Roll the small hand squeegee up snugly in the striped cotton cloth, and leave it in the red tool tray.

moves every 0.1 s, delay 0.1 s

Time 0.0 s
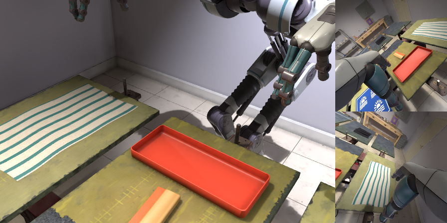C533 R457568485500600499419500442119t521486652i530630654m506630655e451556606 L574581399501600500581499558119t521514652i530370654m506370654e686588441

hold
B502498502
B507493508
B514487516
B522480523
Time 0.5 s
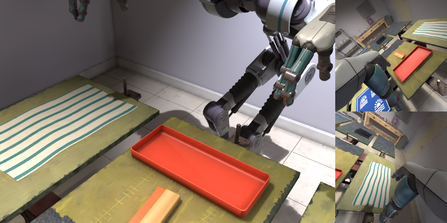C533 R457567484500600499420500441119t521486652i530630654m506630655e449556605 L575581399500600500581500559119t521514652i530370654m506370654e686588442

B528474529
B533470535
B536467538
B538466540
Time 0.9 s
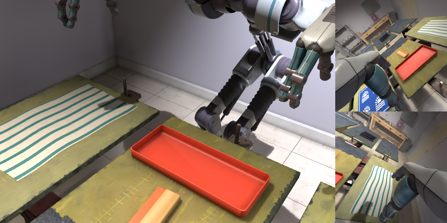C533 R451568472500600499425500434119t521486652i530630654m506630655e435556593 L577581398500600500575499566119t521514652i530370654m506370654e684588450

B538466540
B536467539
B532470535
B528474530
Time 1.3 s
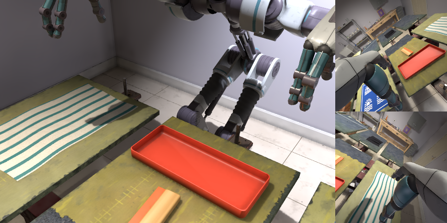C533 R446568456501600500433500426119t521486652i530630654m506630655e416556575 L579581397500600500567499574119t521514652i530370654m506370654e680588461

B522480524
B515486517
B508493509
hold
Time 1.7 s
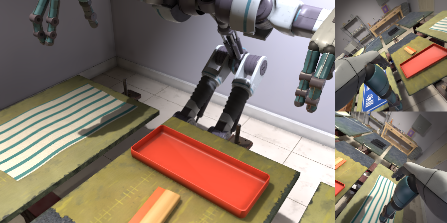C533 R444568447501600500438500422119t521486652i530630654m506630655e406556562 L580581396501600501562499578119t521514652i530370654m506370654e677588468

hold
hold
hold
hold
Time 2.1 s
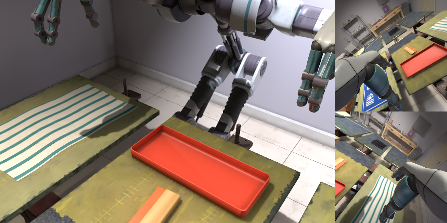C533 R445568447500600499438500421119t521486652i530630654m506630655e405556561 L582581396500600500562499578119t521514652i530370654m506370654e677588468

hold
hold
hold
L497506503500498500500t500498501i500502501m500502500
L492514506500495500500t500495501i500505501m500506500
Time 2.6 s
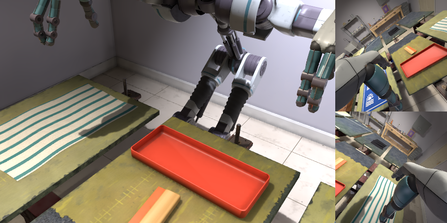C533 R445568447500600500438500422119t521486652i530630654m506630655e405556561 L581581396500600500562499578119t521514652i530370654m506370654e677588468

L485528511500491500500t500492501i500508501m500509500
L480536515500487500500t500490501i500509500m500510500
L475541516500484500500t500490500i500510500m500510500
L474537513500484500500t500490500i500510500m500511500
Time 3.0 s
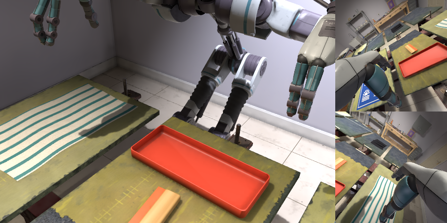C533 R445568447500600500438500422119t521486652i530630654m506630655e405556561 L576591400500600500552500585105t522505653i530380655m506379654e673601465

L479525505500487500500t500497500i500502500m500502500e497494496
L484514498500490500500t500485501i500509501m500505500e489502490
L486509494500492500500t500498500i500501500m500502500e481515485
L486508493500492500500t500495500i500502500e477523483
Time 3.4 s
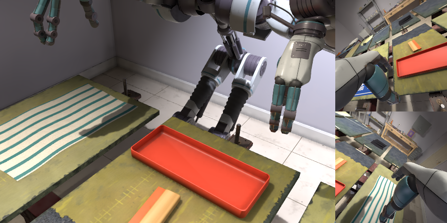C533 R445568447500600500438500422119t521486652i530630654m506630655e405556561 L567602403500600500534500594087t522495654i530388655m506387654e672601463

L483509491500490500500t500504499i500497499m500501500e469528479
L477509486500486500500t500499500i500500499m500501500
L470510482500483500500t500503500e454517472
L467511479500481499500e458505474
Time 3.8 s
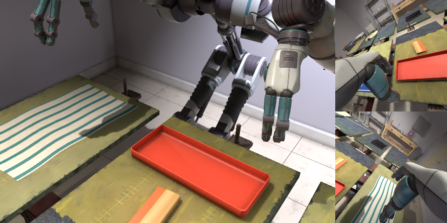C533 R445568447500600500438500422119t521486652i530630654m506630655e405556561 L560605399499600500520500598082t522492653i530389655m506390654e659611455

L467511479499481499500e459495476
L467511480499481500500e462494479
L467512480499480500500e461492480
L467512479499480500500e461488481
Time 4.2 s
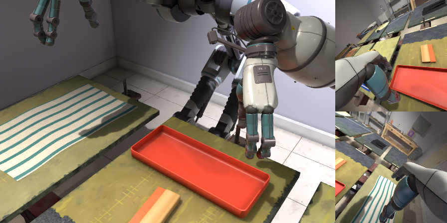C533 R445568447500600500438500422119t521486652i530630654m506630655e405556561 L546610391500600500492500600083t522494654i530390654m506390654e641611444

L467512479499481499500e463478482
L467511479499481500500e467469484
L468511479499481500500e467464486
L468511479500481500500e465465488
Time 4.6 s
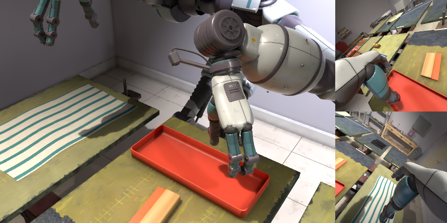C533 R445568447500600500438500422119t521486652i530630654m506630655e405556561 L532615382501600500465500594084t522494654i530390654m506390654e626603437

L468511479500481500500e459467489
L467512479499481500500e456471491
L467512480499481500500e453473493
L467511480499481501500e450477495
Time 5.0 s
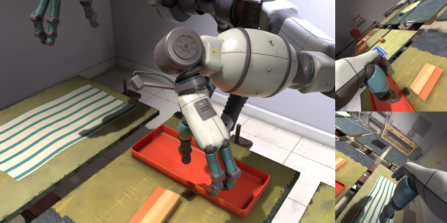C533 R445568447500600500438500422119t521486652i530630654m506630655e405556561 L519620373501600500440501580084t522494654i530390654m506390654e609589432

L468511480499481501500e446481497
L468510481499482500500e444486500
L472509483499484500500e448489502
L479508488499488500500e461495503
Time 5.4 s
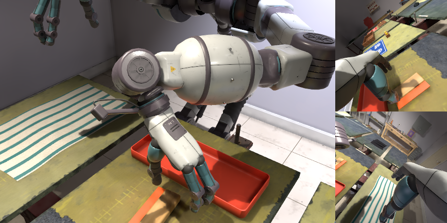C533 R445568447500600500438500422119t521486652i530630654m506630655e405556561 L506624364501600500420501560084t522494654i530390654m506390654e587581431

L488505493499493500500e476499502
L495503497e491501501
hold
hold
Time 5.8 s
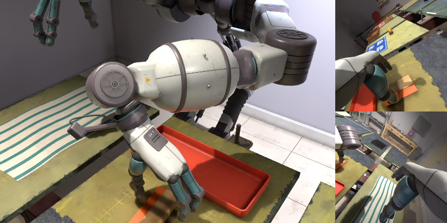C533 R444568447500600500438500422119t521486652i530630654m506630655e405556561 L500626361502600499414502550084t522494654i530390654m506390654e575579431

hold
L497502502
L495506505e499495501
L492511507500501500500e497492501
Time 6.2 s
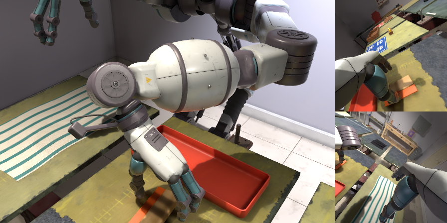C533 R445568447500600499438500422119t521486652i530630654m506630655e405556561 L500626361502600499414502551084t522494654i530390654m506390654e575580431

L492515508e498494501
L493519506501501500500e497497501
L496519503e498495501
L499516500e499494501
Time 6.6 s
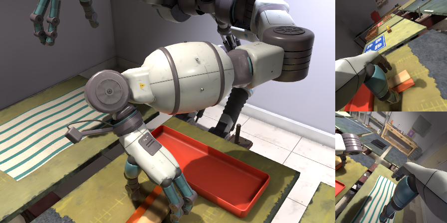C533 R445568447500600500438500422119t521486652i530630654m506630655e405556561 L497632364502600499414502552084t522494654i530390654m506390654e574577432

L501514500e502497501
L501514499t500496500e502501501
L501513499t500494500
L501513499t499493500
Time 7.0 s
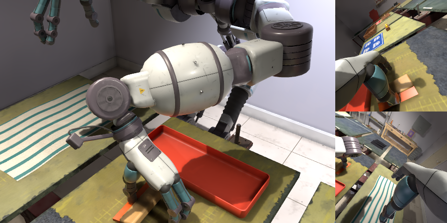C533 R445567447500600499438500422119t521486652i530630654m506630655e405556561 L496636364500600500414500552088t522499653i530390654m506390654e574575432

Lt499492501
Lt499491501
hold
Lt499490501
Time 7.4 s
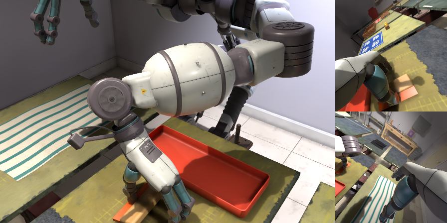C533 R445568447500600499438500422119t521486652i530630654m506630655e405556561 L496636364498600501414498551087t522498653i530390654m506390654e574575432

L502508498
L501504498t499489501
L500496500
L498488502t499489501e495487503
L492485507t500493500e491478505
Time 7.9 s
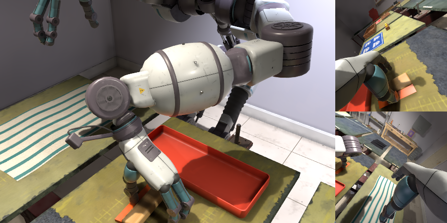C533 R444568447500600500438500422119t521486652i530630654m506630655e405556561 L496635364500600500414500552080t521490654i530390654m506390654e574575432

L486485512t500498500e488477506
L486491512t500505500e489485504
Re500499501 L489495507t500507500e492489503
L495499503500500500500t501507499e494493502
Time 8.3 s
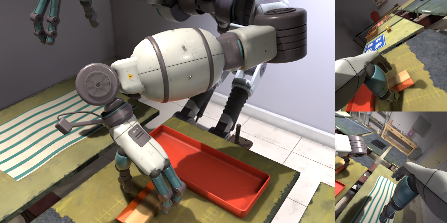C533 R444568447500600499438500422119t521486652i530630654m506630655e405556561 L491630368501600499414502552079t521489654i530390654m506390654e570567434

L499500501e500497501
hold
hold
L501504499500501500500
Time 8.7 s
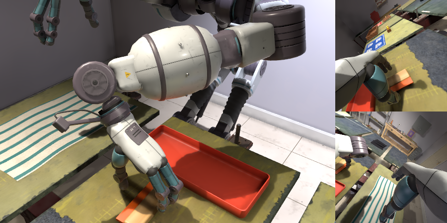C533 R445568447500600500438500422119t521486652i530630654m506630655e405555561 L491629369501600499414502552084t522494653i530390654m506390654e569565434

L502508498500502500500
L503514497500503500500
L504516498500503500500
L502517499
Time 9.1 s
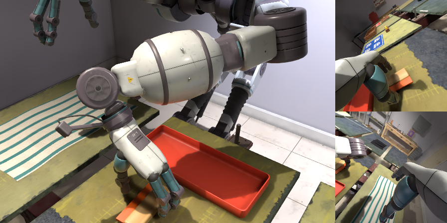C533 R445568447500600500438500422119t521486652i530630654m506630655e405555561 L492633368501600499416502554084t522494653i530390654m506390654e570567434

L500514500
L500510500
L500508500
L500509500t500500501
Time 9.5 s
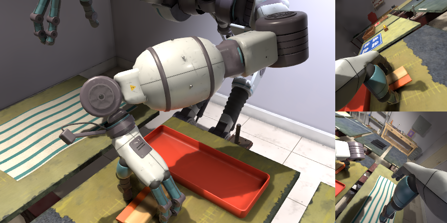C533 R445568447500600499438500422119t521486652i530630654m506630655e405555561 L492637368501600499417502555084t522494653i530390654m506390654e571569433

hold
hold
Lt499500500
L499508500t499499500i500503501m500502501
L499505500t500496500i500507501m500505501
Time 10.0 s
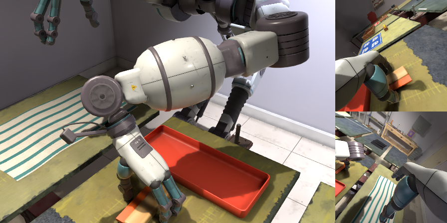C533 R445568447500600499438500422119t521486652i530630654m506630655e405555561 L492637368501600499417501555084t522494654i530390654m506390654e571569433

L500501500t500493500i500510501m500509501
L500501500t500489500i500511500m500512500
Lt500489500i500510500m500512500
L500501500t500490500i500510500m500510500
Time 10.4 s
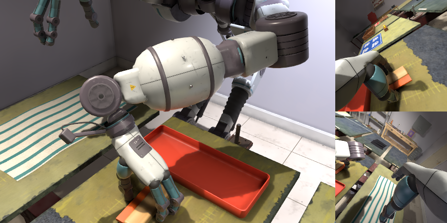C533 R445568447500600500438500422119t521486652i530630654m506630655e405555561 L492637368501600499417502555070t522489653i530400655m506397655e571569433

Lt500490500i500506500m500505500
Lt500502500i500502500m500505500
Lt500499500i500505499m500501500
Lt500494499i500507498m500502499
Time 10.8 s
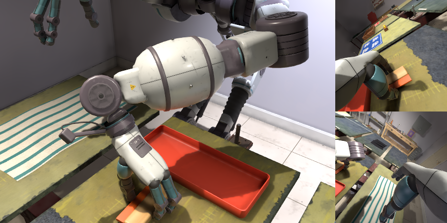C533 R445568447500600499438500422119t521486652i530630654m506630655e405555561 L492637368501600499417501555058t522484654i530406655m506406655e571569433

Lt501487499i500509498m500502499
hold
Lt501486498i500509499m500503499
Lt501487499
L501500499
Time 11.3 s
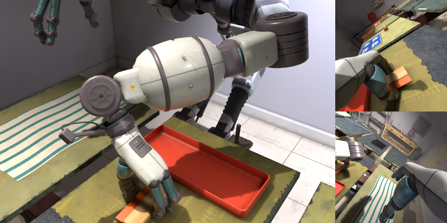C533 R445568447500600499438500422119t521486652i530630654m506630655e405555561 L492637368501600499417501555056t522483653i530408654m506407654e571569433

L501497499
L500491500e500492501
L498483503
L497478505
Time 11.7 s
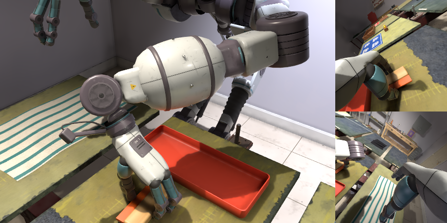C533 R445568447500600500438500422119t521486652i530630654m506630655e405555561 L492636368501600499417501555055t522483653i530408655m506407654e571568433

L496479506
L496484506
L497492504
L499498502
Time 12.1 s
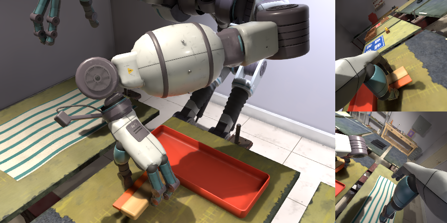C533 R445568447500600499438500422119t521486652i530630654m506630655e405555561 L491628370501600499417502555055t522483653i530408655m506407654e571565434

hold
hold
R498504505t500501501i500499501m500498500 L497497505500503500500
R495510511500499500500t500505501i500495501m500495500 L494494511500506500500
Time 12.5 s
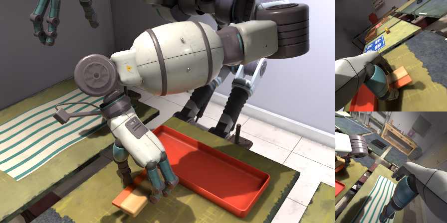C533 R445568447500600500438500422119t521486652i530630654m506630655e405555561 L490627371501600499417502555055t522483653i530408655m506407654e571564434

R490518521500498500500t500508501i500492501m500492500 L488488522500512500500e507489501
R487524529500498500500t500510501i500491500m500490500 L483485531500516500500e509485502
R484529535500497500500t500512501i500495499m500489500 L480484537500518500500e510487502
R484530536500497500500i500497498m500489500 L479489539500519500500e506488502
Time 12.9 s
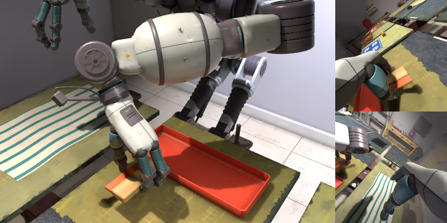C533 R441575454500600499440500420107t521493653i530619657m506622654e400561569 L486623378501600499426502567055t522483653i530408655m506407654e573560435

R483532536501497500500i500496499m500489500 L478494540500520500500
R484532535501497499500t500501498i500493499m500489500 L477498540501520500500
R483531535501497499500t500505499i500491500m500489500 L477500540501520500500
R484531535500497500500t500508500i500490500m500489500 L477499541501520500500e501496501
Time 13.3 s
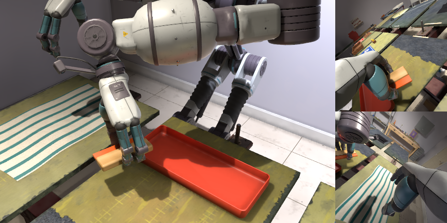C533 R434588469500600499443499418086t521503654i530612655m506608654e392570586 L477620395501600498448502585055t522483653i530408655m506407654e575557435

R484531536501498500500t500510500i500489500m500489500 L477499542500520501500e499493502
R484531536501497500500t500511500i500489500m500490500 L478498541500520501500e498494502
R484531536501497500500t500510500i500489500m500495500 L478500541501520500500e495496502
R483531536500497500500t500510500i500495500m500497500 L477500540501520500500e493497502
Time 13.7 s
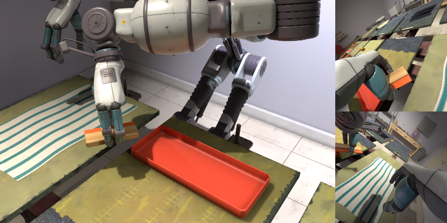C533 R427600484500600500447499415062t521514653i530598655m506594655e388579604 L467620412500600497475502597055t522483653i530408655m506407654e575555436

R483531535500497499500t500509500i500495500 L477500540501520500500e493497502
R483531535500497499500t500505499i500495499m500496499 L478499541500520500500e492498502
R485530535501498500500t500499500i500499500m500499500 L478499541500519501500e490499502
R486528533501498500500t500501500i501500500 L477500541501519501500e490499502
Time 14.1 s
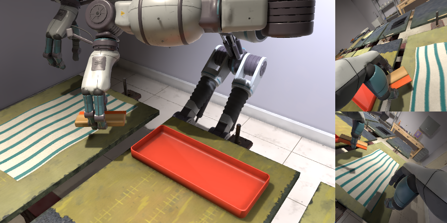C533 R420613498500600499451499413045t521524653i530590655m506590654e387586625 L457620429501600498504502600055t522483653i530408655m506407654e572554437

R489521524500498500500t501508499i500496500m500498500 L478500540501520500500t502487499m500503500e490499502
R492514515t501518497i500489498m500495499 L478501540501520500500e487500503
R497506507t500501500i500499500m500501500 L478503539500520501500e487500503
Rt499494501i500505501 L479507538500519501500e487503502
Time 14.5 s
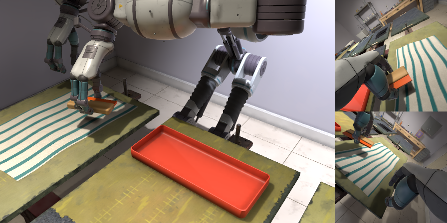C533 R415622509500600499453499412034t522532652i530585654m506587654e389589640 L448620446500600498532502595055t522483653i530408655m506407654e567553438

Ri500507501 L479509537501518500500e485505502
L481511534501517500500e487507501
L485508525501513501500
L491505516500508501500
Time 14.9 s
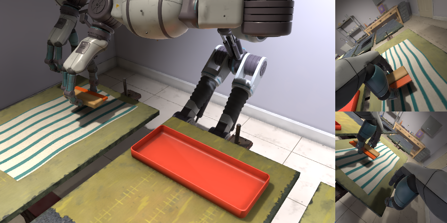C533 R415623510500600500453500412043t521526653i530590655m506590654e389590641 L439624461500600498556502583055t522483653i530408655m506407655e560554439

L496503507
L499501502501501500500
hold
hold
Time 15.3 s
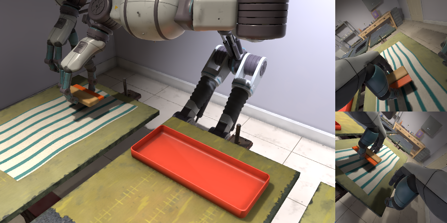C533 R415623510500600500453499412043t521526653i530590654m506590654e389589641 L436625466499600499562502579055t522483653i530408655m506407655e558556439

L498502497
L495505494
L491510488
L487514484e493508500
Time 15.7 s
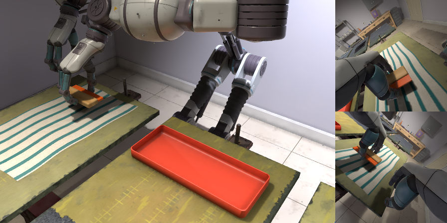C533 R415623510500600500453499412043t521526653i530590654m506590654e389589641 L435626465499600499562501579055t522483653i530408655m506407655e558557439

L487516485500501501500e494507500
L490516488e496509499
L495514493
L498513497
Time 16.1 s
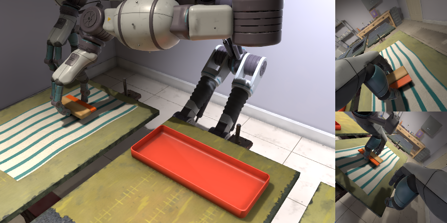C533 R415623509500600500453499412043t521526653i530590654m506590654e389590641 L430632459499600499562501578055t522483653i530408655m506407655e556560439

L499509499
L500507500
hold
hold
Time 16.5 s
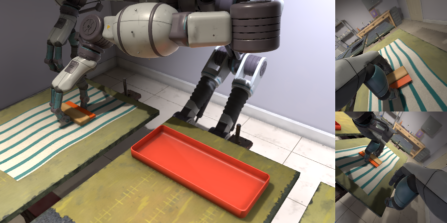C533 R415623510500600500453499412043t521526653i530590654m506590654e389590641 L430637458498600499562502578055t522483653i530408655m506407655e555563438

Lt500486498i500511498m500505499
hold
Lt500487499
Lt500491499i499505499m500500499
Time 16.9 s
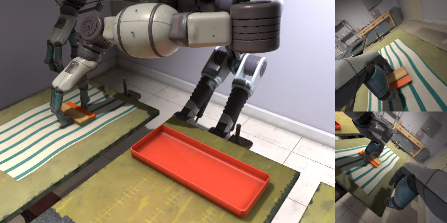C533 R415623510500600500453499412043t521526653i530590654m506590654e389590641 L430637458498600499562502578055t522483653i530408655m506407655e555563438

Lt500499500i499495500m500493500
Lt500505500i500488500m500488500
Lt500507500i500488500m500489500
Li500491500
Lt500503500i500497500
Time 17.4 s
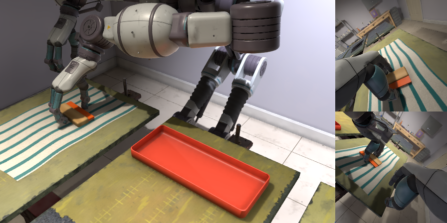C533 R415623510500600500453499412043t521526653i530590654m506590654e389590641 L430637458498600499562502578069t521487653i530398655m506397654e555563438

hold
L500499500
Lt500499500
L500497500
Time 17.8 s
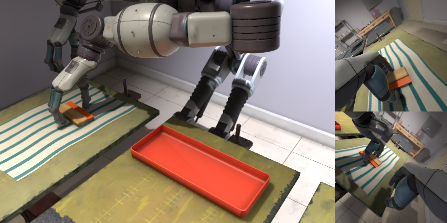C533 R415623510500600500453499412043t521526653i530590654m506590654e389590641 L430637458498600499562502578075t521490653i530394655m506394654e555563438

L500497500
L500495500
R502501497 L500493500
R506503494 L501490501
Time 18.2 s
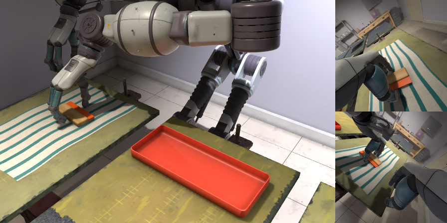C533 R415623510500600500453499412043t521526653i530590654m506590654e389590641 L430635458498600499562502578074t521489653i530394655m506394654e555563438

R512505488e497499484 L508487502500501499500
R516507483e496499477 L517486504500502499500t500498500i500501500m500502500
R520507480 L529489506500504500500t500495500i500505500m500505500e527491495
R521509480 L540496508500506500500t500491500i500508500m500508500e539494492
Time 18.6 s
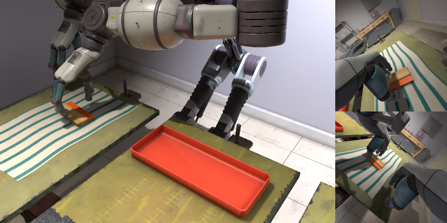C533 R420625504500600500453500412043t521526653i530590654m506590654e388590635 L435630459499600499564502577073t521488653i530395655m506395654e559560438

R521508479 L545498510500507500500t500489500i500510500m500510500
R520509480 L546501511501507499500t500490500i500511500m500511500
R516510483 L544501510501507499500t500499500i500502500m500501500
R512513488499501500500 L542503509501506499500i500501500m499500500e541502496
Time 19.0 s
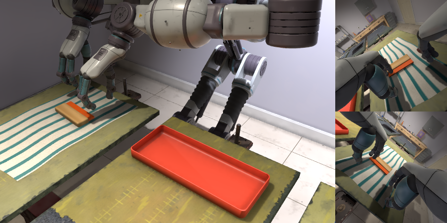C533 R429629496500600500453500412043t521526653i530590654m506590654e387591623 L453629464499600499571502570049t522477653i530407655m506407654e575559435

R507516493 L532509508501504499500t499500500i500502500m500502500e531503497
R503516498 L520514506500503499500t500496500i500504500e519506497
R499515500 L509518503t500498500i500502500m500501500e506508498
R498512500 L502516500t501493499i500505499m500502500
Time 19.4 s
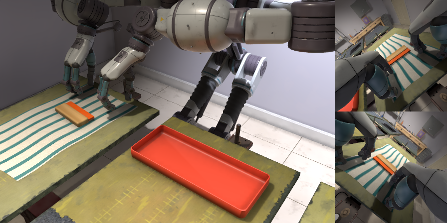C533 R432635493500600499452499412043t521526653i530590654m506590654e387594618 L465633467499600499575502566047t521477653i530409655m506409654e588561433

R500509500 L500512500t500498500i500501500m500501500
R500508500 L499507499t500497500i500502500
R500508500500500501500 L499504499t500501500i500498500
R499508500t502499500
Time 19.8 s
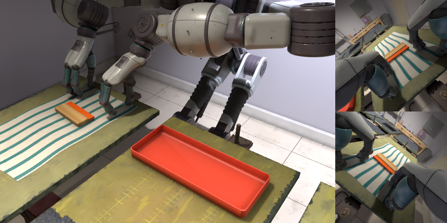C533 R432636493500600499452499412043t520526653i530590654m506590654e387595618 L465637467499600499575501566042t522473653i530411655m506410654e588563433

Rt502499501
Lt500502500
Rt502499501 Lt500502501
R499506500
R499505500t501501500i500499500m500499500 Lt500500501i500501500m500501500
R498504498t501504500i500496500m500495500 L498503497t500496500i500504500m500505500
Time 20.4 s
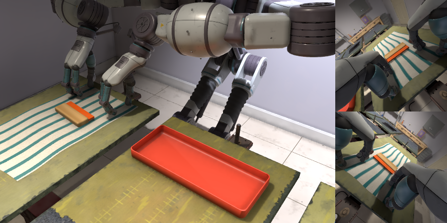C533 R432636493500600500452500412043t521526653i530590654m506590654e387595617 L465637467500600499575501566043t522473653i530410654m506410654e588563433

R497504496 L496503496t500495500
R497504495t501505500i500496500m500495500 L495503495t500494500i500504500m500505500
R497504495t501506500i500496500m500495500 L496503496t500495500i500504500m500505500
R497505496i500496500m500495500 L497503496500500501500t500495499i500504500m500505500
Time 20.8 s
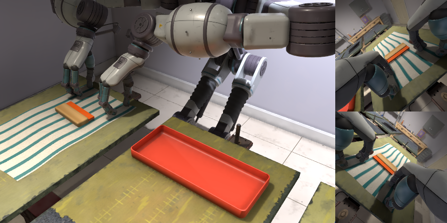C533 R431636492500600500452499412039t521526654i530586654m506585654e387596617 L464637466500600499575501566035t521471654i530414654m506415654e588563433

R497505496t500507499i500496500m500495500 L497503496t500494499i500504500m500505500
R497505496t500508499i500496500m500495500 L496503496i500504500m500505500
R497505495i500496500m500495500 L496503497t500496500i500504500m500505500
R497504496t501507500i500496500m500495500 L496503497i500504500m500505500
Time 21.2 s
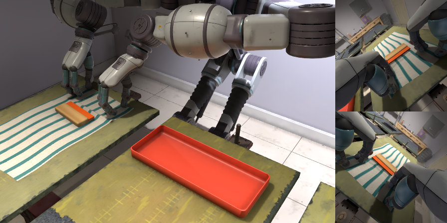C533 R430636491500600500452499412030t521528653i530580654m506578654e387596616 L463637465499600500575501566025t521466653i530420654m506422654e587564433

R498504496t501507500i500495500m500495500 L497503496t500496500i500504500m500505500
R498504496t501507500i500495500m500495500 L497503496t500495500i500504500m500505500
R497505496499500501500t501508499i500495500m500495500 L496503496499500501500t500495500i500504500m500505500
R497505496t501509499i500495500m500495500 L496503496t500494500i500504500m500505500
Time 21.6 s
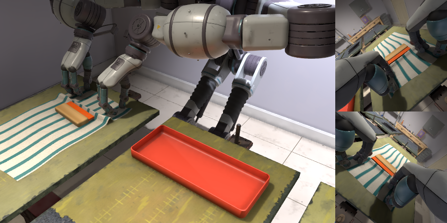C533 R430636490500600499452499412021t521532654i530575655m506572654e387596615 L462637464499600500575501566017t521464653i530425654m506428654e587564433

R497505496t501509499i500495500m500495500 L496503497t501494500i500504500m500505500
R497505496i500495500m500495500e500499500 L496503497t501493500i500505500m500505500
R497505496t500508500i500495500m500495500 L496503496t501493500i500505500m500505500
R497505496i500495500m500495500 L496503496t500493499i500505500m500505500
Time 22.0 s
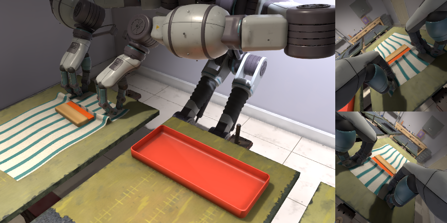C533 R429636489499600499452499412010t521536654i530569655m506566655e387596614 L461637463499600499575502566006t521459654i530430655m506434655e586564433

R497505496t500509499i500494500m500496500 L497503497t500493499i500505500m500505500
Rt501511499i500494500m500497500 L497503498t500493500i500505500
Rt501511499i500495499 Lt500495500i500505500
Rt501510499 Lt500494500i500505500
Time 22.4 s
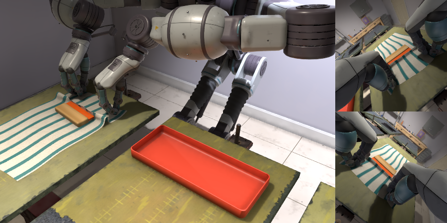C533 R429636488499600499452499412000t521541654i530562654m506561655e387595614 L460637462498600499575502566000t521453654i530435655m506440655e586564433

Rt501511499 Lt500493499i500503499
Rt501510499 Lt501488496i500507497m500503498
R499506499499500500500t501511499 Lt503477491i499514494m500507496
Rt501514496i500494498m500498499 Lt505466485i499520491m501510494
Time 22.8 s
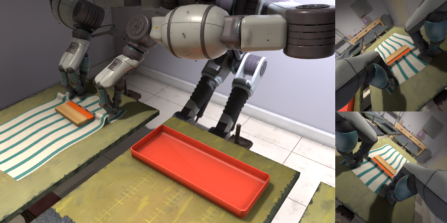C533 R429635488499600499452499412000t521546655i530561655m506560655e387595614 L460637462498600499575502566000t520451654i530439654m506440654e586564433

R498506499t503526490i499486494m500494496 Lt505464484i499521490m501509495
Rt505536484i498479490m501490494
Rt505537483i498478489
R499504499
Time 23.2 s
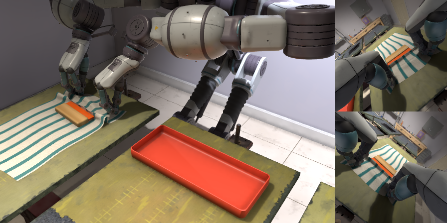C533 R429636488499600498452498412000t520551654i531560654m506558653e387595614 L460637462498600499575502566000t519449653i529439654m505442653e586565433

R499503499 L499501499
R499502499t506534484 L499500499
R499501499 L499499499
R499499499 L499497499
R499497500 L500496500
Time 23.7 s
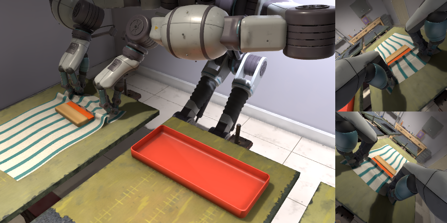C533 R428636487499600498452498412000t520551653i530561654m506558653e387596614 L460637462498600499575502566000t519449653i529439654m505442653e586564433

R499493500 L500493500e500492502
R499490499 L499490499
R498487497 L497486497
R496485495 L496486495t502500500i501497500m500494501
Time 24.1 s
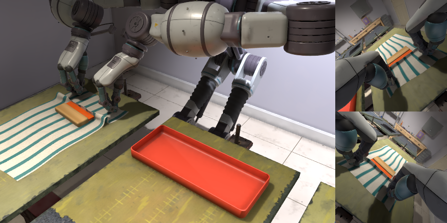C533 R428633487499600498452498412000t520551653i530561654m506558653e387595614 L460634462498600499575502566000t519449653i529439654m505442653e586562433

R496487494 L496487494i502496500m500493501
R497491496t501500500i500503500m499506501 L497491496t501501499
R498496498 L498495498t501497498i501501499m500499500
R499498499
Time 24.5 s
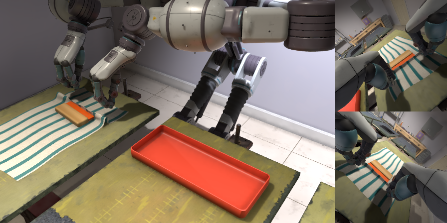C533 R427628485499600498452498412000t520551654i530562655m506560653e387593612 L458629460498600499575502566000t520450653i531434655m505436654e586560434

Rt502509497i500495498m500499500e500496500 Lt502484495i499510497m501505498
Rt502510497i499494498 Lt501492498i499505498m500502499
Rt502505498i500497499m500499499 Lt501498500i499502500m501500500
Rt501501500i500499500m500501500 Lm500500501
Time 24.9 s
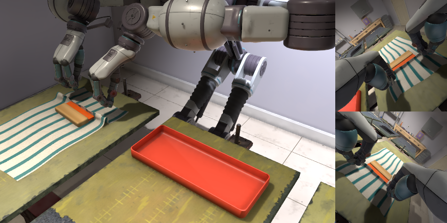C533 R426628485499600498452498412000t520552653i530564655m506563654e387592612 L458628460498600499575502566000t520447652i531435655m506437654e586560434

Rt501500499i500499500 Lt501499499i500502499m500501500
Rt501502499 Li500501499
Rt501502499 Li500501499m500500499
Rt501504499i500498499m500499500
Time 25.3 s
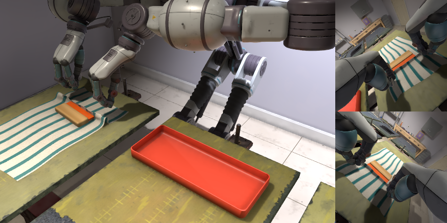C533 R426628485499600498452498412000t520551653i530565655m506564654e387592612 L458628460498600499575502566000t520448652i531435655m506437654e586560434

hold
Lm500501500
Rt501503499 Lm500501500
Li500502500
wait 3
R500501501t501502500i500500499m500501500 L500501500t501499500i500501499m500499500
R501502502t501494501i500508501m500509501 L501502500t500507501i500493501m500492501
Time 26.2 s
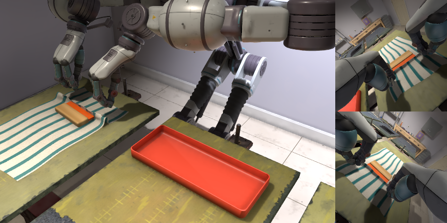C533 R426628485499600498452498412000t520551653i531564655m506563654e387592612 L458628460498600499575502566000t520449652i531435655m506437654e586560434

R501503504t501482501i501518502m500521503 L502503500t500517501i501484501m500483502
R502504505t501478500i500521501m500516500 L503504499t501520500i500481500m500482500
R502504505501500500500i499515499m500514499 L504505499t501515500i499485499m500486499
R502504505 L504505500501500499500i499493499m500493499
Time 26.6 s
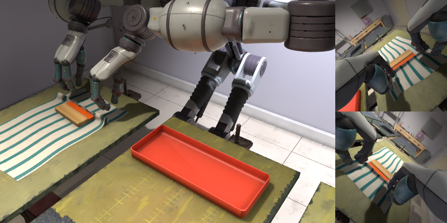C533 R427629486499600498452498412023t521536654i531580656m506580656e387592613 L459629459498600499575502566021t520463653i531421655m506422655e587561434

R502504504i499502499 L503504500
R501503503
R500504502 L500503500t500499500
R500506501 L500506500
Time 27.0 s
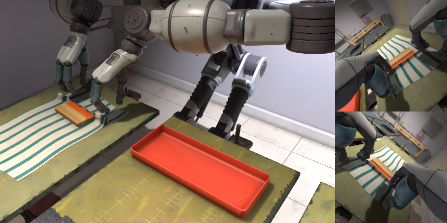C533 R428630488499600499452499412038t521529653i530587654m505587655e387593614 L460631459499600500575501566035t521470653i530414655m506415654e588562433

R500509500 L500510500
R500512500 L500512500e497502500
R500512500 L500512500
R500510500 L500509500
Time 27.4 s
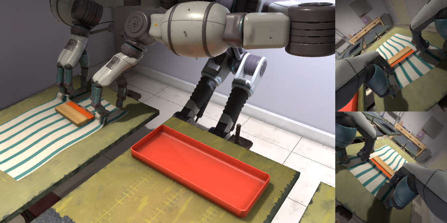C533 R428634488499600499452499412038t521528653i530587654m505587655e387594615 L460635459499600500575501566034t521469653i530414655m506415654e587563433

R500507500 L501507500
R500505500 L500504500
L500503499
hold
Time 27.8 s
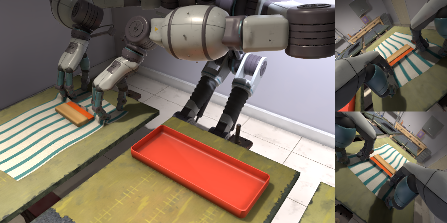C533 R428636488499600499452499412038t521529653i530587654m505587655e387595615 L460637460499600500575501566033t521469653i530414655m506415654e587564433

Rt501500501 Lt500501501
hold
Rt501501500i500499500m500498500 Li499501500m500501500
R500505501t501505500i500496500m500494500 L500503500t500497500i499505500m500505500
R501505502t501508500i500492500m500491500 L501503501t500495500i500508500m500508500
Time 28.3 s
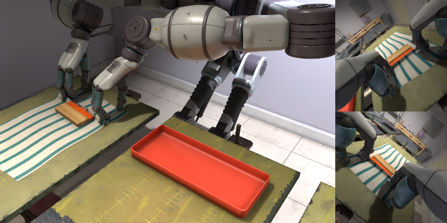C533 R428636489499600499452499412036t521530653i530587654m505586655e387595615 L460637460499600500575501566033t522468653i530415655m506415654e587564433

R501505502t501511500i500490500m500495500 L502503502i500505500m500505500
R501506502t500505500i500496500m500494500 L502503502t500496500i500505500m500505500
R501506502t501506500i500496500 L502504501t500496500i500504500
R501506502t501506498i500497499m500498499 L502503501t500496500
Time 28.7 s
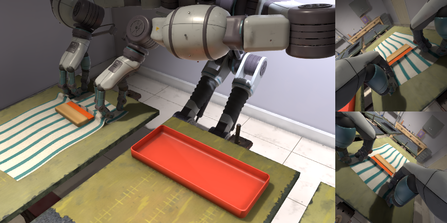C533 R428636490499600499452499412021t521536654i530578654m505577655e387595616 L461637461499600500575501566019t521463653i530422655m506423654e587564433

R501506503t502518495i500489497m501495498 L502503501t501495499i500504499m500502500
R501506502t503528490i500483494m501492496 Lt502485495i500511496m500506498
R501505501t503524492 L501503500t503479493i500515495m501508497
Rt501510497i500493498m500496499 Lt501486495i500509497m500505498
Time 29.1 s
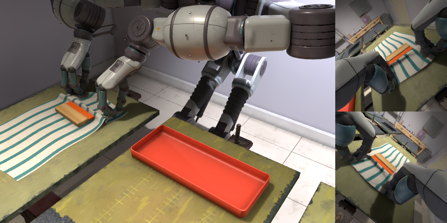C533 R429637491499600499452499412000t522554648i530567651m506570652e387596617 L462637461499600500575501566001t522452650i530432652m506428653e588564433

Rt502505499i500496499m500500501 Lt500497500i500502500
Rt501501500i499497500 Lt500501501i499500500m500499501
Rt501499501i500499500m500501501 Lt500503502i500499501
Rt500496502i500500501m500502502 Lt500504502i500499501
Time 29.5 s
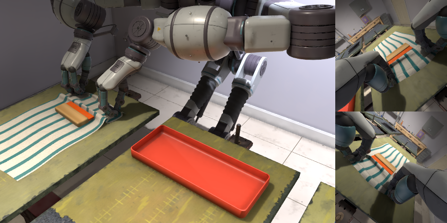C533 R429636491499600499452498412000t521553649i530567652m506569652e387596617 L462638461499600500575501566000t522448650i530433652m506431652e588565433

Rt501496502i500502501 Lt500505502i500498501m500499501
Rt500495502
Rt500495502i500502501 Lt500505501
Rt500494502i500503501 Li500499501m500500501
hold
Lt500504502i500499501
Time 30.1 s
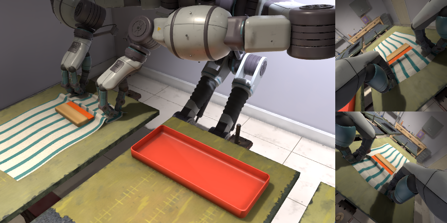C533 R429636491499600499452498412000t521551651i530568653m506570653e387596617 L462637461499600500575501566001t522452651i530431653m506430654e588564433

Rt500494502i500502501 Lm500499500
R500503500t500493502i500503502m499502501 Lt500503501i500498500
R500502500499500501500t500486503i500510503m499509502 L500501500499500501500t500510501i500491501m500492501
R500501500497500502500t500474503i500518502m500517501 L500500501497500503500t500523501i500478501m500484501
R500501501496500502500t500468502i500530501m500528501 L501500501497500504500t500528501i500472500m500471500
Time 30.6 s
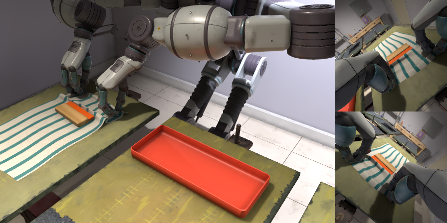C533 R429636491499600498452498412004t521547652i530570654m506573654e387596617 L462637461499600499575502566007t522455652i530428654m506428654e588564433

R500501502496500502500t500470500i500525499m500522499 L501500502497500503500t500527500i500477499
Rt500473499i500516499m500514499 L501501502498500502500t500522499m500485499
Rt500480498 Lt499517499m500495500
Rt499485499m500502500 Lt499512499i500499500
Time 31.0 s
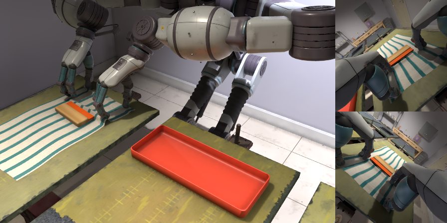C533 R429635491496600493452492413062t522518653i530600655m506600654e387596619 L462636462494600495575508566064t522484653i530399654m506399654e589565433

L500502500
Lt498504500
R499503500500499500500t498496500 L500502501500500500500t499495501i500504500m500502500
Rt498497500 Lt499484501i500509500m500505500
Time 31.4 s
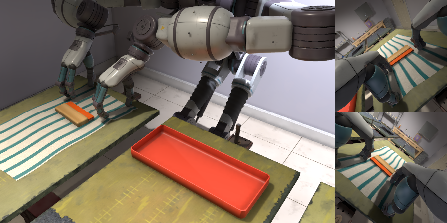C533 R429635491497600493452493413074t523508652i530602654m506602654e387596619 L462636462494600495575507566074t523493652i530398654m506398655e589565432

R499503500500500500500t498499501 L500502501t499498501i500499500m500499500
Rt497500501 Lt499499500i500500501m500501500
Rt497501501 L500502500500500500500t499494500i500505500m500504500
Rt497502500 Lt500488499i500511499m500507499
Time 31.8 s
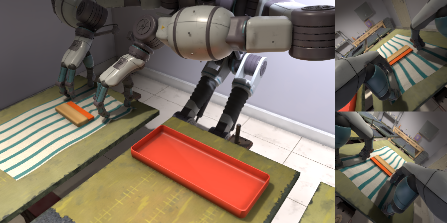C533 R429635491497600494452493413073t522508653i530602654m506602654e387596619 L462636462494600496575507566065t522485653i530401655m506399655e589565433

R498503500501499501500t497502500 L500502500500500499500t499491499i500507499m500505499
R498503500501499500500t497503500 L499502500t499506500i500491500m500494500
Rt497504500 L499501500501500499500t498512501i500488501
R498503500501500500500 Lt498513501
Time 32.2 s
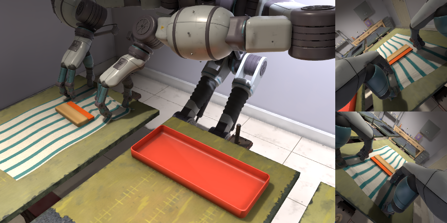C533 R429635491498600496452495412072t522509653i530602654m506602654e387596618 L463636463496600496575506566051t522477653i530407654m506404654e589565433

R498503499501500500500t497505500 L500502500501501498500t498510500e498497501
R499503499502500499500t496505500e500496497 L499503500502501498500t498507499e498496502
R498503499502500499500t497505500 L499503500503500497500
Rt497505500 Lt498503500
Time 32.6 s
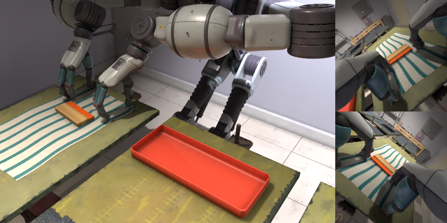C533 R429636491499600498452498412070t521512653i530602654m506602654e387596617 L462637463498600498575503566070t522489653i530398655m506398654e588564433

L500501499t500498500
R500502500500499500500t499504499 Lt501496500
Lt501495500
Rt500502499 Lt501496500
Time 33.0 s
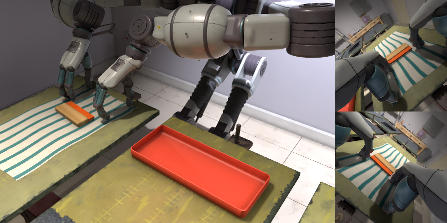C533 R428636491500600500452500412067t519515653i530602654m506602654e387595617 L463637463500600500575500566071t521490653i530398655m506398654e588563433

Rt502498500 Lt501496500
hold
Rt502497501
Rt502497501m500501500 L499502499t500498501
Rt502497501 Lt500499501
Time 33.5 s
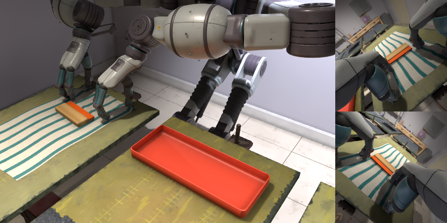C533 R428636491500600499452499412066t520516653i530602654m506602654e387595617 L463637463500600500575500566067t522486653i530398655m506398654e588563433

hold
Rt502497500
Rt502497500
Rt501503500i500496500m500497500 Lt500497499i500503499m500503500
R500503500t500508500i500493500m500493500 Lt500494499i500506499m500507500
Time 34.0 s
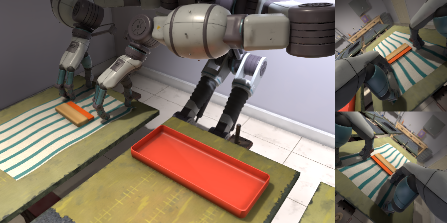C533 R428636491500600500452500412068t522513653i530602654m506602654e387595617 L462637463500600500575500566067t521486654i530398655m506398654e588563433

R499503499t500511500i500490500m500490500 L499502499500500500500t500491500i500509500m500510500
R499503498t500512500i500489500m500490500 Lt500489500i500506500m500510500
R498503497i500495500m500495500 L498502498t501489499i500507500m500503500
Rt500503500i500496500m500497500 L498502498t502476495i500515497m500506498
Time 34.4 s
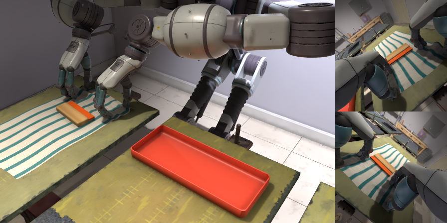C533 R428636490500600500452500412050t521521654i530592655m506591654e387595617 L462637463500600500575500566049t521477653i530407654m506409654e587563433

R498504497t500504500 L497502498t503468491i500522495m500510497
R498504497t501505499i500497500 L497502498t502475493m500510498
R498504497t501518497i500490498m500495499 L497501498t500490498i500508499m500507499
R498503497t502529493i500483496m500491497 L497500497t499504503i500499502m500503501
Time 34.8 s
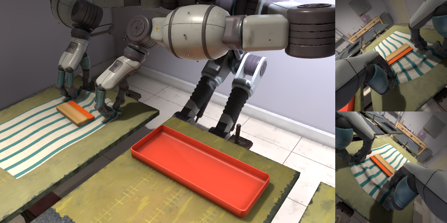C533 R428636490500600500452500412044t521524653i530589654m506590654e387595616 L461638462500600500575500566003t524447646i530428650m506418652e587564433

R499503498t502521495i500486497m500492498 L498500498t498510505i500496503
Rt501507499i500494499m500495500 Lt499510504m500501501
Rt499495502i500501501 Lt499507503m500501501
Rt499492503i500502502m500499501 Lt499505502i500498501
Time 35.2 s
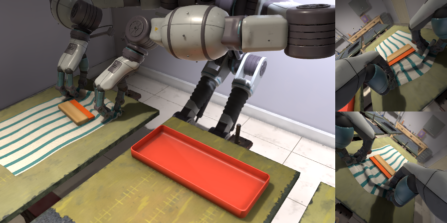C533 R427636489500600499452499412011t523546649i530575652m506581653e387595616 L461637461500600500575500566013t522456651i530425653m506421653e587564433

Rt499493503i500502502m500499501 Li500498501
Rt500495502 Lt500504501m500501501
Li500499501
Rt500497501m500498501 Lt500504501
Rt500496501
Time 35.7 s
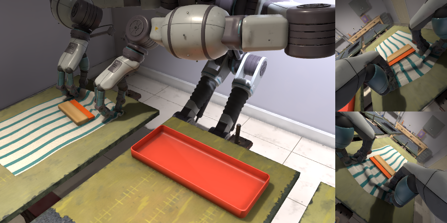C533 R427636489500600499452499412018t522540652i530576653m506580654e387595616 L461637461500600500575500566017t522460652i530424654m506422654e587564433

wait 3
R499503499
Rt500504499i500497499m500498499 L500503500t500495499i500503499m500502499
R499503498t501515496i500490497m500494498 Lt501484496i500510497m500506498
R498503498t502526491i500483494m500491496 Lt503474491i500517494m500509497
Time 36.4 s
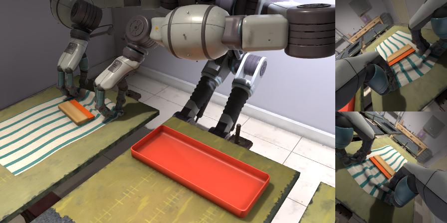C533 R427636489500600499452499412017t522539652i530575653m506577654e387595615 L461637461500600500575500566014t522459652i530425654m506423654e587564433

R498502497t503525491i500484495m501491497 Lt503475490i500516494m500509497
R499500498t502518493m501494498 Li499512496m500507498
R499500498i499488496m500496499 L500501500t502485494
R499501498t502519492i499486495m500496499 Lt503484494i499513495m500505499
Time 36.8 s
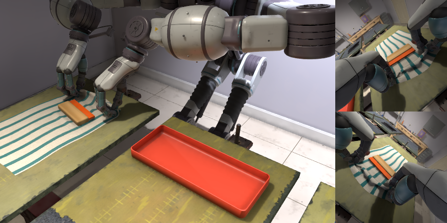C533 R427636488500600499452499412000t522551649i530569652m507568651e387595615 L461638461500600500575500566000t522444648i530432652m506431652e587564433

Rt502519492i499484494m500496499 Lt503483493i500515494m500506498
Rt503520492m500496499 Lt503482493i500516494
Rt503521492i499484494m500496499 Lm501507498
Ri499483493m500496499 Lt504481492
Rt503522491i499482493m500496499 Li499517493m501508497
Ri500481493m500495499 Lt503480491
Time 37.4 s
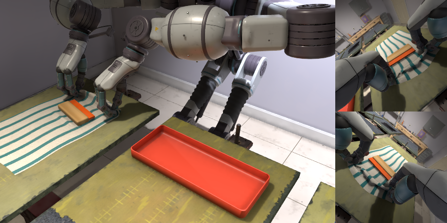C533 R427636487500600499452499412000t522552650i529569653m506565651e387596614 L461637461500600500575500566000t522445649i529433653m506432653e587564433

Rt503523490m500495498
Ri500481492 Li500518493
Rt503524490i498481492m501495498 Lt504479491
Lm500508496
Lt504478490i500518492
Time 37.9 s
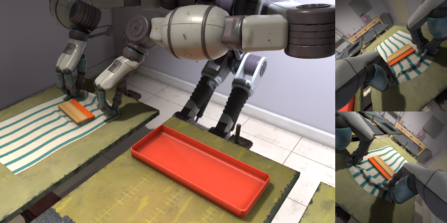C533 R426636487500600499452499412000t522552651i531568654m506563651e387595615 L461637461500600500575500566000t521445650i529434654m506433653e587564433

Rt504525489i500480492m500495498 Lm500509496
hold
R499501500 L500501500
Ri497480491m500495497 L500500500t503478490
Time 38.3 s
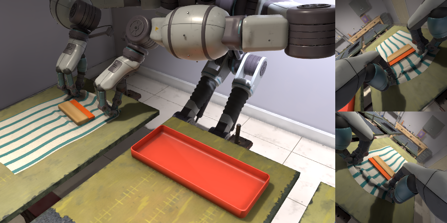C533 R426636487500600499452499412000t523551651i532567654m506563652e387595615 L461637461500600500575500566000t522445650i532435653m505434653e587564433

R500500500 L500498500
R500499500t502526489 L500497500
R500497499m501495498 L500497500t503478490
R499495499 L500495500
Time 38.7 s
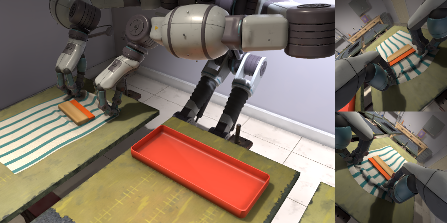C533 R426636487500600499452499412000t523552651i535566654m506562651e387595615 L461637461500600500575500566000t522444650i532434654m505434653e587564433

R498493498 L500492499
R497492497m500494497 L500489500i496518492
R497490495 L500488500
R496491494i494480491 L500488500e502490502
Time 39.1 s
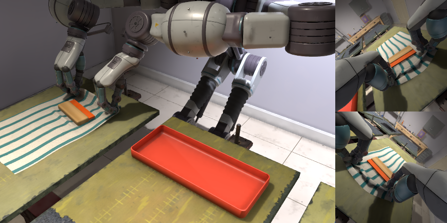C533 R426633486500600500452499412000t523553651i535567654m506563652e387594614 L461634461500600500575500566000t522444650i531434654m505434653e587563433

R497493495m501494497 L500491500m501508496e501491502
R498496497t502526488 L500494500i503521491
Lt504477489
hold
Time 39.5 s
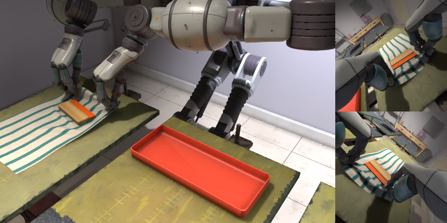C533 R424630485500600500452500412000t523553651i537566654m506563652e387593612 L461630461500600500575500566000t521445650i526432654m505435653e588560434

R500500500
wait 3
L500500501
L500499501
hold
hold
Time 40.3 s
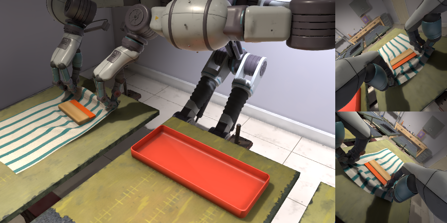C533 R424630484500600500452499412000t523553651i537566654m507563652e387593612 L461630461500600500575500566000t521445650i528433654m505435653e588560434

hold
R499499498 L496499495
R497498495 L492496490
R495496491 L486494485
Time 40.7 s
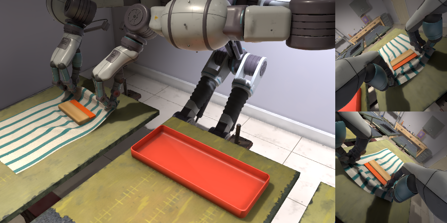C533 R424630484500600499452499412000t523553651i537566654m507563652e387593612 L460629460500600500575500566000t521445650i528433654m505435653e587560434

R494495489e501494490 L482493481
R494495489500501500500 L481493479500501500500
R493496490500502500500 L481493479
R493499491500503500500 L482498480499502501500e492502500
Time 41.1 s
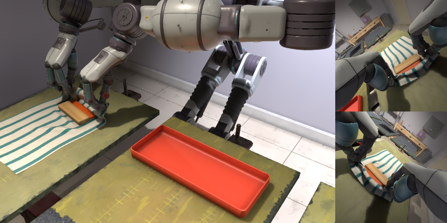C533 R422628480500600500452500413000t523553651i537566654m507563652e387592609 L453626452501600501575499566000t521445650i528433654m505435653e584559434

R492502491499505501500 L482503481499504501500e492502500
R491504492499505501500 L482507482499505501500e494505499
R491503492499505501500 L483507483499506502500e493507499
R493503494499504500500 L487507486499505501500
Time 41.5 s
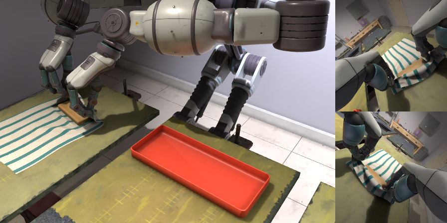C533 R418629476499600499446499416000t524553651i537566654m507563652e387592605 L445627444500600500579501561000t521445650i528433654m505435653e580561434

R495501495499503500500t502525488 L490504489499503501500t504478490i501520491
R497502497t501516493i493488494m500499499 L494504494t503487494i501513494m501502498
R498502498t499497499i494501498m499510501 L497503497t501506501i502498499m501492501
R499502498t498484502i495513500m499516502 L498503498t501519503i503487501m501485502
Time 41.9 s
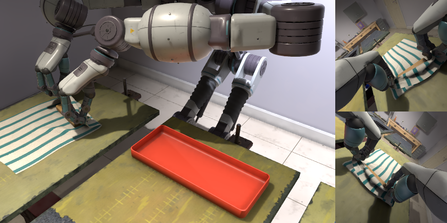C533 R416630474499600498443498418000t522553651i534567654m506564652e387593604 L441629440499600499582502558000t521445650i527433654m505434653e578563434

R499502498t500481502i497514500m500517502 L498503499t501521503i501486501m501485502
R498502498t500483502i498513501m500510501 L498504499i501489501m500491501
R498502499t500493501i499505501 L498504498t500506501m500497500
R497502498t500499500 L498503497
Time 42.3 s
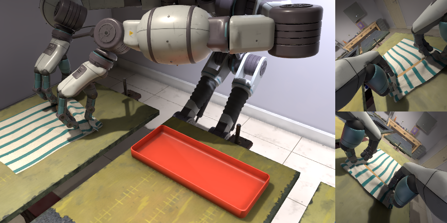C533 R416630473499600498443498418027t521534653i529582654m506581654e388593603 L441631440499600499581502558026t522465653i529419655m506418655e577564433

R496502496 L496502496
R491503492 L493502493
R487503487 L489503489
R483503483 L486501486
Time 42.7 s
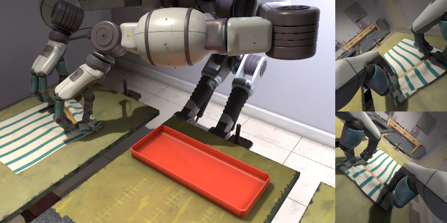C533 R413631471499600498443498418027t521534653i529582655m506581654e388594602 L439632438499600499581502558027t522466654i530418655m506418655e575565433

R482500481e501498488 L485498486e489499501
R484492484 L488489488t500504500i500496500m500496500e490493503
R490484489500501501500 L493481492t500507500i500493500m500492500
R504479500499503501500 L496479497t500510500i500490500m500490500
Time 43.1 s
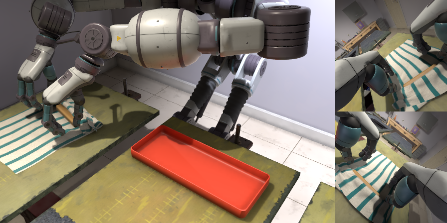C533 R406630464500600499443499418027t521534653i529582655m506582654e388593597 L433630432499600499581501558031t522467654i530416655m506416655e571565434

R520483511500505500500 L499486500t500511500i500489500m500489500
R534490521500507500500 L500493500t500512500i500489500m500489500
R544498527500509500500e499496503 Lt500512500i500489500m500489500
R548502530501510500500e500497498 L500500504t500512500i500489500m500489500
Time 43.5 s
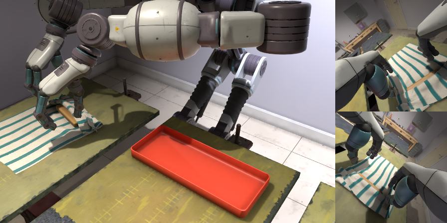C533 R415624469499600498437498423027t521534653i529582655m506582654e388590597 L433624432499600499581502558058t522481654i530403655m506402655e570562435

R550502531501510500500e501496494 L500500511501498500500t500511500i500489500m500489500
R551501531501510500500e502495489 L499500522501496500500t500509500i500492500m500492500
R551502532501510499500e503497485 L499501532500495500500i500495500
R550503532502510499500e503496481 L499501537500494499500e487490505
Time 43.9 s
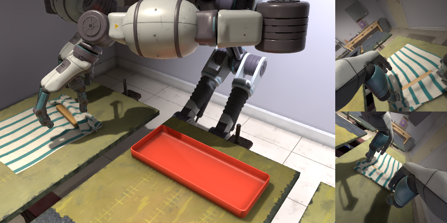C533 R436625482499600498426498433027t521534653i529582655m506582654e389589595 L432625438498600500579501561083t521494654i530390655m506390655e569562435

R549502531502509499500e505479479 L499501538500493499500e485489506
R549501529502509500500e507460477 L499500537500493499500e484490507
R546501528501509500500e509450477 L500501535501494499500e484492506
R536501521501507499500e510455481 L500500526501496499500
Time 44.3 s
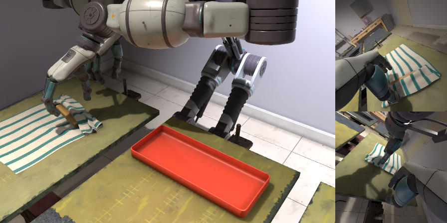C533 R455626495499600499418499443027t521534653i529582655m506582654e390581588 L432625453499600499573501568086t521495654i530389655m506389655e564558437

R522501514502505499500e508466487 L500500516500497499500e494497502
R510501507e505481493 L499500508e495498502
L499501503
hold
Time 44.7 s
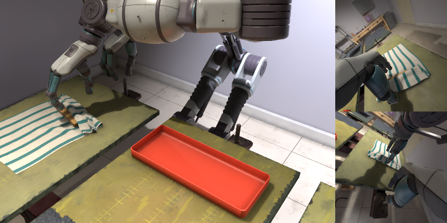C533 R464626501500600500415499448027t521534653i529582655m506582654e394567582 L432625460500600500570500571086t521496654i530389655m506389655e560556439

hold
R500499500500500500500
hold
hold
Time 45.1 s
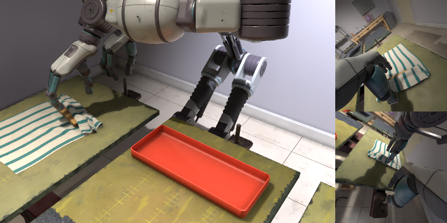C533 R464626501500600500415500448027t521534653i529582655m506582654e394567582 L432625459500600500570500571086t521496654i530389655m506389655e559556439

R500500500
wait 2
Rt505502501i501505501m500501501
Rt534518497i502527501m500517505
Rt558540482i505566488m499547505
Rt557560462i506579472m500582489
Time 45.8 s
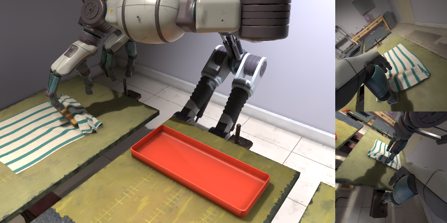C533 R464626501500600500415500448032t543543653i531600656m506592658e394567582 L432625459500600500570500571086t521496654i530389655m506389655e560556439

Rt526569448i505557471m501580473
Rt493557455i503527480m501551473
Rt484532475i502510491m501521484
Rt487512492i501508492m500511489
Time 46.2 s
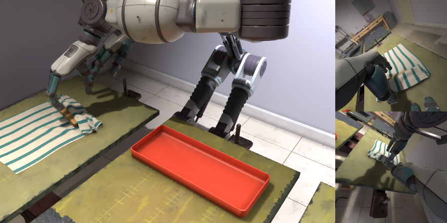C533 R464626500500600500415500448034t582621596i537670627m506680635e394567582 L432625459500600500570500571086t521496654i530389655m506389655e560556439

Rt493503499m500508492
R501501500t497501500i500503496 L500502500
R501504499t498501499m500502498e501495499 L499506499500500501500
R501508499t500501499e502488500 L498512498
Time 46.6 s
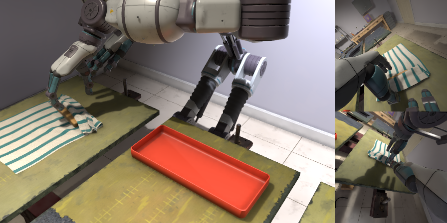C533 R464626501500600500415500448036t573627593i537677620m506690626e394567582 L432625459500600500571500571086t521496654i530389655m506389655e559556439

R501513498e502489499 L498518498499500501500
R501517498 L499523499499500501500
R500518498 L499520499
R500515498t501500500 L499516499
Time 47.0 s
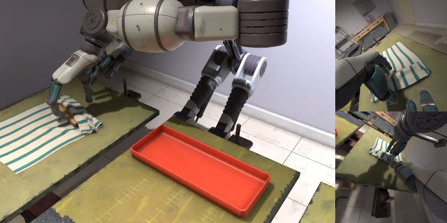C533 R464632500500600500415500448035t573628592i537677620m506690626e394564581 L431633459499600499571502571086t521496654i530389655m506389655e559560438

R501510499 L499511500
R501505499t499501500 L500506500
R501503500t496502500
hold
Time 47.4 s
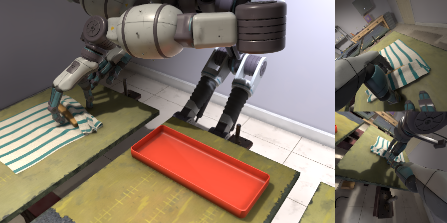C533 R464636499500600500415500448035t574627592i537677620m506690626e394567580 L431637459498600499571502571086t521496654i530389655m506389655e558563437

Rt498501500 L500500500
Rt498501500 Lt500499500i500503500m500503500
Rt499500500 Lt500495500i500506500m500507500
Lt500492500i500509500m500510500
Rt501499500 Lt500490500i500510500m500511500
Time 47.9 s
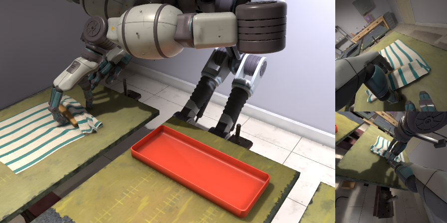C533 R465636499500600500415500448034t572628592i537677620m506690626e394568579 L431637459498600499571502571079t521493654i530393655m506394655e558563437

Rt501500500 Lt500491500i500511500m500511500
Lt500491500i500511500m500498500
Lt500491500i500505500
Lt500491500i500501500
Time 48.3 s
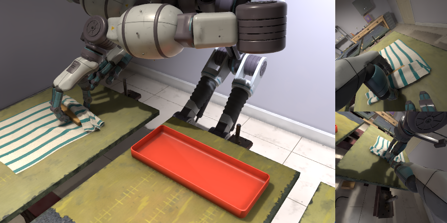C533 R465636499500600500415500448035t573628592i537677620m506690626e394568579 L431637459498600499571502571061t521484654i530405655m506401655e558563437

Rt501500500 Lt500500499i500503499m500503499
Lt501498499i500506499m500506499
Rt501500500 Lt501495499i500508499m500507499
Rt499500500
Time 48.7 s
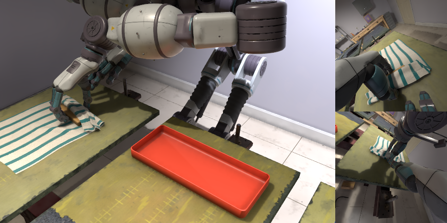C533 R465636499500600500415500448036t575627592i537677620m506690626e394568579 L431637459498600499571502571060t521484653i530405655m506402654e558563437

Rt499500500 Li500507499m500502500
Rt498501500
hold
Lt501492499m500502500
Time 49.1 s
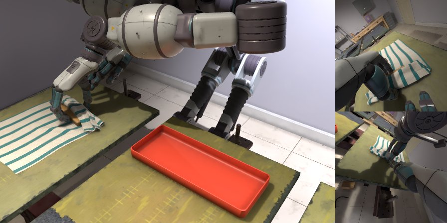C533 R465636499500600500415500448035t574628592i537677620m506690626e394568579 L431637459498600499571502571058t521484653i530406654m506404654e558563437

hold
Rt501500500
Li500507500
hold
hold
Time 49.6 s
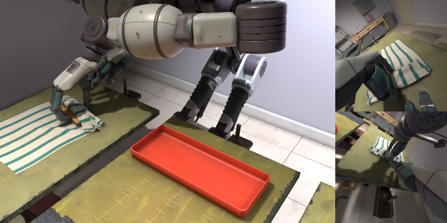C533 R465636499500600500415500448036t576627591i537677620m506690626e394568579 L431637459498600499571502571058t521484653i530406655m506404654e558563437

Rt498501500 Lm500503500
Lt500491500i499508499
hold
Rt500500501 L500500500501500499500
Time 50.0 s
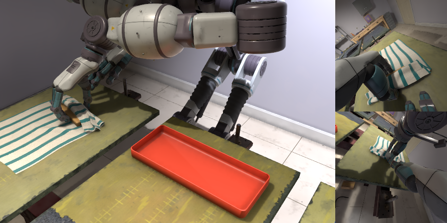C533 R465636499500600500415500448035t575627591i537677620m506690626e394568579 L431637459498600499571502571058t521484653i530407655m506405654e558563437

L500499500503500497500e497495502
L500496500506500494500
Rt498501500 L500494500510500490500
R500501498 L500493500513500487500
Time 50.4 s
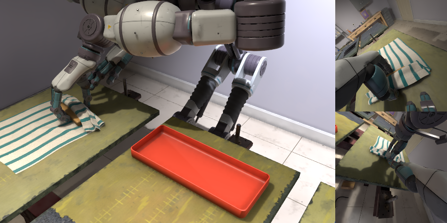C533 R465636499500600500415500448036t576626592i537677620m506690626e394567579 L431636459504600505570494571058t521485653i530407655m506405655e557562438

R501502495 L499492499514500486500
R502504489t500500499 L498493499514500486500
R504506483t501500500 L498494499514500486500e479503507
R505507478t498501500 L498495499514500485500e478504508
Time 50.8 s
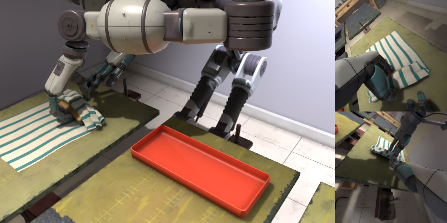C533 R465637496500600500415500448035t574627591i537677620m506690626e395568577 L432633459524594524566466567058t521485653i530407655m506404655e551563439

R504507476 L499495499514500485500e476507509
R501505478e506502485 L498497498514501486500e474508508
R497504481t501500500e504502490 L497499497514501486500
R494499482t499500500e502499495 L497497497511500489500
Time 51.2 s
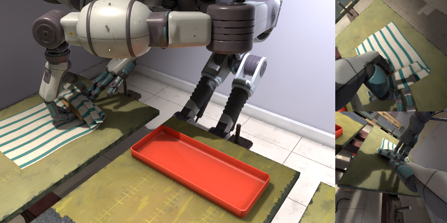C533 R466640487500600501415500448035t573628592i537677620m506690626e398570570 L432631459542580542557440557058t521485653i530407655m506404655e541565443

R492499485e501499498 L498499499508500492500
R493498488t496501500 L499498499504500495500
R495500492t498501500
R497501496
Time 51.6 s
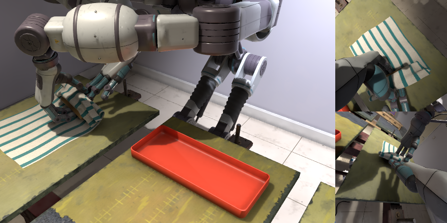C533 R464639481500600500415500448035t573628591i537677620m506690626e398569568 L432630459550571550550429550058t521485653i530407655m506404655e533568446

Rt501500500
R499499499
Rt499500500
hold
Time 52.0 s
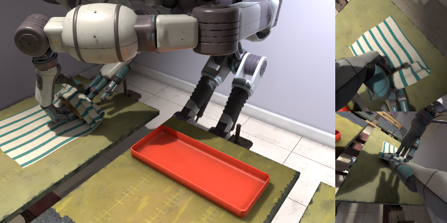C533 R463639480500600500415500448035t574628592i537677620m506689626e398569568 L432630459550571550550429550058t521484653i530407655m506404655e533568446

Ri500501499 Lt501492499i500505499m500501499
L501499501t501498500i500497500m500496500
R500500500 L501498501t500505500i500488500m500490500
L502497501t500508500i500486499m500489500
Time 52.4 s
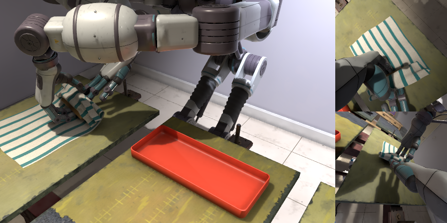C533 R463639480500600500415500448035t572628592i537677620m506689626e398569568 L432630459550571550550429550060t521484653i530404655m506402654e533568446

L502496502t500508500i500488499
L502496502i500495500m500496500
L500496500i500499500
L497495498
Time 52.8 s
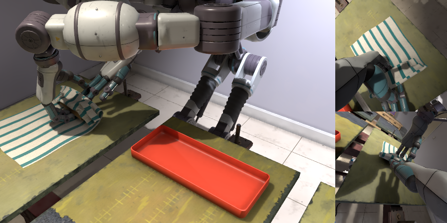C533 R463639480500600500415500448035t572628592i537677619m506689626e398569568 L432628460550571550550429550081t521492653i530391655m506391655e534567446

R499499499 L494491494
R498497498 L490487490500500501500i500501500m500501500
R495494495 L488483485498500503500
R492491492 L488483482494500506500
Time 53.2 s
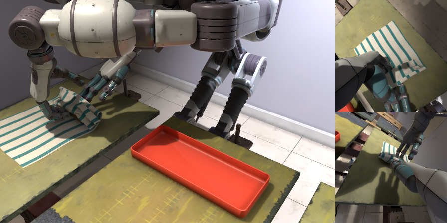C533 R462639479500600500415500448035t572628592i537677619m506689626e398569568 L429624457549571550550430550081t521492653i530391654m506391655e532566448

R489490490 L488483479491500509500t500503500i500497500m500497500
R488490488 L488484477489500511500t500504500i500496500m500496500
R487492487e500495502 L489485477487500512500e514483497
R486494486e500496501 L490488479487500513500
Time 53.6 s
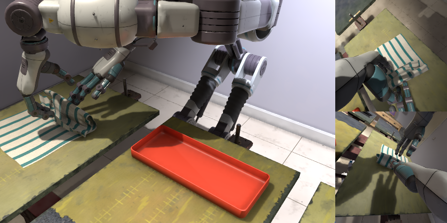C533 R458635475500600500415500448035t572628592i537677619m506690626e398568569 L424617447539583540559444559086t521495653i530389654m506389655e533562448

R486495488e500496502 L493493486487500513500
R488495493e498498505 L497500496487500513500
R494498506e496500509 L501507506487499513500
R500498521e494498516 L503511512487499514500
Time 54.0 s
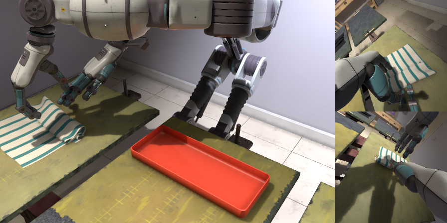C533 R453633471500600500415500448035t572628592i537677619m506690626e398566570 L421616442523595523567467567088t521496653i530388654m506388655e540557446

R505500533 L503514515487500513500
R506504539 L503518515488500512500
R504504533 L501514512490500511500t500502500i500498500m500498500
R502506523 L501512508493500508500
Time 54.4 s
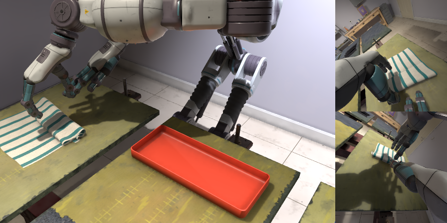C533 R454633484500600499415499448035t572628592i537677619m506690626e395567578 L421622447505600505570493571088t521496653i530388654m506388655e550555442

R501504513 L501508504
L500504501499500501500
hold
hold
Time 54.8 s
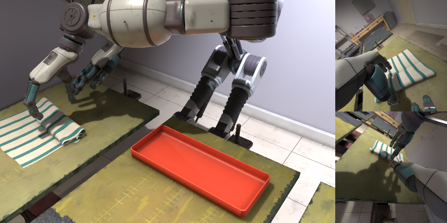C533 R454635489500600500415500448035t572628592i537677619m506690626e393568582 L421625448500600500570500571091t521498653i530386654m505386655e552556441

hold
hold
R500501500
hold
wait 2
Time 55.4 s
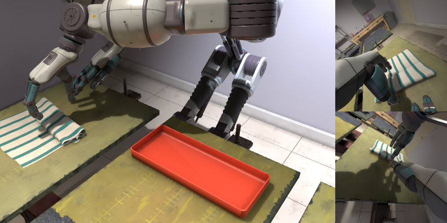C533 R454635489500600500415500448035t572628592i537677619m506690626e393568582 L421625448500600500570500571091t521498653i530386654m505386655e552556441

R500501499500501500500 L497502499502501498500
R501501498500502500500 L494505498503503497500
R501503496500503500500 L491510496505505495500e490506502
R502503495500504500500 L491515495506505494500e487507503
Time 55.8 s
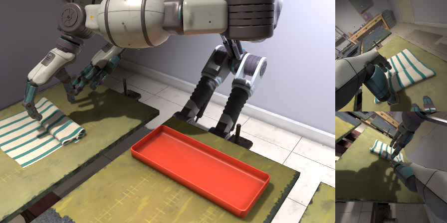C533 R455635489500600500414500449035t572628592i537677619m506690626e394568581 L420626448502600502572497570092t521498653i530386654m505386655e551557441

R502503496500504500500 L493518497504503495500
R502502497500503500500 L496519499502502498500
L499514500
L500509500
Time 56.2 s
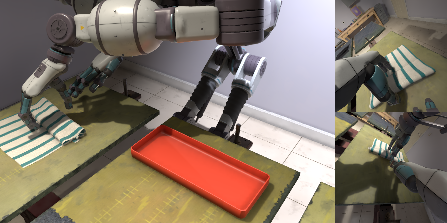C533 R455636487500600500411500454035t572628592i537677619m506690626e395569578 L417633447509599508575488565092t521498653i530386654m505386655e546561442

L501504500
hold
L500500500
Lt500498500i500502500m500502500
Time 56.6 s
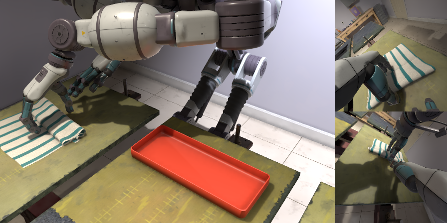C533 R455636487500600500411500454035t572628592i537677619m506690626e395569577 L417635447509599508575488565091t521498653i530386654m505386655e546563441

Lt500495500i500506500m500505500
L500501500t500491500i500509500m500508500
Lt500489500i500510500m500510500
Lt500489500i500511500m500511500
Lt500490500i500511500m500511500
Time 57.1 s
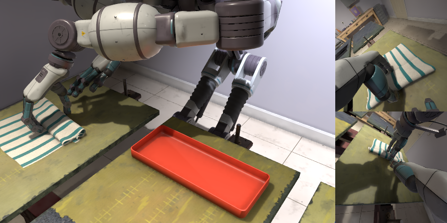C533 R455636487500600500411500454035t572628592i537677619m506690626e395569577 L417636447509599508575488565071t521488653i530397654m506396655e546563441

Lt500490500i500511500m500511500
Lt500491500i500505500m500505500
Lt500502500i500505500m500506500
Lt500499500i500502500m500502500
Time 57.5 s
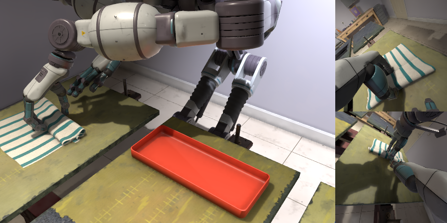C533 R455636487500600500411500454035t572628592i537677619m506690626e395569577 L417635447509599508575488565057t521482654i530405655m505404655e546563441

Lt500495499i500505499m500504499
Lt500491499i500505499m500503499
L500500500
Lt500493499
L500501500
Lt500493500
hold
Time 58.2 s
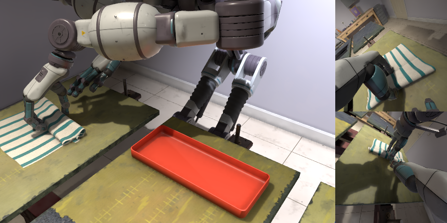C533 R455636487500600500411500454035t572628592i537677619m506690626e395569577 L417635447509599508575488565056t521483653i530407654m505406655e546563441

hold
hold
L500502500
hold
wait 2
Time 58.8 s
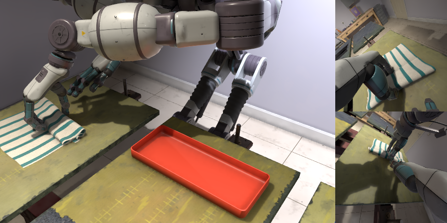C533 R455636487500600500411500454035t572628592i537677619m506690626e395569577 L417635447509599508575488565056t521484654i530407654m505406655e546563441

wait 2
L501500500502500497500
L502499501504500495500
L503496502508500491500
L503494503511500488500t500493499
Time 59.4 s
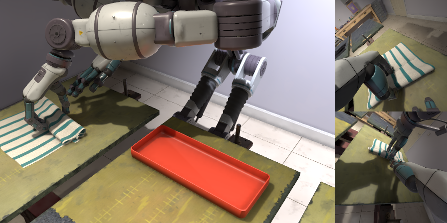C533 R455636487500600500411500454035t572628592i537677619m506690626e395569577 L418635447513598512574483565054t521482654i530408654m505406655e545563442

R500501497e502497497 L502495503513500485500t500493499i500503500m501504499e476500511
R501503492e502496493 L501496502513500484500t500493499i500503500m501505499
R502505485e505499487 L500496502513500484500i500504500
R503507480e506505482 L500497501513500484500
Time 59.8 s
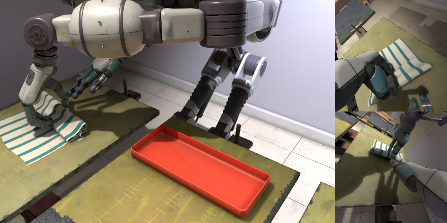C533 R456637485500600500411500454035t572628592i537677619m506690626e395568576 L420632449533590529568456559049t522479653i530410654m506408654e537563445

R503508477e507505481 L499498499513500485500t500494500i500504500m500504500
R502507477 L498499498512501486500t500495500i500504500m500504500
R497502478 L497498498509501489500t500493500i500503500
R495505483 L499503500506500492500t500498500i500502500m500503500
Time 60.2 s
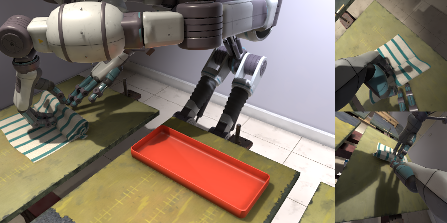C533 R457639476500600500411500454035t572628592i537677619m506690626e398569569 L420630449550575544557434549038t522473653i530415654m506413654e524567452

R491500484 Lt500502500i500494500m499495500
R491500486 Lm499494501
R494500491m504501499 Li500494500m500493501
Rm506502498 Lm500495501
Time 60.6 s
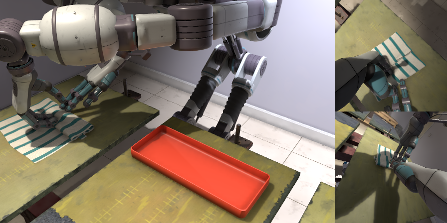C533 R454639470499600500411499455034t572628592i537677619m502688627e399570566 L420629449553571547553430547042t521473653i530410654m505412654e518570456

Rm507502498 Lm500495501
hold
Rm503499501 Li501498501
R500500500500500500500m502499501 L500500500
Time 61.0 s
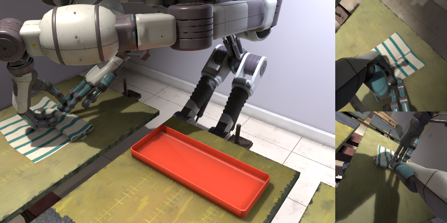C533 R453639469499600499411499455036t572628592i537677619m507691624e399570566 L420629449553571547553430547043t522474653i530410654m506411654e518569456

hold
R500501499m500499502 Li500498501
Lm500497501
Rm499498502
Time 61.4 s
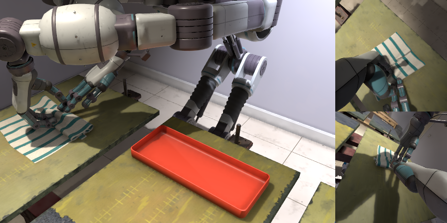C533 R453639469498600499411498455036t572628592i537677619m508691625e399570565 L420629449553571547553430547044t522474653i530409655m506409654e518569456

Rm499499500 Li500499500
Rm499499501 Lm500498501
Rm499498501
Rm499498502
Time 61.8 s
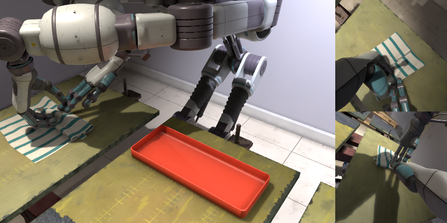C533 R453639469498600499411498455035t572628592i537677619m507691625e399570565 L420629449553571547553429547044t522474653i530409655m506409655e518569456

Rm499498502
Rm499498502 Li499500500
R500499501 L500500499
R500497502 L500494500
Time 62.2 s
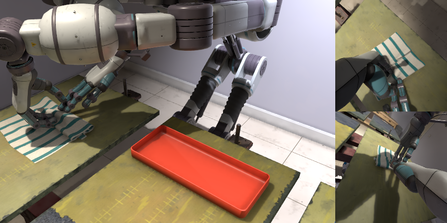C533 R453639469498600499411498455035t572628592i537677619m507689626e399570565 L420629449553571547553430547044t522474653i530409655m506409655e518569456

R498495506501498500500 L499490499t500504501i500497500m500494501
R495492512501495500500m500501500 L497490497t500507501i501494500m500493500
R491490518501490501500 L495492496499500501500t500510500i501491500m500493499
R485492523502485502500m500501499e486493539 L494490496497500504500t500511500i500490500m500492499
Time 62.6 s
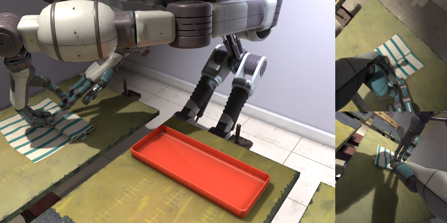C533 R452637473498600500413498450035t572628592i537677619m506689626e398570569 L419626448553571547553430547055t521479654i530405655m506402655e517568457

R481494527503482502500e486494547 L495490497493500507500t500511499i500489499m500491499
R480495528503481502500e486498551 L499492499490500511500t500511500i500489500m500490500
R480496529503481502500e487501554 L503496501488500513500t500511500i500489500m500490500
R480496528503481502500e489502555 L504496502488500515500i500493500
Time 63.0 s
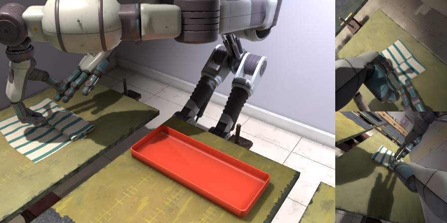C533 R444634484494600503429498429035t572628592i537677619m506689626e392567586 L417623447544581538561442554081t521492653i530391655m506391655e522564454

R480496528503481502500e492502555 L504497503488500515500
R480496528502481502500 L504498504488500515500
R480496528502481502500 L505499504488500515500e532486487
R480496527503482502500 L507501506488500514500
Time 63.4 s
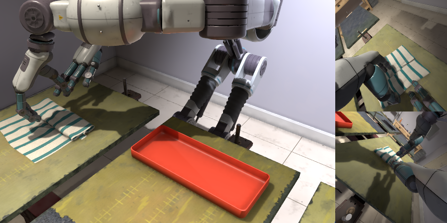C533 R436633495489599504452498412035t572628592i537677619m506689626e389569609 L418622448526594522571466562092t521498653i530386655m506386655e537558447

R483496524503485501500 L509505508488500514500
R488497517502489501500 L510508509489500514500
R493499509501494500500 L510508507491500512500
R497500503 L507505505494500508500
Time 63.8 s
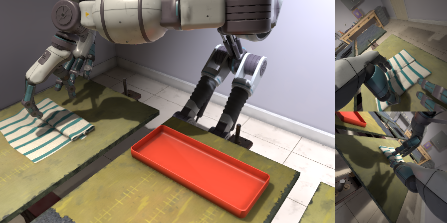C533 R429631504485599504470500404035t572628592i537677619m506689626e388571628 L421625450506600505575492566092t521498653i530386655m506386655e550554442

R499500500 L504504503496500505500e508497498
R499500499500500500500
hold
hold
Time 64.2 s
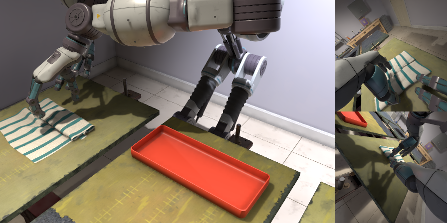C533 R429631504486599505471500404035t572628592i537677619m506689626e389571629 L422626451499600500575501566092t521498653i530386655m506386655e554553441

L500500500
R502500500500501500500 L500501500500498500500t500498500i500502500m500502500
R504501499500503500500 L500504499500496500500t500497500m500501500
R509502497499507499500 L499510499499494501500t500499500i500501500
R514503494499511498500 L498517497499492501500t500499500i500501500m500501500
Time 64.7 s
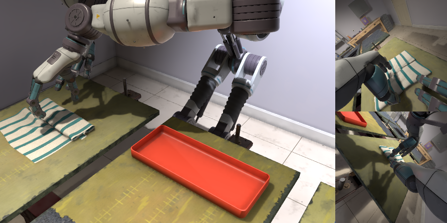C533 R429631504486599505469500405035t572628592i537677619m506689626e389571629 L422626451500600500574501568089t521497653i530387655m506387655e554554441

R518504492498514497500e499495473 L498521497499492501500
R521504491498516497500e499494468 L499521498499494500500
R521504492498517497500e500495466 L499517500
R522504492498517498500e500495464 L499512500
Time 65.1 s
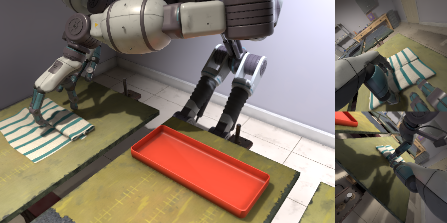C533 R436633501491599504452499412035t572628592i537677619m506689626e388570618 L421634450499600498566502575088t521496653i530388655m506388655e550557441

R521504492498516498500e502496463 L500507500501500500500t500498500i500503500m500503500
R522504492498516497500e504496462 L500503500t500494500i500507500m500507500
R521505492498516497500 L500503500502500499500t500491500i500510500m500509500
R520505492498516497500 L500502499502500498500t500488500i500511500m500511500
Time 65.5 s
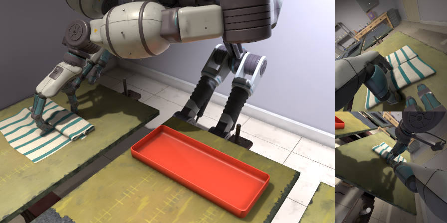C533 R446634498496600503432499427035t572628592i537677619m506689626e389568603 L421637450499600499566501575084t521495653i530391655m506391655e550559441

R517504493499514498500 L499503499t500489500i500511500m500512500
R513503495499510498500 Lt500490500i500511500m500512500
R508501497499505499500 Lt500491500i500505500m500510500
R503501499500502500500 Lt500496500i500501500m500505500
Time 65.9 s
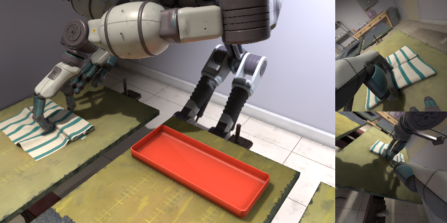C533 R453636495500600500419501442035t572628592i537677619m506689626e391569591 L421637450500600500566500575060t521484653i530403655m506403654e549559441

Lt500500499i500502500m500501500
Lt500496499i500505499m500502499
Lt501493499i500507499m500503499
hold
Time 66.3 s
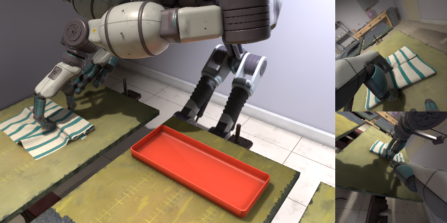C533 R454636495500600500418500443035t572628592i537677619m506689626e391569589 L421637450500600500566500575060t521484653i530403655m506405654e549559441

Lm500503500
hold
hold
L501502501503500497500
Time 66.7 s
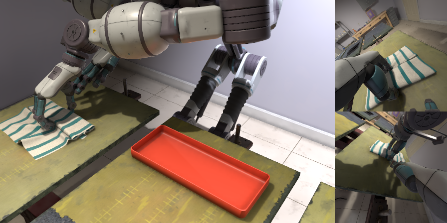C533 R454636495500600500418500443035t572628592i537677619m506689626e391569589 L421637450500600500566500575059t521484653i530403654m506405654e549559441

R500500500 L501500502505500495500e497497502
L502498502509500492500t500492500
R501500500 L502496502512501489500
R502502497 L502495502514501487500
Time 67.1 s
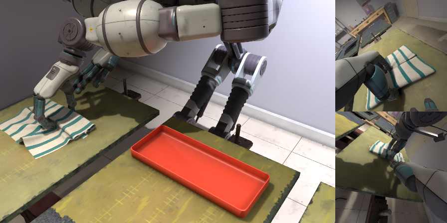C533 R454636495500600500418500443035t572628592i537677619m506689626e391569589 L422636451506600506565491575059t521484653i530403654m506405654e548558442

R503503493 L501494502515500487500e483504506
R504505486 L501495502515500487500m500503499e482504507
R506507481 L501495501515500487500
R506507477 L501495501515500487500
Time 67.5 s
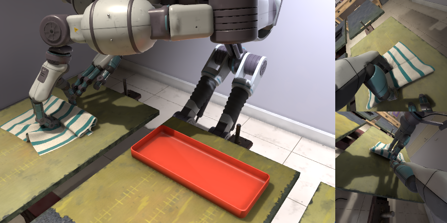C533 R455637492500600500418501443035t572628592i537677619m506689626e392569585 L423634452523594526562465570059t521484653i530403654m506405655e542560444

R505507477e506500479 L501496500515500487500
R500504479 L499497499514501487500
R496502482 L498497498513501488500
R493500483 L498498499510500491500
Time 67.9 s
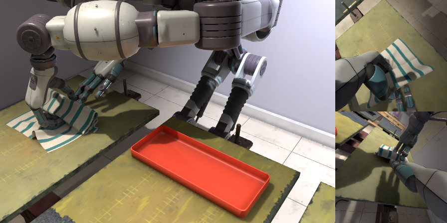C533 R457640483500600501418501443035t572628592i537677619m506689626e395570577 L424632453539580545553440560059t521484653i530404654m506406654e532566447

R493500485 L498500499506500494500e486505509
R494499489
R496499493
hold
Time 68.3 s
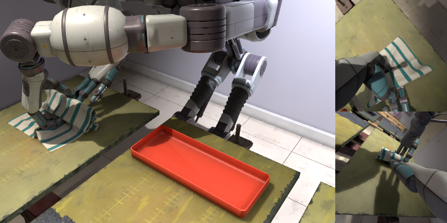C533 R454640477500600501418501443035t572628592i537677619m506689626e396570574 L423631453546571553547430553059t521484653i530404654m505406654e525568451

L500500501500500500500
hold
hold
Rm500501499
Ri501501500
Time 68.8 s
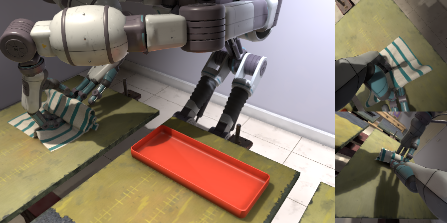C533 R454640476500600500418500443034t572628592i537677620m506689626e396571574 L423631453546571553547429553059t521484653i530404654m505405654e525568451

L501499501t501496500i500502500m500499500
L502498501t501503500i500494500m500492500
Ri501500499 L502497501t500508500i500489500m500488500
Ri501501498 L502497501t500509500i500489500m500488500
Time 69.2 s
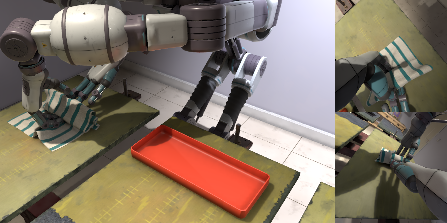C533 R454640476500600500418500443035t572628592i538678620m506689626e396571574 L424630454546571553547430553064t521485653i530400655m505401654e526568451

Ri500500499 L501497501m501490500
L501497501m501493500
L499496499
Ri499500500 L496494496
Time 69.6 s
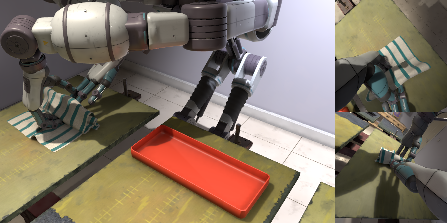C533 R454640476500600500418501443035t572628592i538677619m506690625e396571574 L424629454546571553547430553082t521492653i530391655m506389654e526567451

R498498498 L492489491i500501500m500501500
R497495496 L490484487499500501500m499503500
R494492493 L489482483495500504500i500501500
R491490490e501493501 L489483480492500507500t500502500i500498500m500499500e501485504
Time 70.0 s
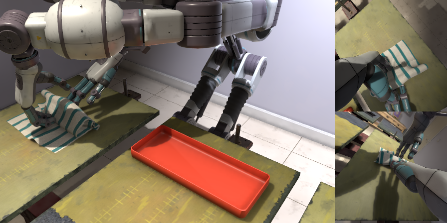C533 R453639475500600501418501443035t572628592i537677619m506690625e396570574 L421624450546572552548431554082t521493653i530391655m506390654e523566453

R489490488e502493499 L489484477489500509500t500504500i500496500m500497500
R488491487e501494500 L490485475487500511500t500503500
R487494485 L491487477486500512500
R486494485 L492489480486500513500
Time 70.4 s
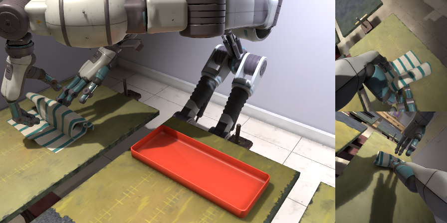C533 R448635470500600501418501443035t572628592i537677619m506690625e396568574 L416618439535585539556447564087t521496653i530388655m506388654e525560453

R488496490 L495497491486500513500
R490497498 L499504501486499512500
R496498513m500500501 L502510511487499512500
R501498528e493498521 L502512515487500513500e526488490
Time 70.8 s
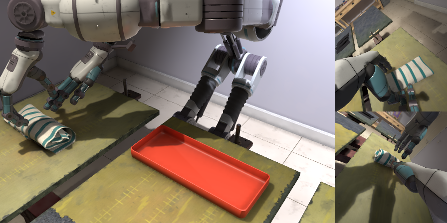C533 R444633467500600501418501443035t572628592i537677619m506690625e396568574 L414618436520596521563471572088t521496653i530388655m506388654e534555449

R504501537e492498526 L502516515487500512500
R503504538m500500499e491501528 L501515514488500511500t500502500i500499500m500498500
R502506529m500499500e493502522 L501515510491500508500i500498500
R500506518m500500499 L500510506495500506500t500502500
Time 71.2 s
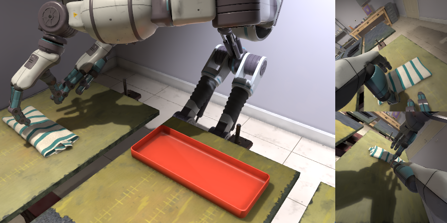C533 R445634482500600500418500443035t572628592i537677619m506690626e393568584 L414624441503600503566495575089t521497653i530387655m506387654e543551446

R500503508 L500506502498500503500
hold
hold
L500499500
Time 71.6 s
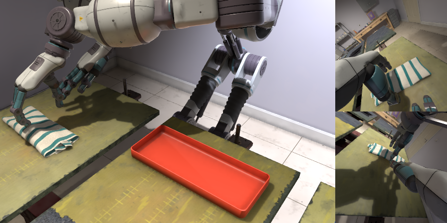C533 R445635485500600500418500443035t572628592i537677619m506690625e392568588 L414626442500600500566500575092t521498653i530386655m506386654e545552445

hold
hold
R502501502 L495501495503500497500t500497500i500504500m500504500
R504501504 L490502489506500494500t500494500i500507500m500507500
R506502507 L484504482509500491500t500491500i500510500m500510500
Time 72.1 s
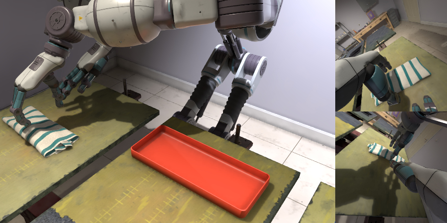C533 R445635485500600500418500443035t572628592i537677619m506690625e392568588 L413626441501600501566498575090t521498653i530387655m506387654e544552445

R508502510 L480507478512500490500t500496500i500505500m500505500
R511502513 L482510480512500489500t500496500i500505500m500504500
R512501513 L487514486511501490500t500497500
R512501513 L493514493508501493500t500496500i500502500
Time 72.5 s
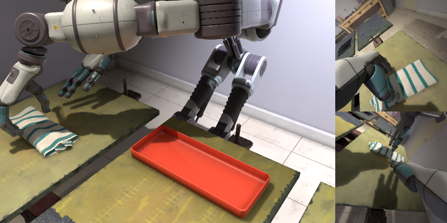C533 R448636489500600500418500443035t572628592i537677619m506690625e391569589 L407628434515597517564477573075t521491653i530395655m506395654e531560449

R511501512e500497501 L498512497505500496500t500498500i500502500m500501500e486510506
R508501509 L502507502t500495500i500504500m500503500e497502501
R506500506 L505502506t500501500i500501500m500501500e504498497
L509500509500500500500t500501500i500499500e510495494
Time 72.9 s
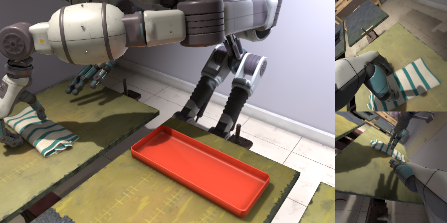C533 R453636494500600500418500443035t572628592i537677619m506690625e391569589 L406633433522594526562466571068t521487653i530399655m506398654e525565452

L511499511500500500500t500501500m500499500e512492494
L512501513499500501500
L511502513498500502500i500499500
L509504510494500505500
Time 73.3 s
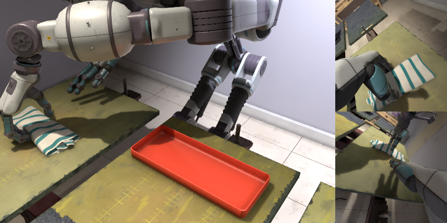C533 R453636495500600500418500443035t572628592i537677619m506690625e391568589 L409633437522594525562467571069t521487653i530398655m506397654e530563449

L506505507489500509500
L505507506486500512500
L505508505486500513500e521487493
L504507504489500511500e516490495
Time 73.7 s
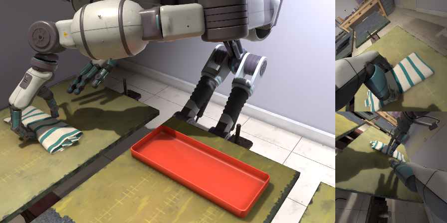C533 R453636495500600500418501443035t572628592i537677619m506690625e391568589 L412635440511599511565485574069t521487653i530397655m506397654e538559446

L503505504492500508500
L501504502496500504500
hold
hold
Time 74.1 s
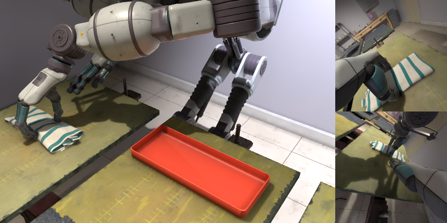C533 R453636495500600500418501443035t572628592i537677619m506690625e392568589 L413637441498600498566502575069t521486653i530397655m506397654e544556444

hold
Lt501498500i500502500m500502500
L500503499t501495500i500505500m500505500
Lt500492500i500509500m500508500
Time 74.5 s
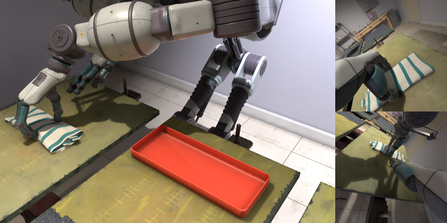C533 R453636495500600500418500443035t572628592i537677619m506690625e392568589 L413637441499600499566502575068t521486653i530398655m506398654e543556444

Lt500488500i500511500m500510500
L499503499t500496500i500501500m500500499
Lt501492499i500503499m500501499
Lt501490499i500504499
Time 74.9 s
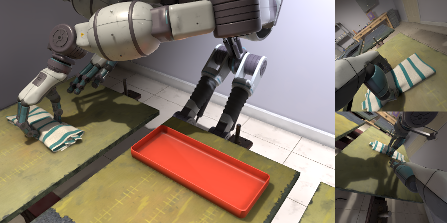C533 R453636495500600500418500443035t572628592i537677619m506690625e392568589 L413637441499600499566502575062t521485654i530403655m506403654e543556444

Lm500502500
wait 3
L499500499
L499496499
L500489500
L501481501m500502500
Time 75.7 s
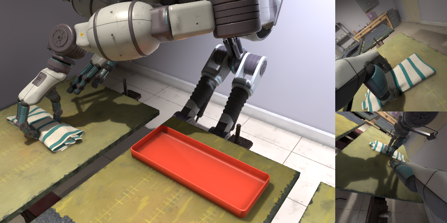C533 R453636494500600500418501443035t572628592i537677619m506690625e392568589 L413637441499600499566501575060t521484653i530403654m506403654e543556444

L502474502
L503472503e506484503
L503478503
L502486503
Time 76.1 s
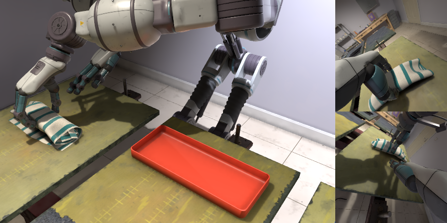C533 R453636494500600500418501443035t572628592i537677619m506690625e392568589 L413627441498600499566502575060t521484653i530403654m506403654e545552445

L501493501
hold
hold
hold
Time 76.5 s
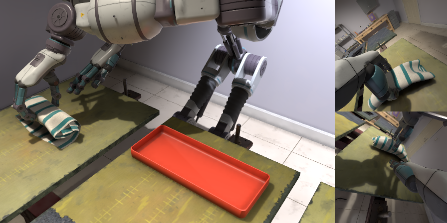C533 R453636494500600500418501443035t572628592i537677619m506690625e391568589 L414624442499600499566502575060t521484653i530403654m506403654e546550445

hold
hold
hold
hold
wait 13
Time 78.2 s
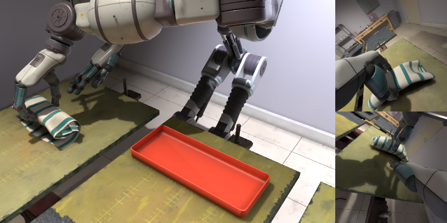C533 R453636494500600500418501443035t572628592i537677619m506690625e391568589 L414624442499600499566502575060t521484653i530403654m506403654e546550445

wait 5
L502502502
L504504505
L507509508
L510512511
L511516513e505500498
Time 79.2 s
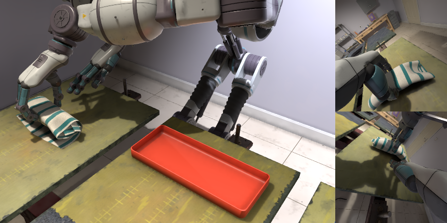C533 R453636495500600500418501443035t572628592i537677619m506690625e391568589 L415626444499600499566502575060t521484653i530403654m506403654e547550445

L511517513
L511517512
L510516511
L508513509
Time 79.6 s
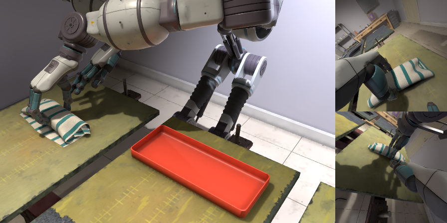C533 R453636495500600500418501443035t572628592i537677619m506690625e391568589 L420633449498600498566502575060t521484653i530403654m506403654e549551443

L507511507
L505507506
L503504504
hold
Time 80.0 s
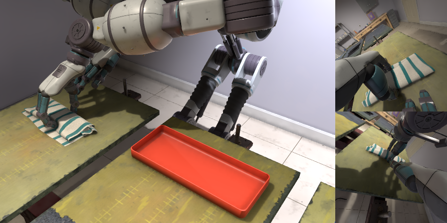C533 R453636494500600500418501443035t572628592i537677619m506690625e391568589 L423637452498600499566502575060t521483653i530403654m506403654e550553442

hold
hold
hold
R501500501 L500501500502500498500
L500500499504500496500
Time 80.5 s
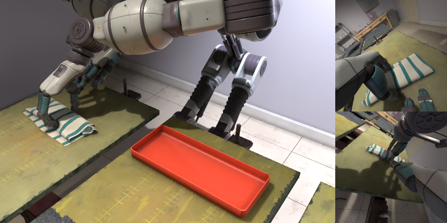C533 R453636495500600500418500443035t572628592i537677619m506690625e391568589 L423637453499600499566502575060t521483653i530403654m506402654e550553442

R501500502 L499498498508500492500e494498503
R501500501 L498496498512500489500
R501501497 L497495498515500487500m500503500
R502503492 L497495497516500486500
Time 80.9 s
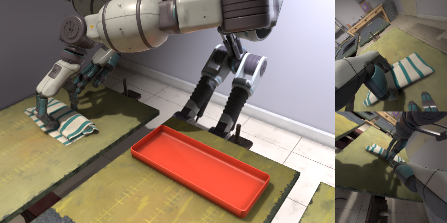C533 R454636495500600500418500443035t572628592i537677619m506690625e391568589 L423636453508599509566488574060t521483653i530403654m506402654e548553443

R503505484 L497495497516500486500
R503507478 L497495496515500487500e477509508
R503507475 L497496497515500487500
R503507475 L497496496515500486500
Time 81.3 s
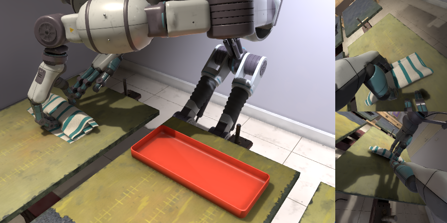C533 R455638489500600501418501443035t572628592i537677619m506690625e393569583 L423633452527591531560459569060t521483653i530403654m506403654e539558446

R499505477e504501485 L496497496515500487500
R495503480e504498489 L496498496513500488500
R493499482 L497498497510500491500
R493500485 L498500499507500494500
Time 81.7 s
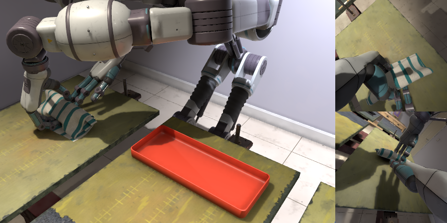C533 R455640480500600501418501443035t572628592i537677619m506690625e395570576 L422631451542576549550435557060t521483653i530403654m506402655e527564451

R493498488 Lt500492500
R496500493
R498499496 L501501500500500499500
hold
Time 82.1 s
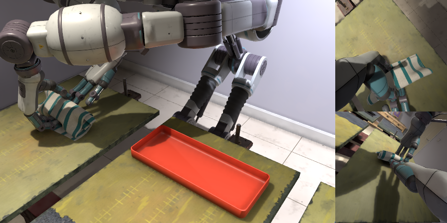C533 R452640475500600501418501443035t572628592i537677619m506690625e396570574 L422631451546571553547430553060t522483653i530403654m506403654e523566453

hold
hold
Ri501501499m501500500
hold
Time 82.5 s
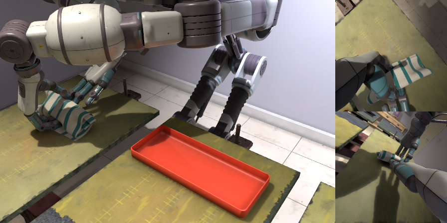C533 R452640474500600500418501443034t572628592i537677620m506689626e396571574 L422630451547571553546429553060t522483653i530403654m506403654e523567453

L501501501t500493499i500504500m500502500
L501500501t500499500i500498500m500496500
L502498502t500507500i500491500m500491500
L502497502t500509500i500490500m500490500
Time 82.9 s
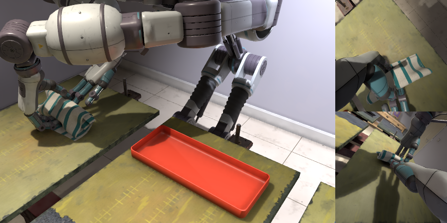C533 R452640474500600500418501443035t572628592i538677620m507689626e396571574 L422630451547571553546429553061t522483653i530401654m506401655e523566453

Ri500501499m500501500 L502497501t500509500i500492500m500490500
L502498501t500506500m500493500
Ri500500501 L500497500t500502500
Ri500500501 L498495498m500497500
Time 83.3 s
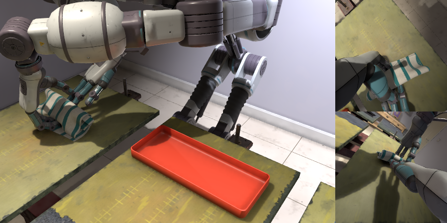C533 R452640474500600500418501443035t572628592i538678619m507690626e396570574 L423629452547571553546429553081t521493653i530391654m506391655e524566453

R499499500 L494491494
R498497498i500501498 L491487489499500501500m500502500
R495494495i500502497 L489483485497500503500
R493491492 L489482481494501505500
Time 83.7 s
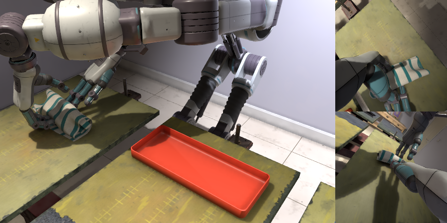C533 R452639474500600500418501443035t572628592i538677621m507690626e396570574 L420625449546571553547430554082t521493653i530391654m506390655e521565454

R490490489i500502498 L489483478491500508500t500504500i500496500m500497500e502484502
R488490486e502494498 L489484476488500511500
R487492485i500502497e502493498 L490485476486500512500i500497500
R487493485i500502497m500497503 L492487478486500513500
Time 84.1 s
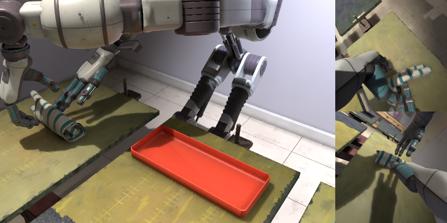C533 R447635469500600501418501443035t572628592i538678619m507690626e396569574 L415618439537583542555444562087t521496653i530388655m506388655e522560456

R487496488i500500499m500500499 L494493486486500513500
R489497492i500499501 L497500495486499513500
R493498505m500502498 L499507506486499512500
R499498522 L502512513486500512500
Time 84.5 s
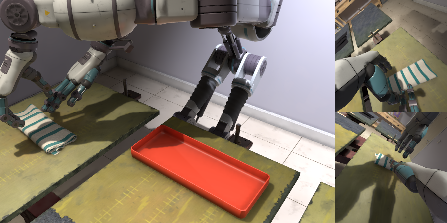C533 R442633464501600501418501443035t572628592i538678619m507690626e396568573 L412617433521595524562468571088t521496653i530388655m506388655e531554451

R503499534 L502513516487500512500e525486492
R503503539 L502516515488500512500
R502505534m500500499e493499525 L501515512490500510500t500502500i500498500m500498500
R501506524 L501514508493500507500
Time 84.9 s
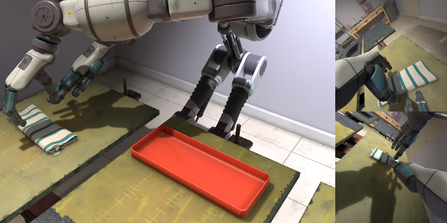C533 R443634478500600500418500443035t572628592i538678619m507690626e393569583 L412623438505600505566493575088t521496653i530388655m506388655e541548448

R500504512m500500499 L500508504496500504500
L500503500
hold
hold
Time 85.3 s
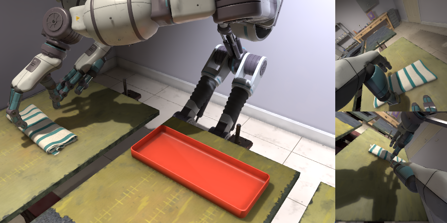C533 R443635483500600500418500443035t572628592i538678619m507690625e392569588 L412626440500600500566500575092t521498653i530386655m506386655e543548447

hold
L498503499500501500500t500497500i500504500m500503500
L496506497t500496500i500505500m500505500
R500500500 L494511495500502500500t500496500i500505500m500505500
L492515495500502500500t500496500i500504500m500504500
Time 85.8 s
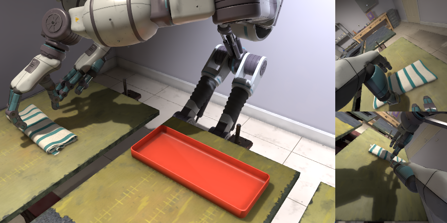C533 R443635483500600500418500443035t572628592i538678619m507690625e392569588 L411627439500600500567500575087t521496653i530389655m506388655e543549447

L494517496500502500500t500499500i500502500m500501500
L497515498t500495500i500504500m500502500e495506500
L499514500t500498500i500501500m500501500
L500512501499500501500t500498500i500502500
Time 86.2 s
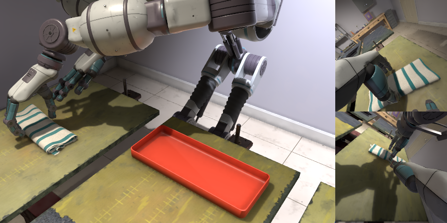C533 R443635483500600500418500443035t572628592i538678619m507690625e392569588 L409633437500600500568500573080t521493653i530393655m506392655e541553446

L500510501i500499500
L500507500
hold
L500501499
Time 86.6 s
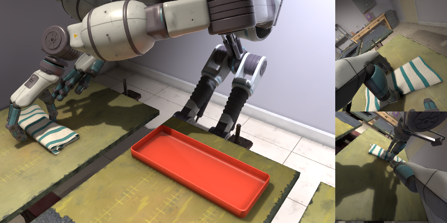C533 R443635483500600500418500443035t572628592i538678619m507690625e392569588 L409637438499600499569501573078t521492653i530394655m506392655e540555446

hold
Lt500497500i500504500m500504500
L500501500t500493500i500507500m500507500
Lt500490500i500510500m500510500
Lt500488500i500511500m500511500
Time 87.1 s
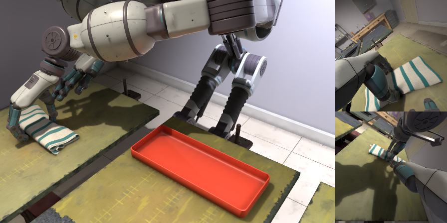C533 R443635483500600500418500443035t572628592i538678619m507690625e392569588 L409637438499600500568501573071t522490653i530399655m506397655e540555446

L500501500t500489500i500505500m500511500
Lt500495500i500505500m500505500
Lt500499500i500501500m500501500
Lt500495500i500504500m500502499
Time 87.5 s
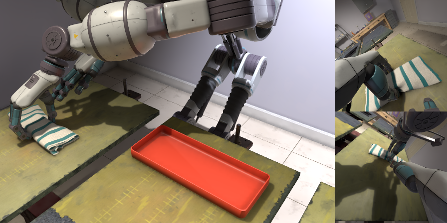C533 R443635483500600500418500443035t572628592i538678619m507690625e392569588 L409637438499600499569501573062t521486654i530404655m506405655e540555446

Lt500492499i500506499m500503498
Lm500504499
hold
Lt500491500
L501501500
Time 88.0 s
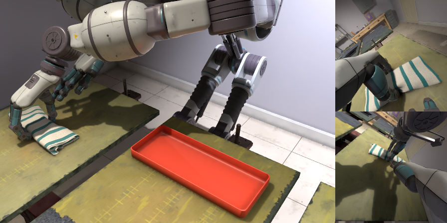C533 R443635483500600500418500443035t572628592i538678619m507690625e392569588 L409637438499600499569501573061t521487653i530406654m506405654e540555446

L501501501
hold
L501501501
R499499502
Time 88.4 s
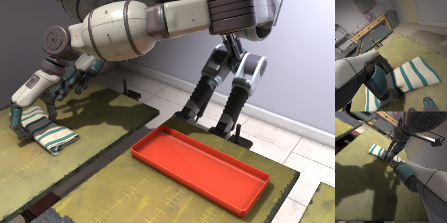C533 R443635483500600500418500443035t572628592i538678619m507690625e392569588 L409637438499600499569501573061t521487653i530406654m506405655e541555446

R499497504
R497493509
R495488515500501500500
R493484520 L500500500
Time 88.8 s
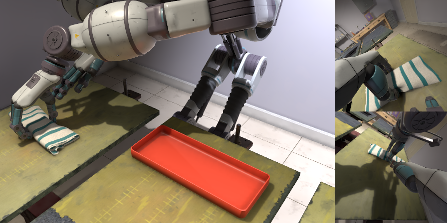C533 R443634485500600500418500443035t572628592i538678619m507690625e391568590 L409637438499600499569501573061t521487653i530406654m506405655e541555446

R493483521 L500498501
R492483521500501500500 L500494500
R492483521e499491524 L500488500
R493483521501501499500 L502482498
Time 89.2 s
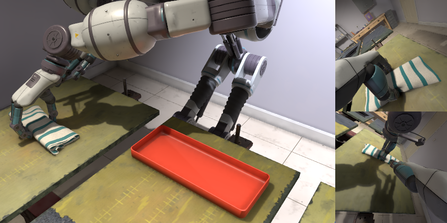C533 R439627493500600500417500444035t572628592i538678619m507690625e390566600 L409636439499600499569501573061t521486653i530406654m506405655e541554446

R494483521501501499500 L505478496e506488501
R495486518501501500500 L508477493e510487500
R496490512 L510475491e512488499
R497495506500501500500 L509477491e510490499
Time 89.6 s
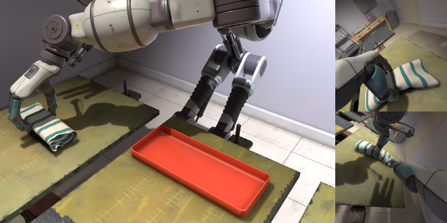C533 R437620502501600500416501445035t572628592i538678619m507690625e389564609 L411628437499600499568501573061t521486653i530406654m506405655e544550446

L506485494
L503491497
R500500500
hold
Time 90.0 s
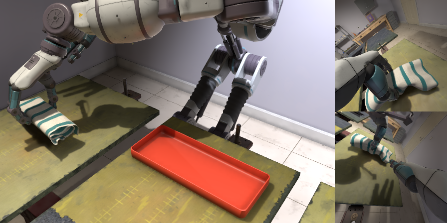C533 R436619503501600500416501446035t572628592i538678619m507690625e389563611 L414621434499600499568501573061t521486653i530405654m506405655e547547446

L500500500
hold
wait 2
L506498497
L515495493
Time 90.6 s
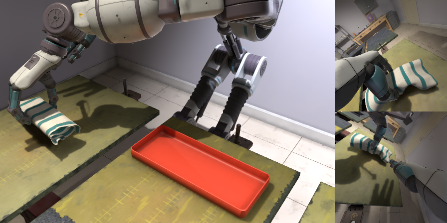C533 R436619503501600500416501446035t572628592i538678619m507690625e389563611 L414621434499600499568501573061t521486653i530405654m506405655e547547446

L529490487e529493492
L540487482e539492490
L547487479e547493489
L550491478500499500500e549498489
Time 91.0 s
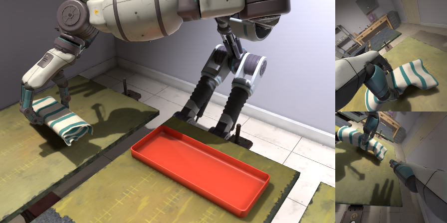C533 R436619503501600500416501446035t572628592i538678619m507690625e389563611 L427617428499600499568501573061t521486653i530406654m506405655e558545443

L550496477499498501500e551501490
L550499477498498501500e552502492
L551499477498498501500e553512491
L552499477499498501500e554520491
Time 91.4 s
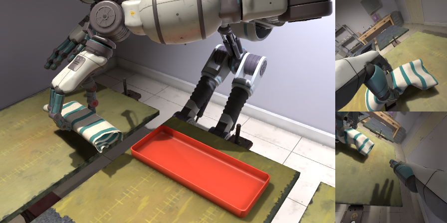C533 R436619503501600500416501446035t572628592i538678619m507690625e389563611 L448616419497600497567504574061t521486653i530406654m506405655e580545439

L552500477499498501500e554520494
L551500476499498501500e552513499
L551500477498498501500e551509503
L551499478e551518503
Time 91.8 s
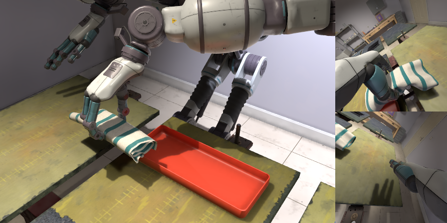C533 R436619503501600500416501446035t572628592i538678619m507690625e389563611 L469616409495600495564507576061t521486653i530406654m506405655e603552436

L551500478499498501500e550524504
L550501477499498501500
L545503479
L540503482499499500500
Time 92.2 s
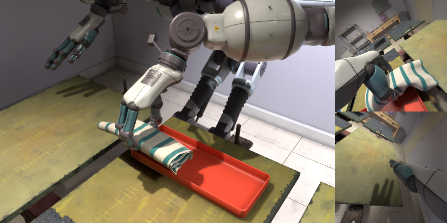C533 R436619503501600500416501446035t572628592i538678619m507690625e389564611 L490616400493599492562510577061t521486653i530406654m506405655e624560439

L536506484
L534507484e530509510
L532508485
L529507487
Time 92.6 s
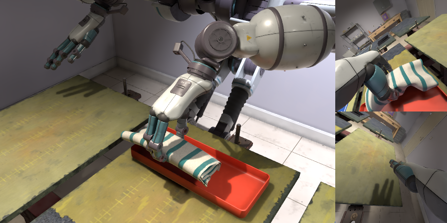C533 R436619503501600500416501446035t572628592i538678619m507690625e389563611 L505618394493599492562511578061t521486653i530406654m506405655e638566443

L522506490
L514503494
L506501497
hold
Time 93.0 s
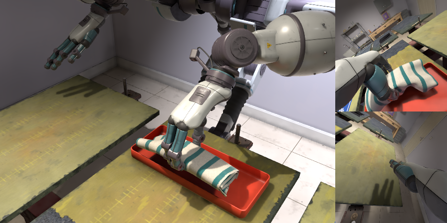C533 R436619503501600500416501446035t572628592i538678619m507690625e389563611 L514620390493599492562511578061t521486653i530406654m506405655e645569446

L500500500
hold
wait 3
L502503501
L504508503
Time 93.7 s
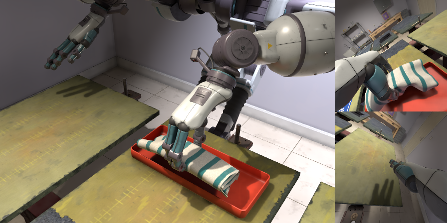C533 R436619503501600500416501446035t572628592i538678619m507690625e389563611 L514621390494599492562510578061t521486653i530406654m506405655e646570446

L506514505
L507517506
L508516507e508504504
L508514509
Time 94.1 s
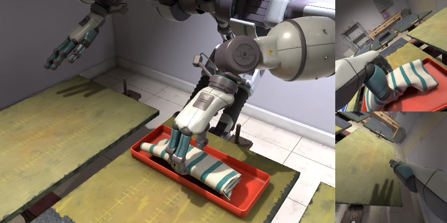C533 R436619503501600500416501446035t572628592i538678619m507690625e389563611 L516626392494599492562510578061t521486653i530406654m506405655e648572447

L508511509
L508511509
L507510508502500499500
L506510507503500498500
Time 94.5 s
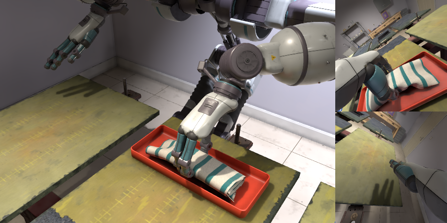C533 R436619503501600500416501446035t572628592i538678619m507690625e389563611 L519631395493599492562511578061t521486653i530406654m506405655e652574449

L504509505504500497500
L502509503505500495500
L500507501505500496500
L499505500504500497500
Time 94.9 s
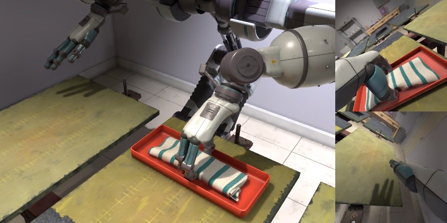C533 R436619503501600500416501446035t572628592i538678619m507690625e389563611 L521635398498600497562504578061t521486653i530405654m506405655e652574448

hold
hold
hold
hold
Lt500493500i500502500m500501500
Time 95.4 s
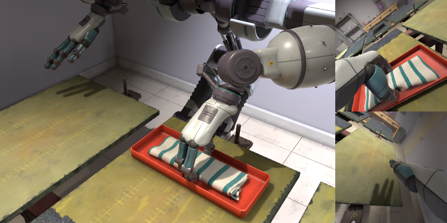C533 R436619503501600500416501446035t572628592i538678619m507690625e389563611 L521636398500600500562500578061t521487653i530406654m506405655e650574447

Lt500497500i500496500m500496500
Lt500500499i500492500m500492500
Lt500501500i500492500m500492500
Lm500493500
Lt500501500i500499500m500495500
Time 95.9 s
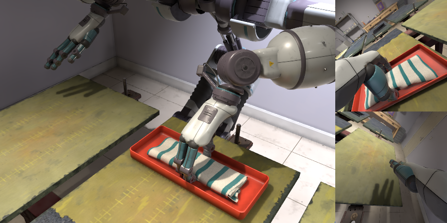C533 R436619503501600500416501446035t572628592i538678619m507690625e389563611 L521636398500600500562500578067t521486653i530398654m506400654e650574447

Lm500495500
Lm500495500
L500500499
L500499499t500503500m500495500
L500497500
L500494500
L500492500t500504500m500496501
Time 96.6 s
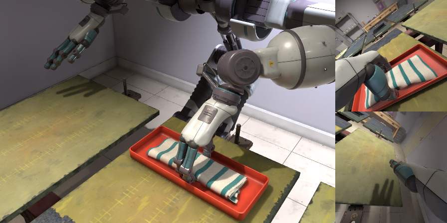C533 R436619503501600500416501446035t572628592i538678619m507690625e389563611 L521636398500600501562499578067t521485653i530397654m506397654e650574447

L500491500
L500486500t500501500m500501500e500493501
L501479500t500499500m500504500
L504471501
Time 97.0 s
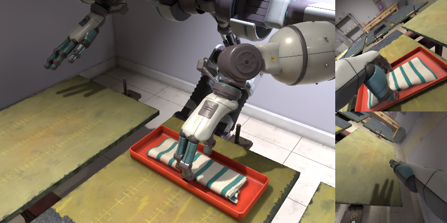C533 R436619503501600500416501446035t572628592i538678619m507690625e389563611 L521632398500600501562499578072t521488653i530397654m506393655e650573448

L509466502t500502500i500497500m500499500e508503504
L515460503t500505500i500494500m500495500
L520457503t500509500i500491500m500491500e513505507
L521456503t500511500i500490500m500490500
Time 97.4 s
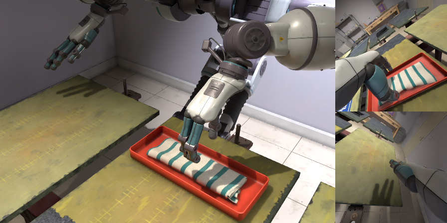C533 R436619503501600500416501446035t572628592i538678619m507690625e389563611 L525618399500600500562500578075t521489653i530395654m506394655e653572449

L520459504t500510500i500490500m500490500
L515468503
L510480501e504503502
L504492500e499504499
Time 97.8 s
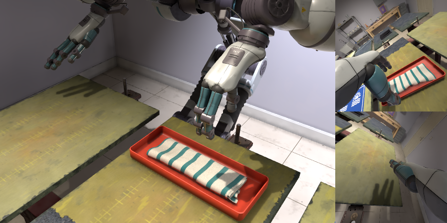C533 R436619503501600500416501446035t572628592i538678619m507690625e389563611 L533601400500600500562500578099t521501653i530382655m506382655e657572452

L501498499
hold
hold
hold
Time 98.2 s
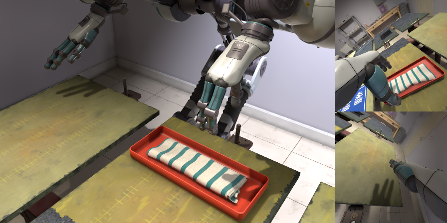C533 R436619503501600500416501446035t572628592i538678619m507690625e389563611 L534599400500600501562499578100t521502653i530382655m506382655e657573452

hold
L500500500
hold
hold
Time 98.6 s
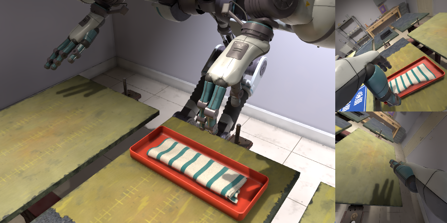C533 R436619503501600500416501446035t572628592i538678619m507690625e389563611 L534599400500600501562499578100t521502653i530382655m506382655e657573452

hold
hold
hold
hold
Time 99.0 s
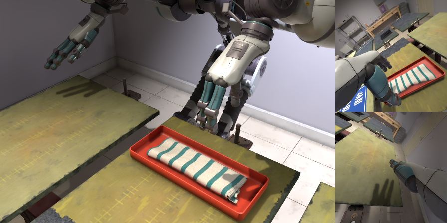C533 R436619503501600500416501446035t572628592i538678619m507690625e389563611 L534599400500600501562499578100t521502653i530382655m506382655e657573452

done
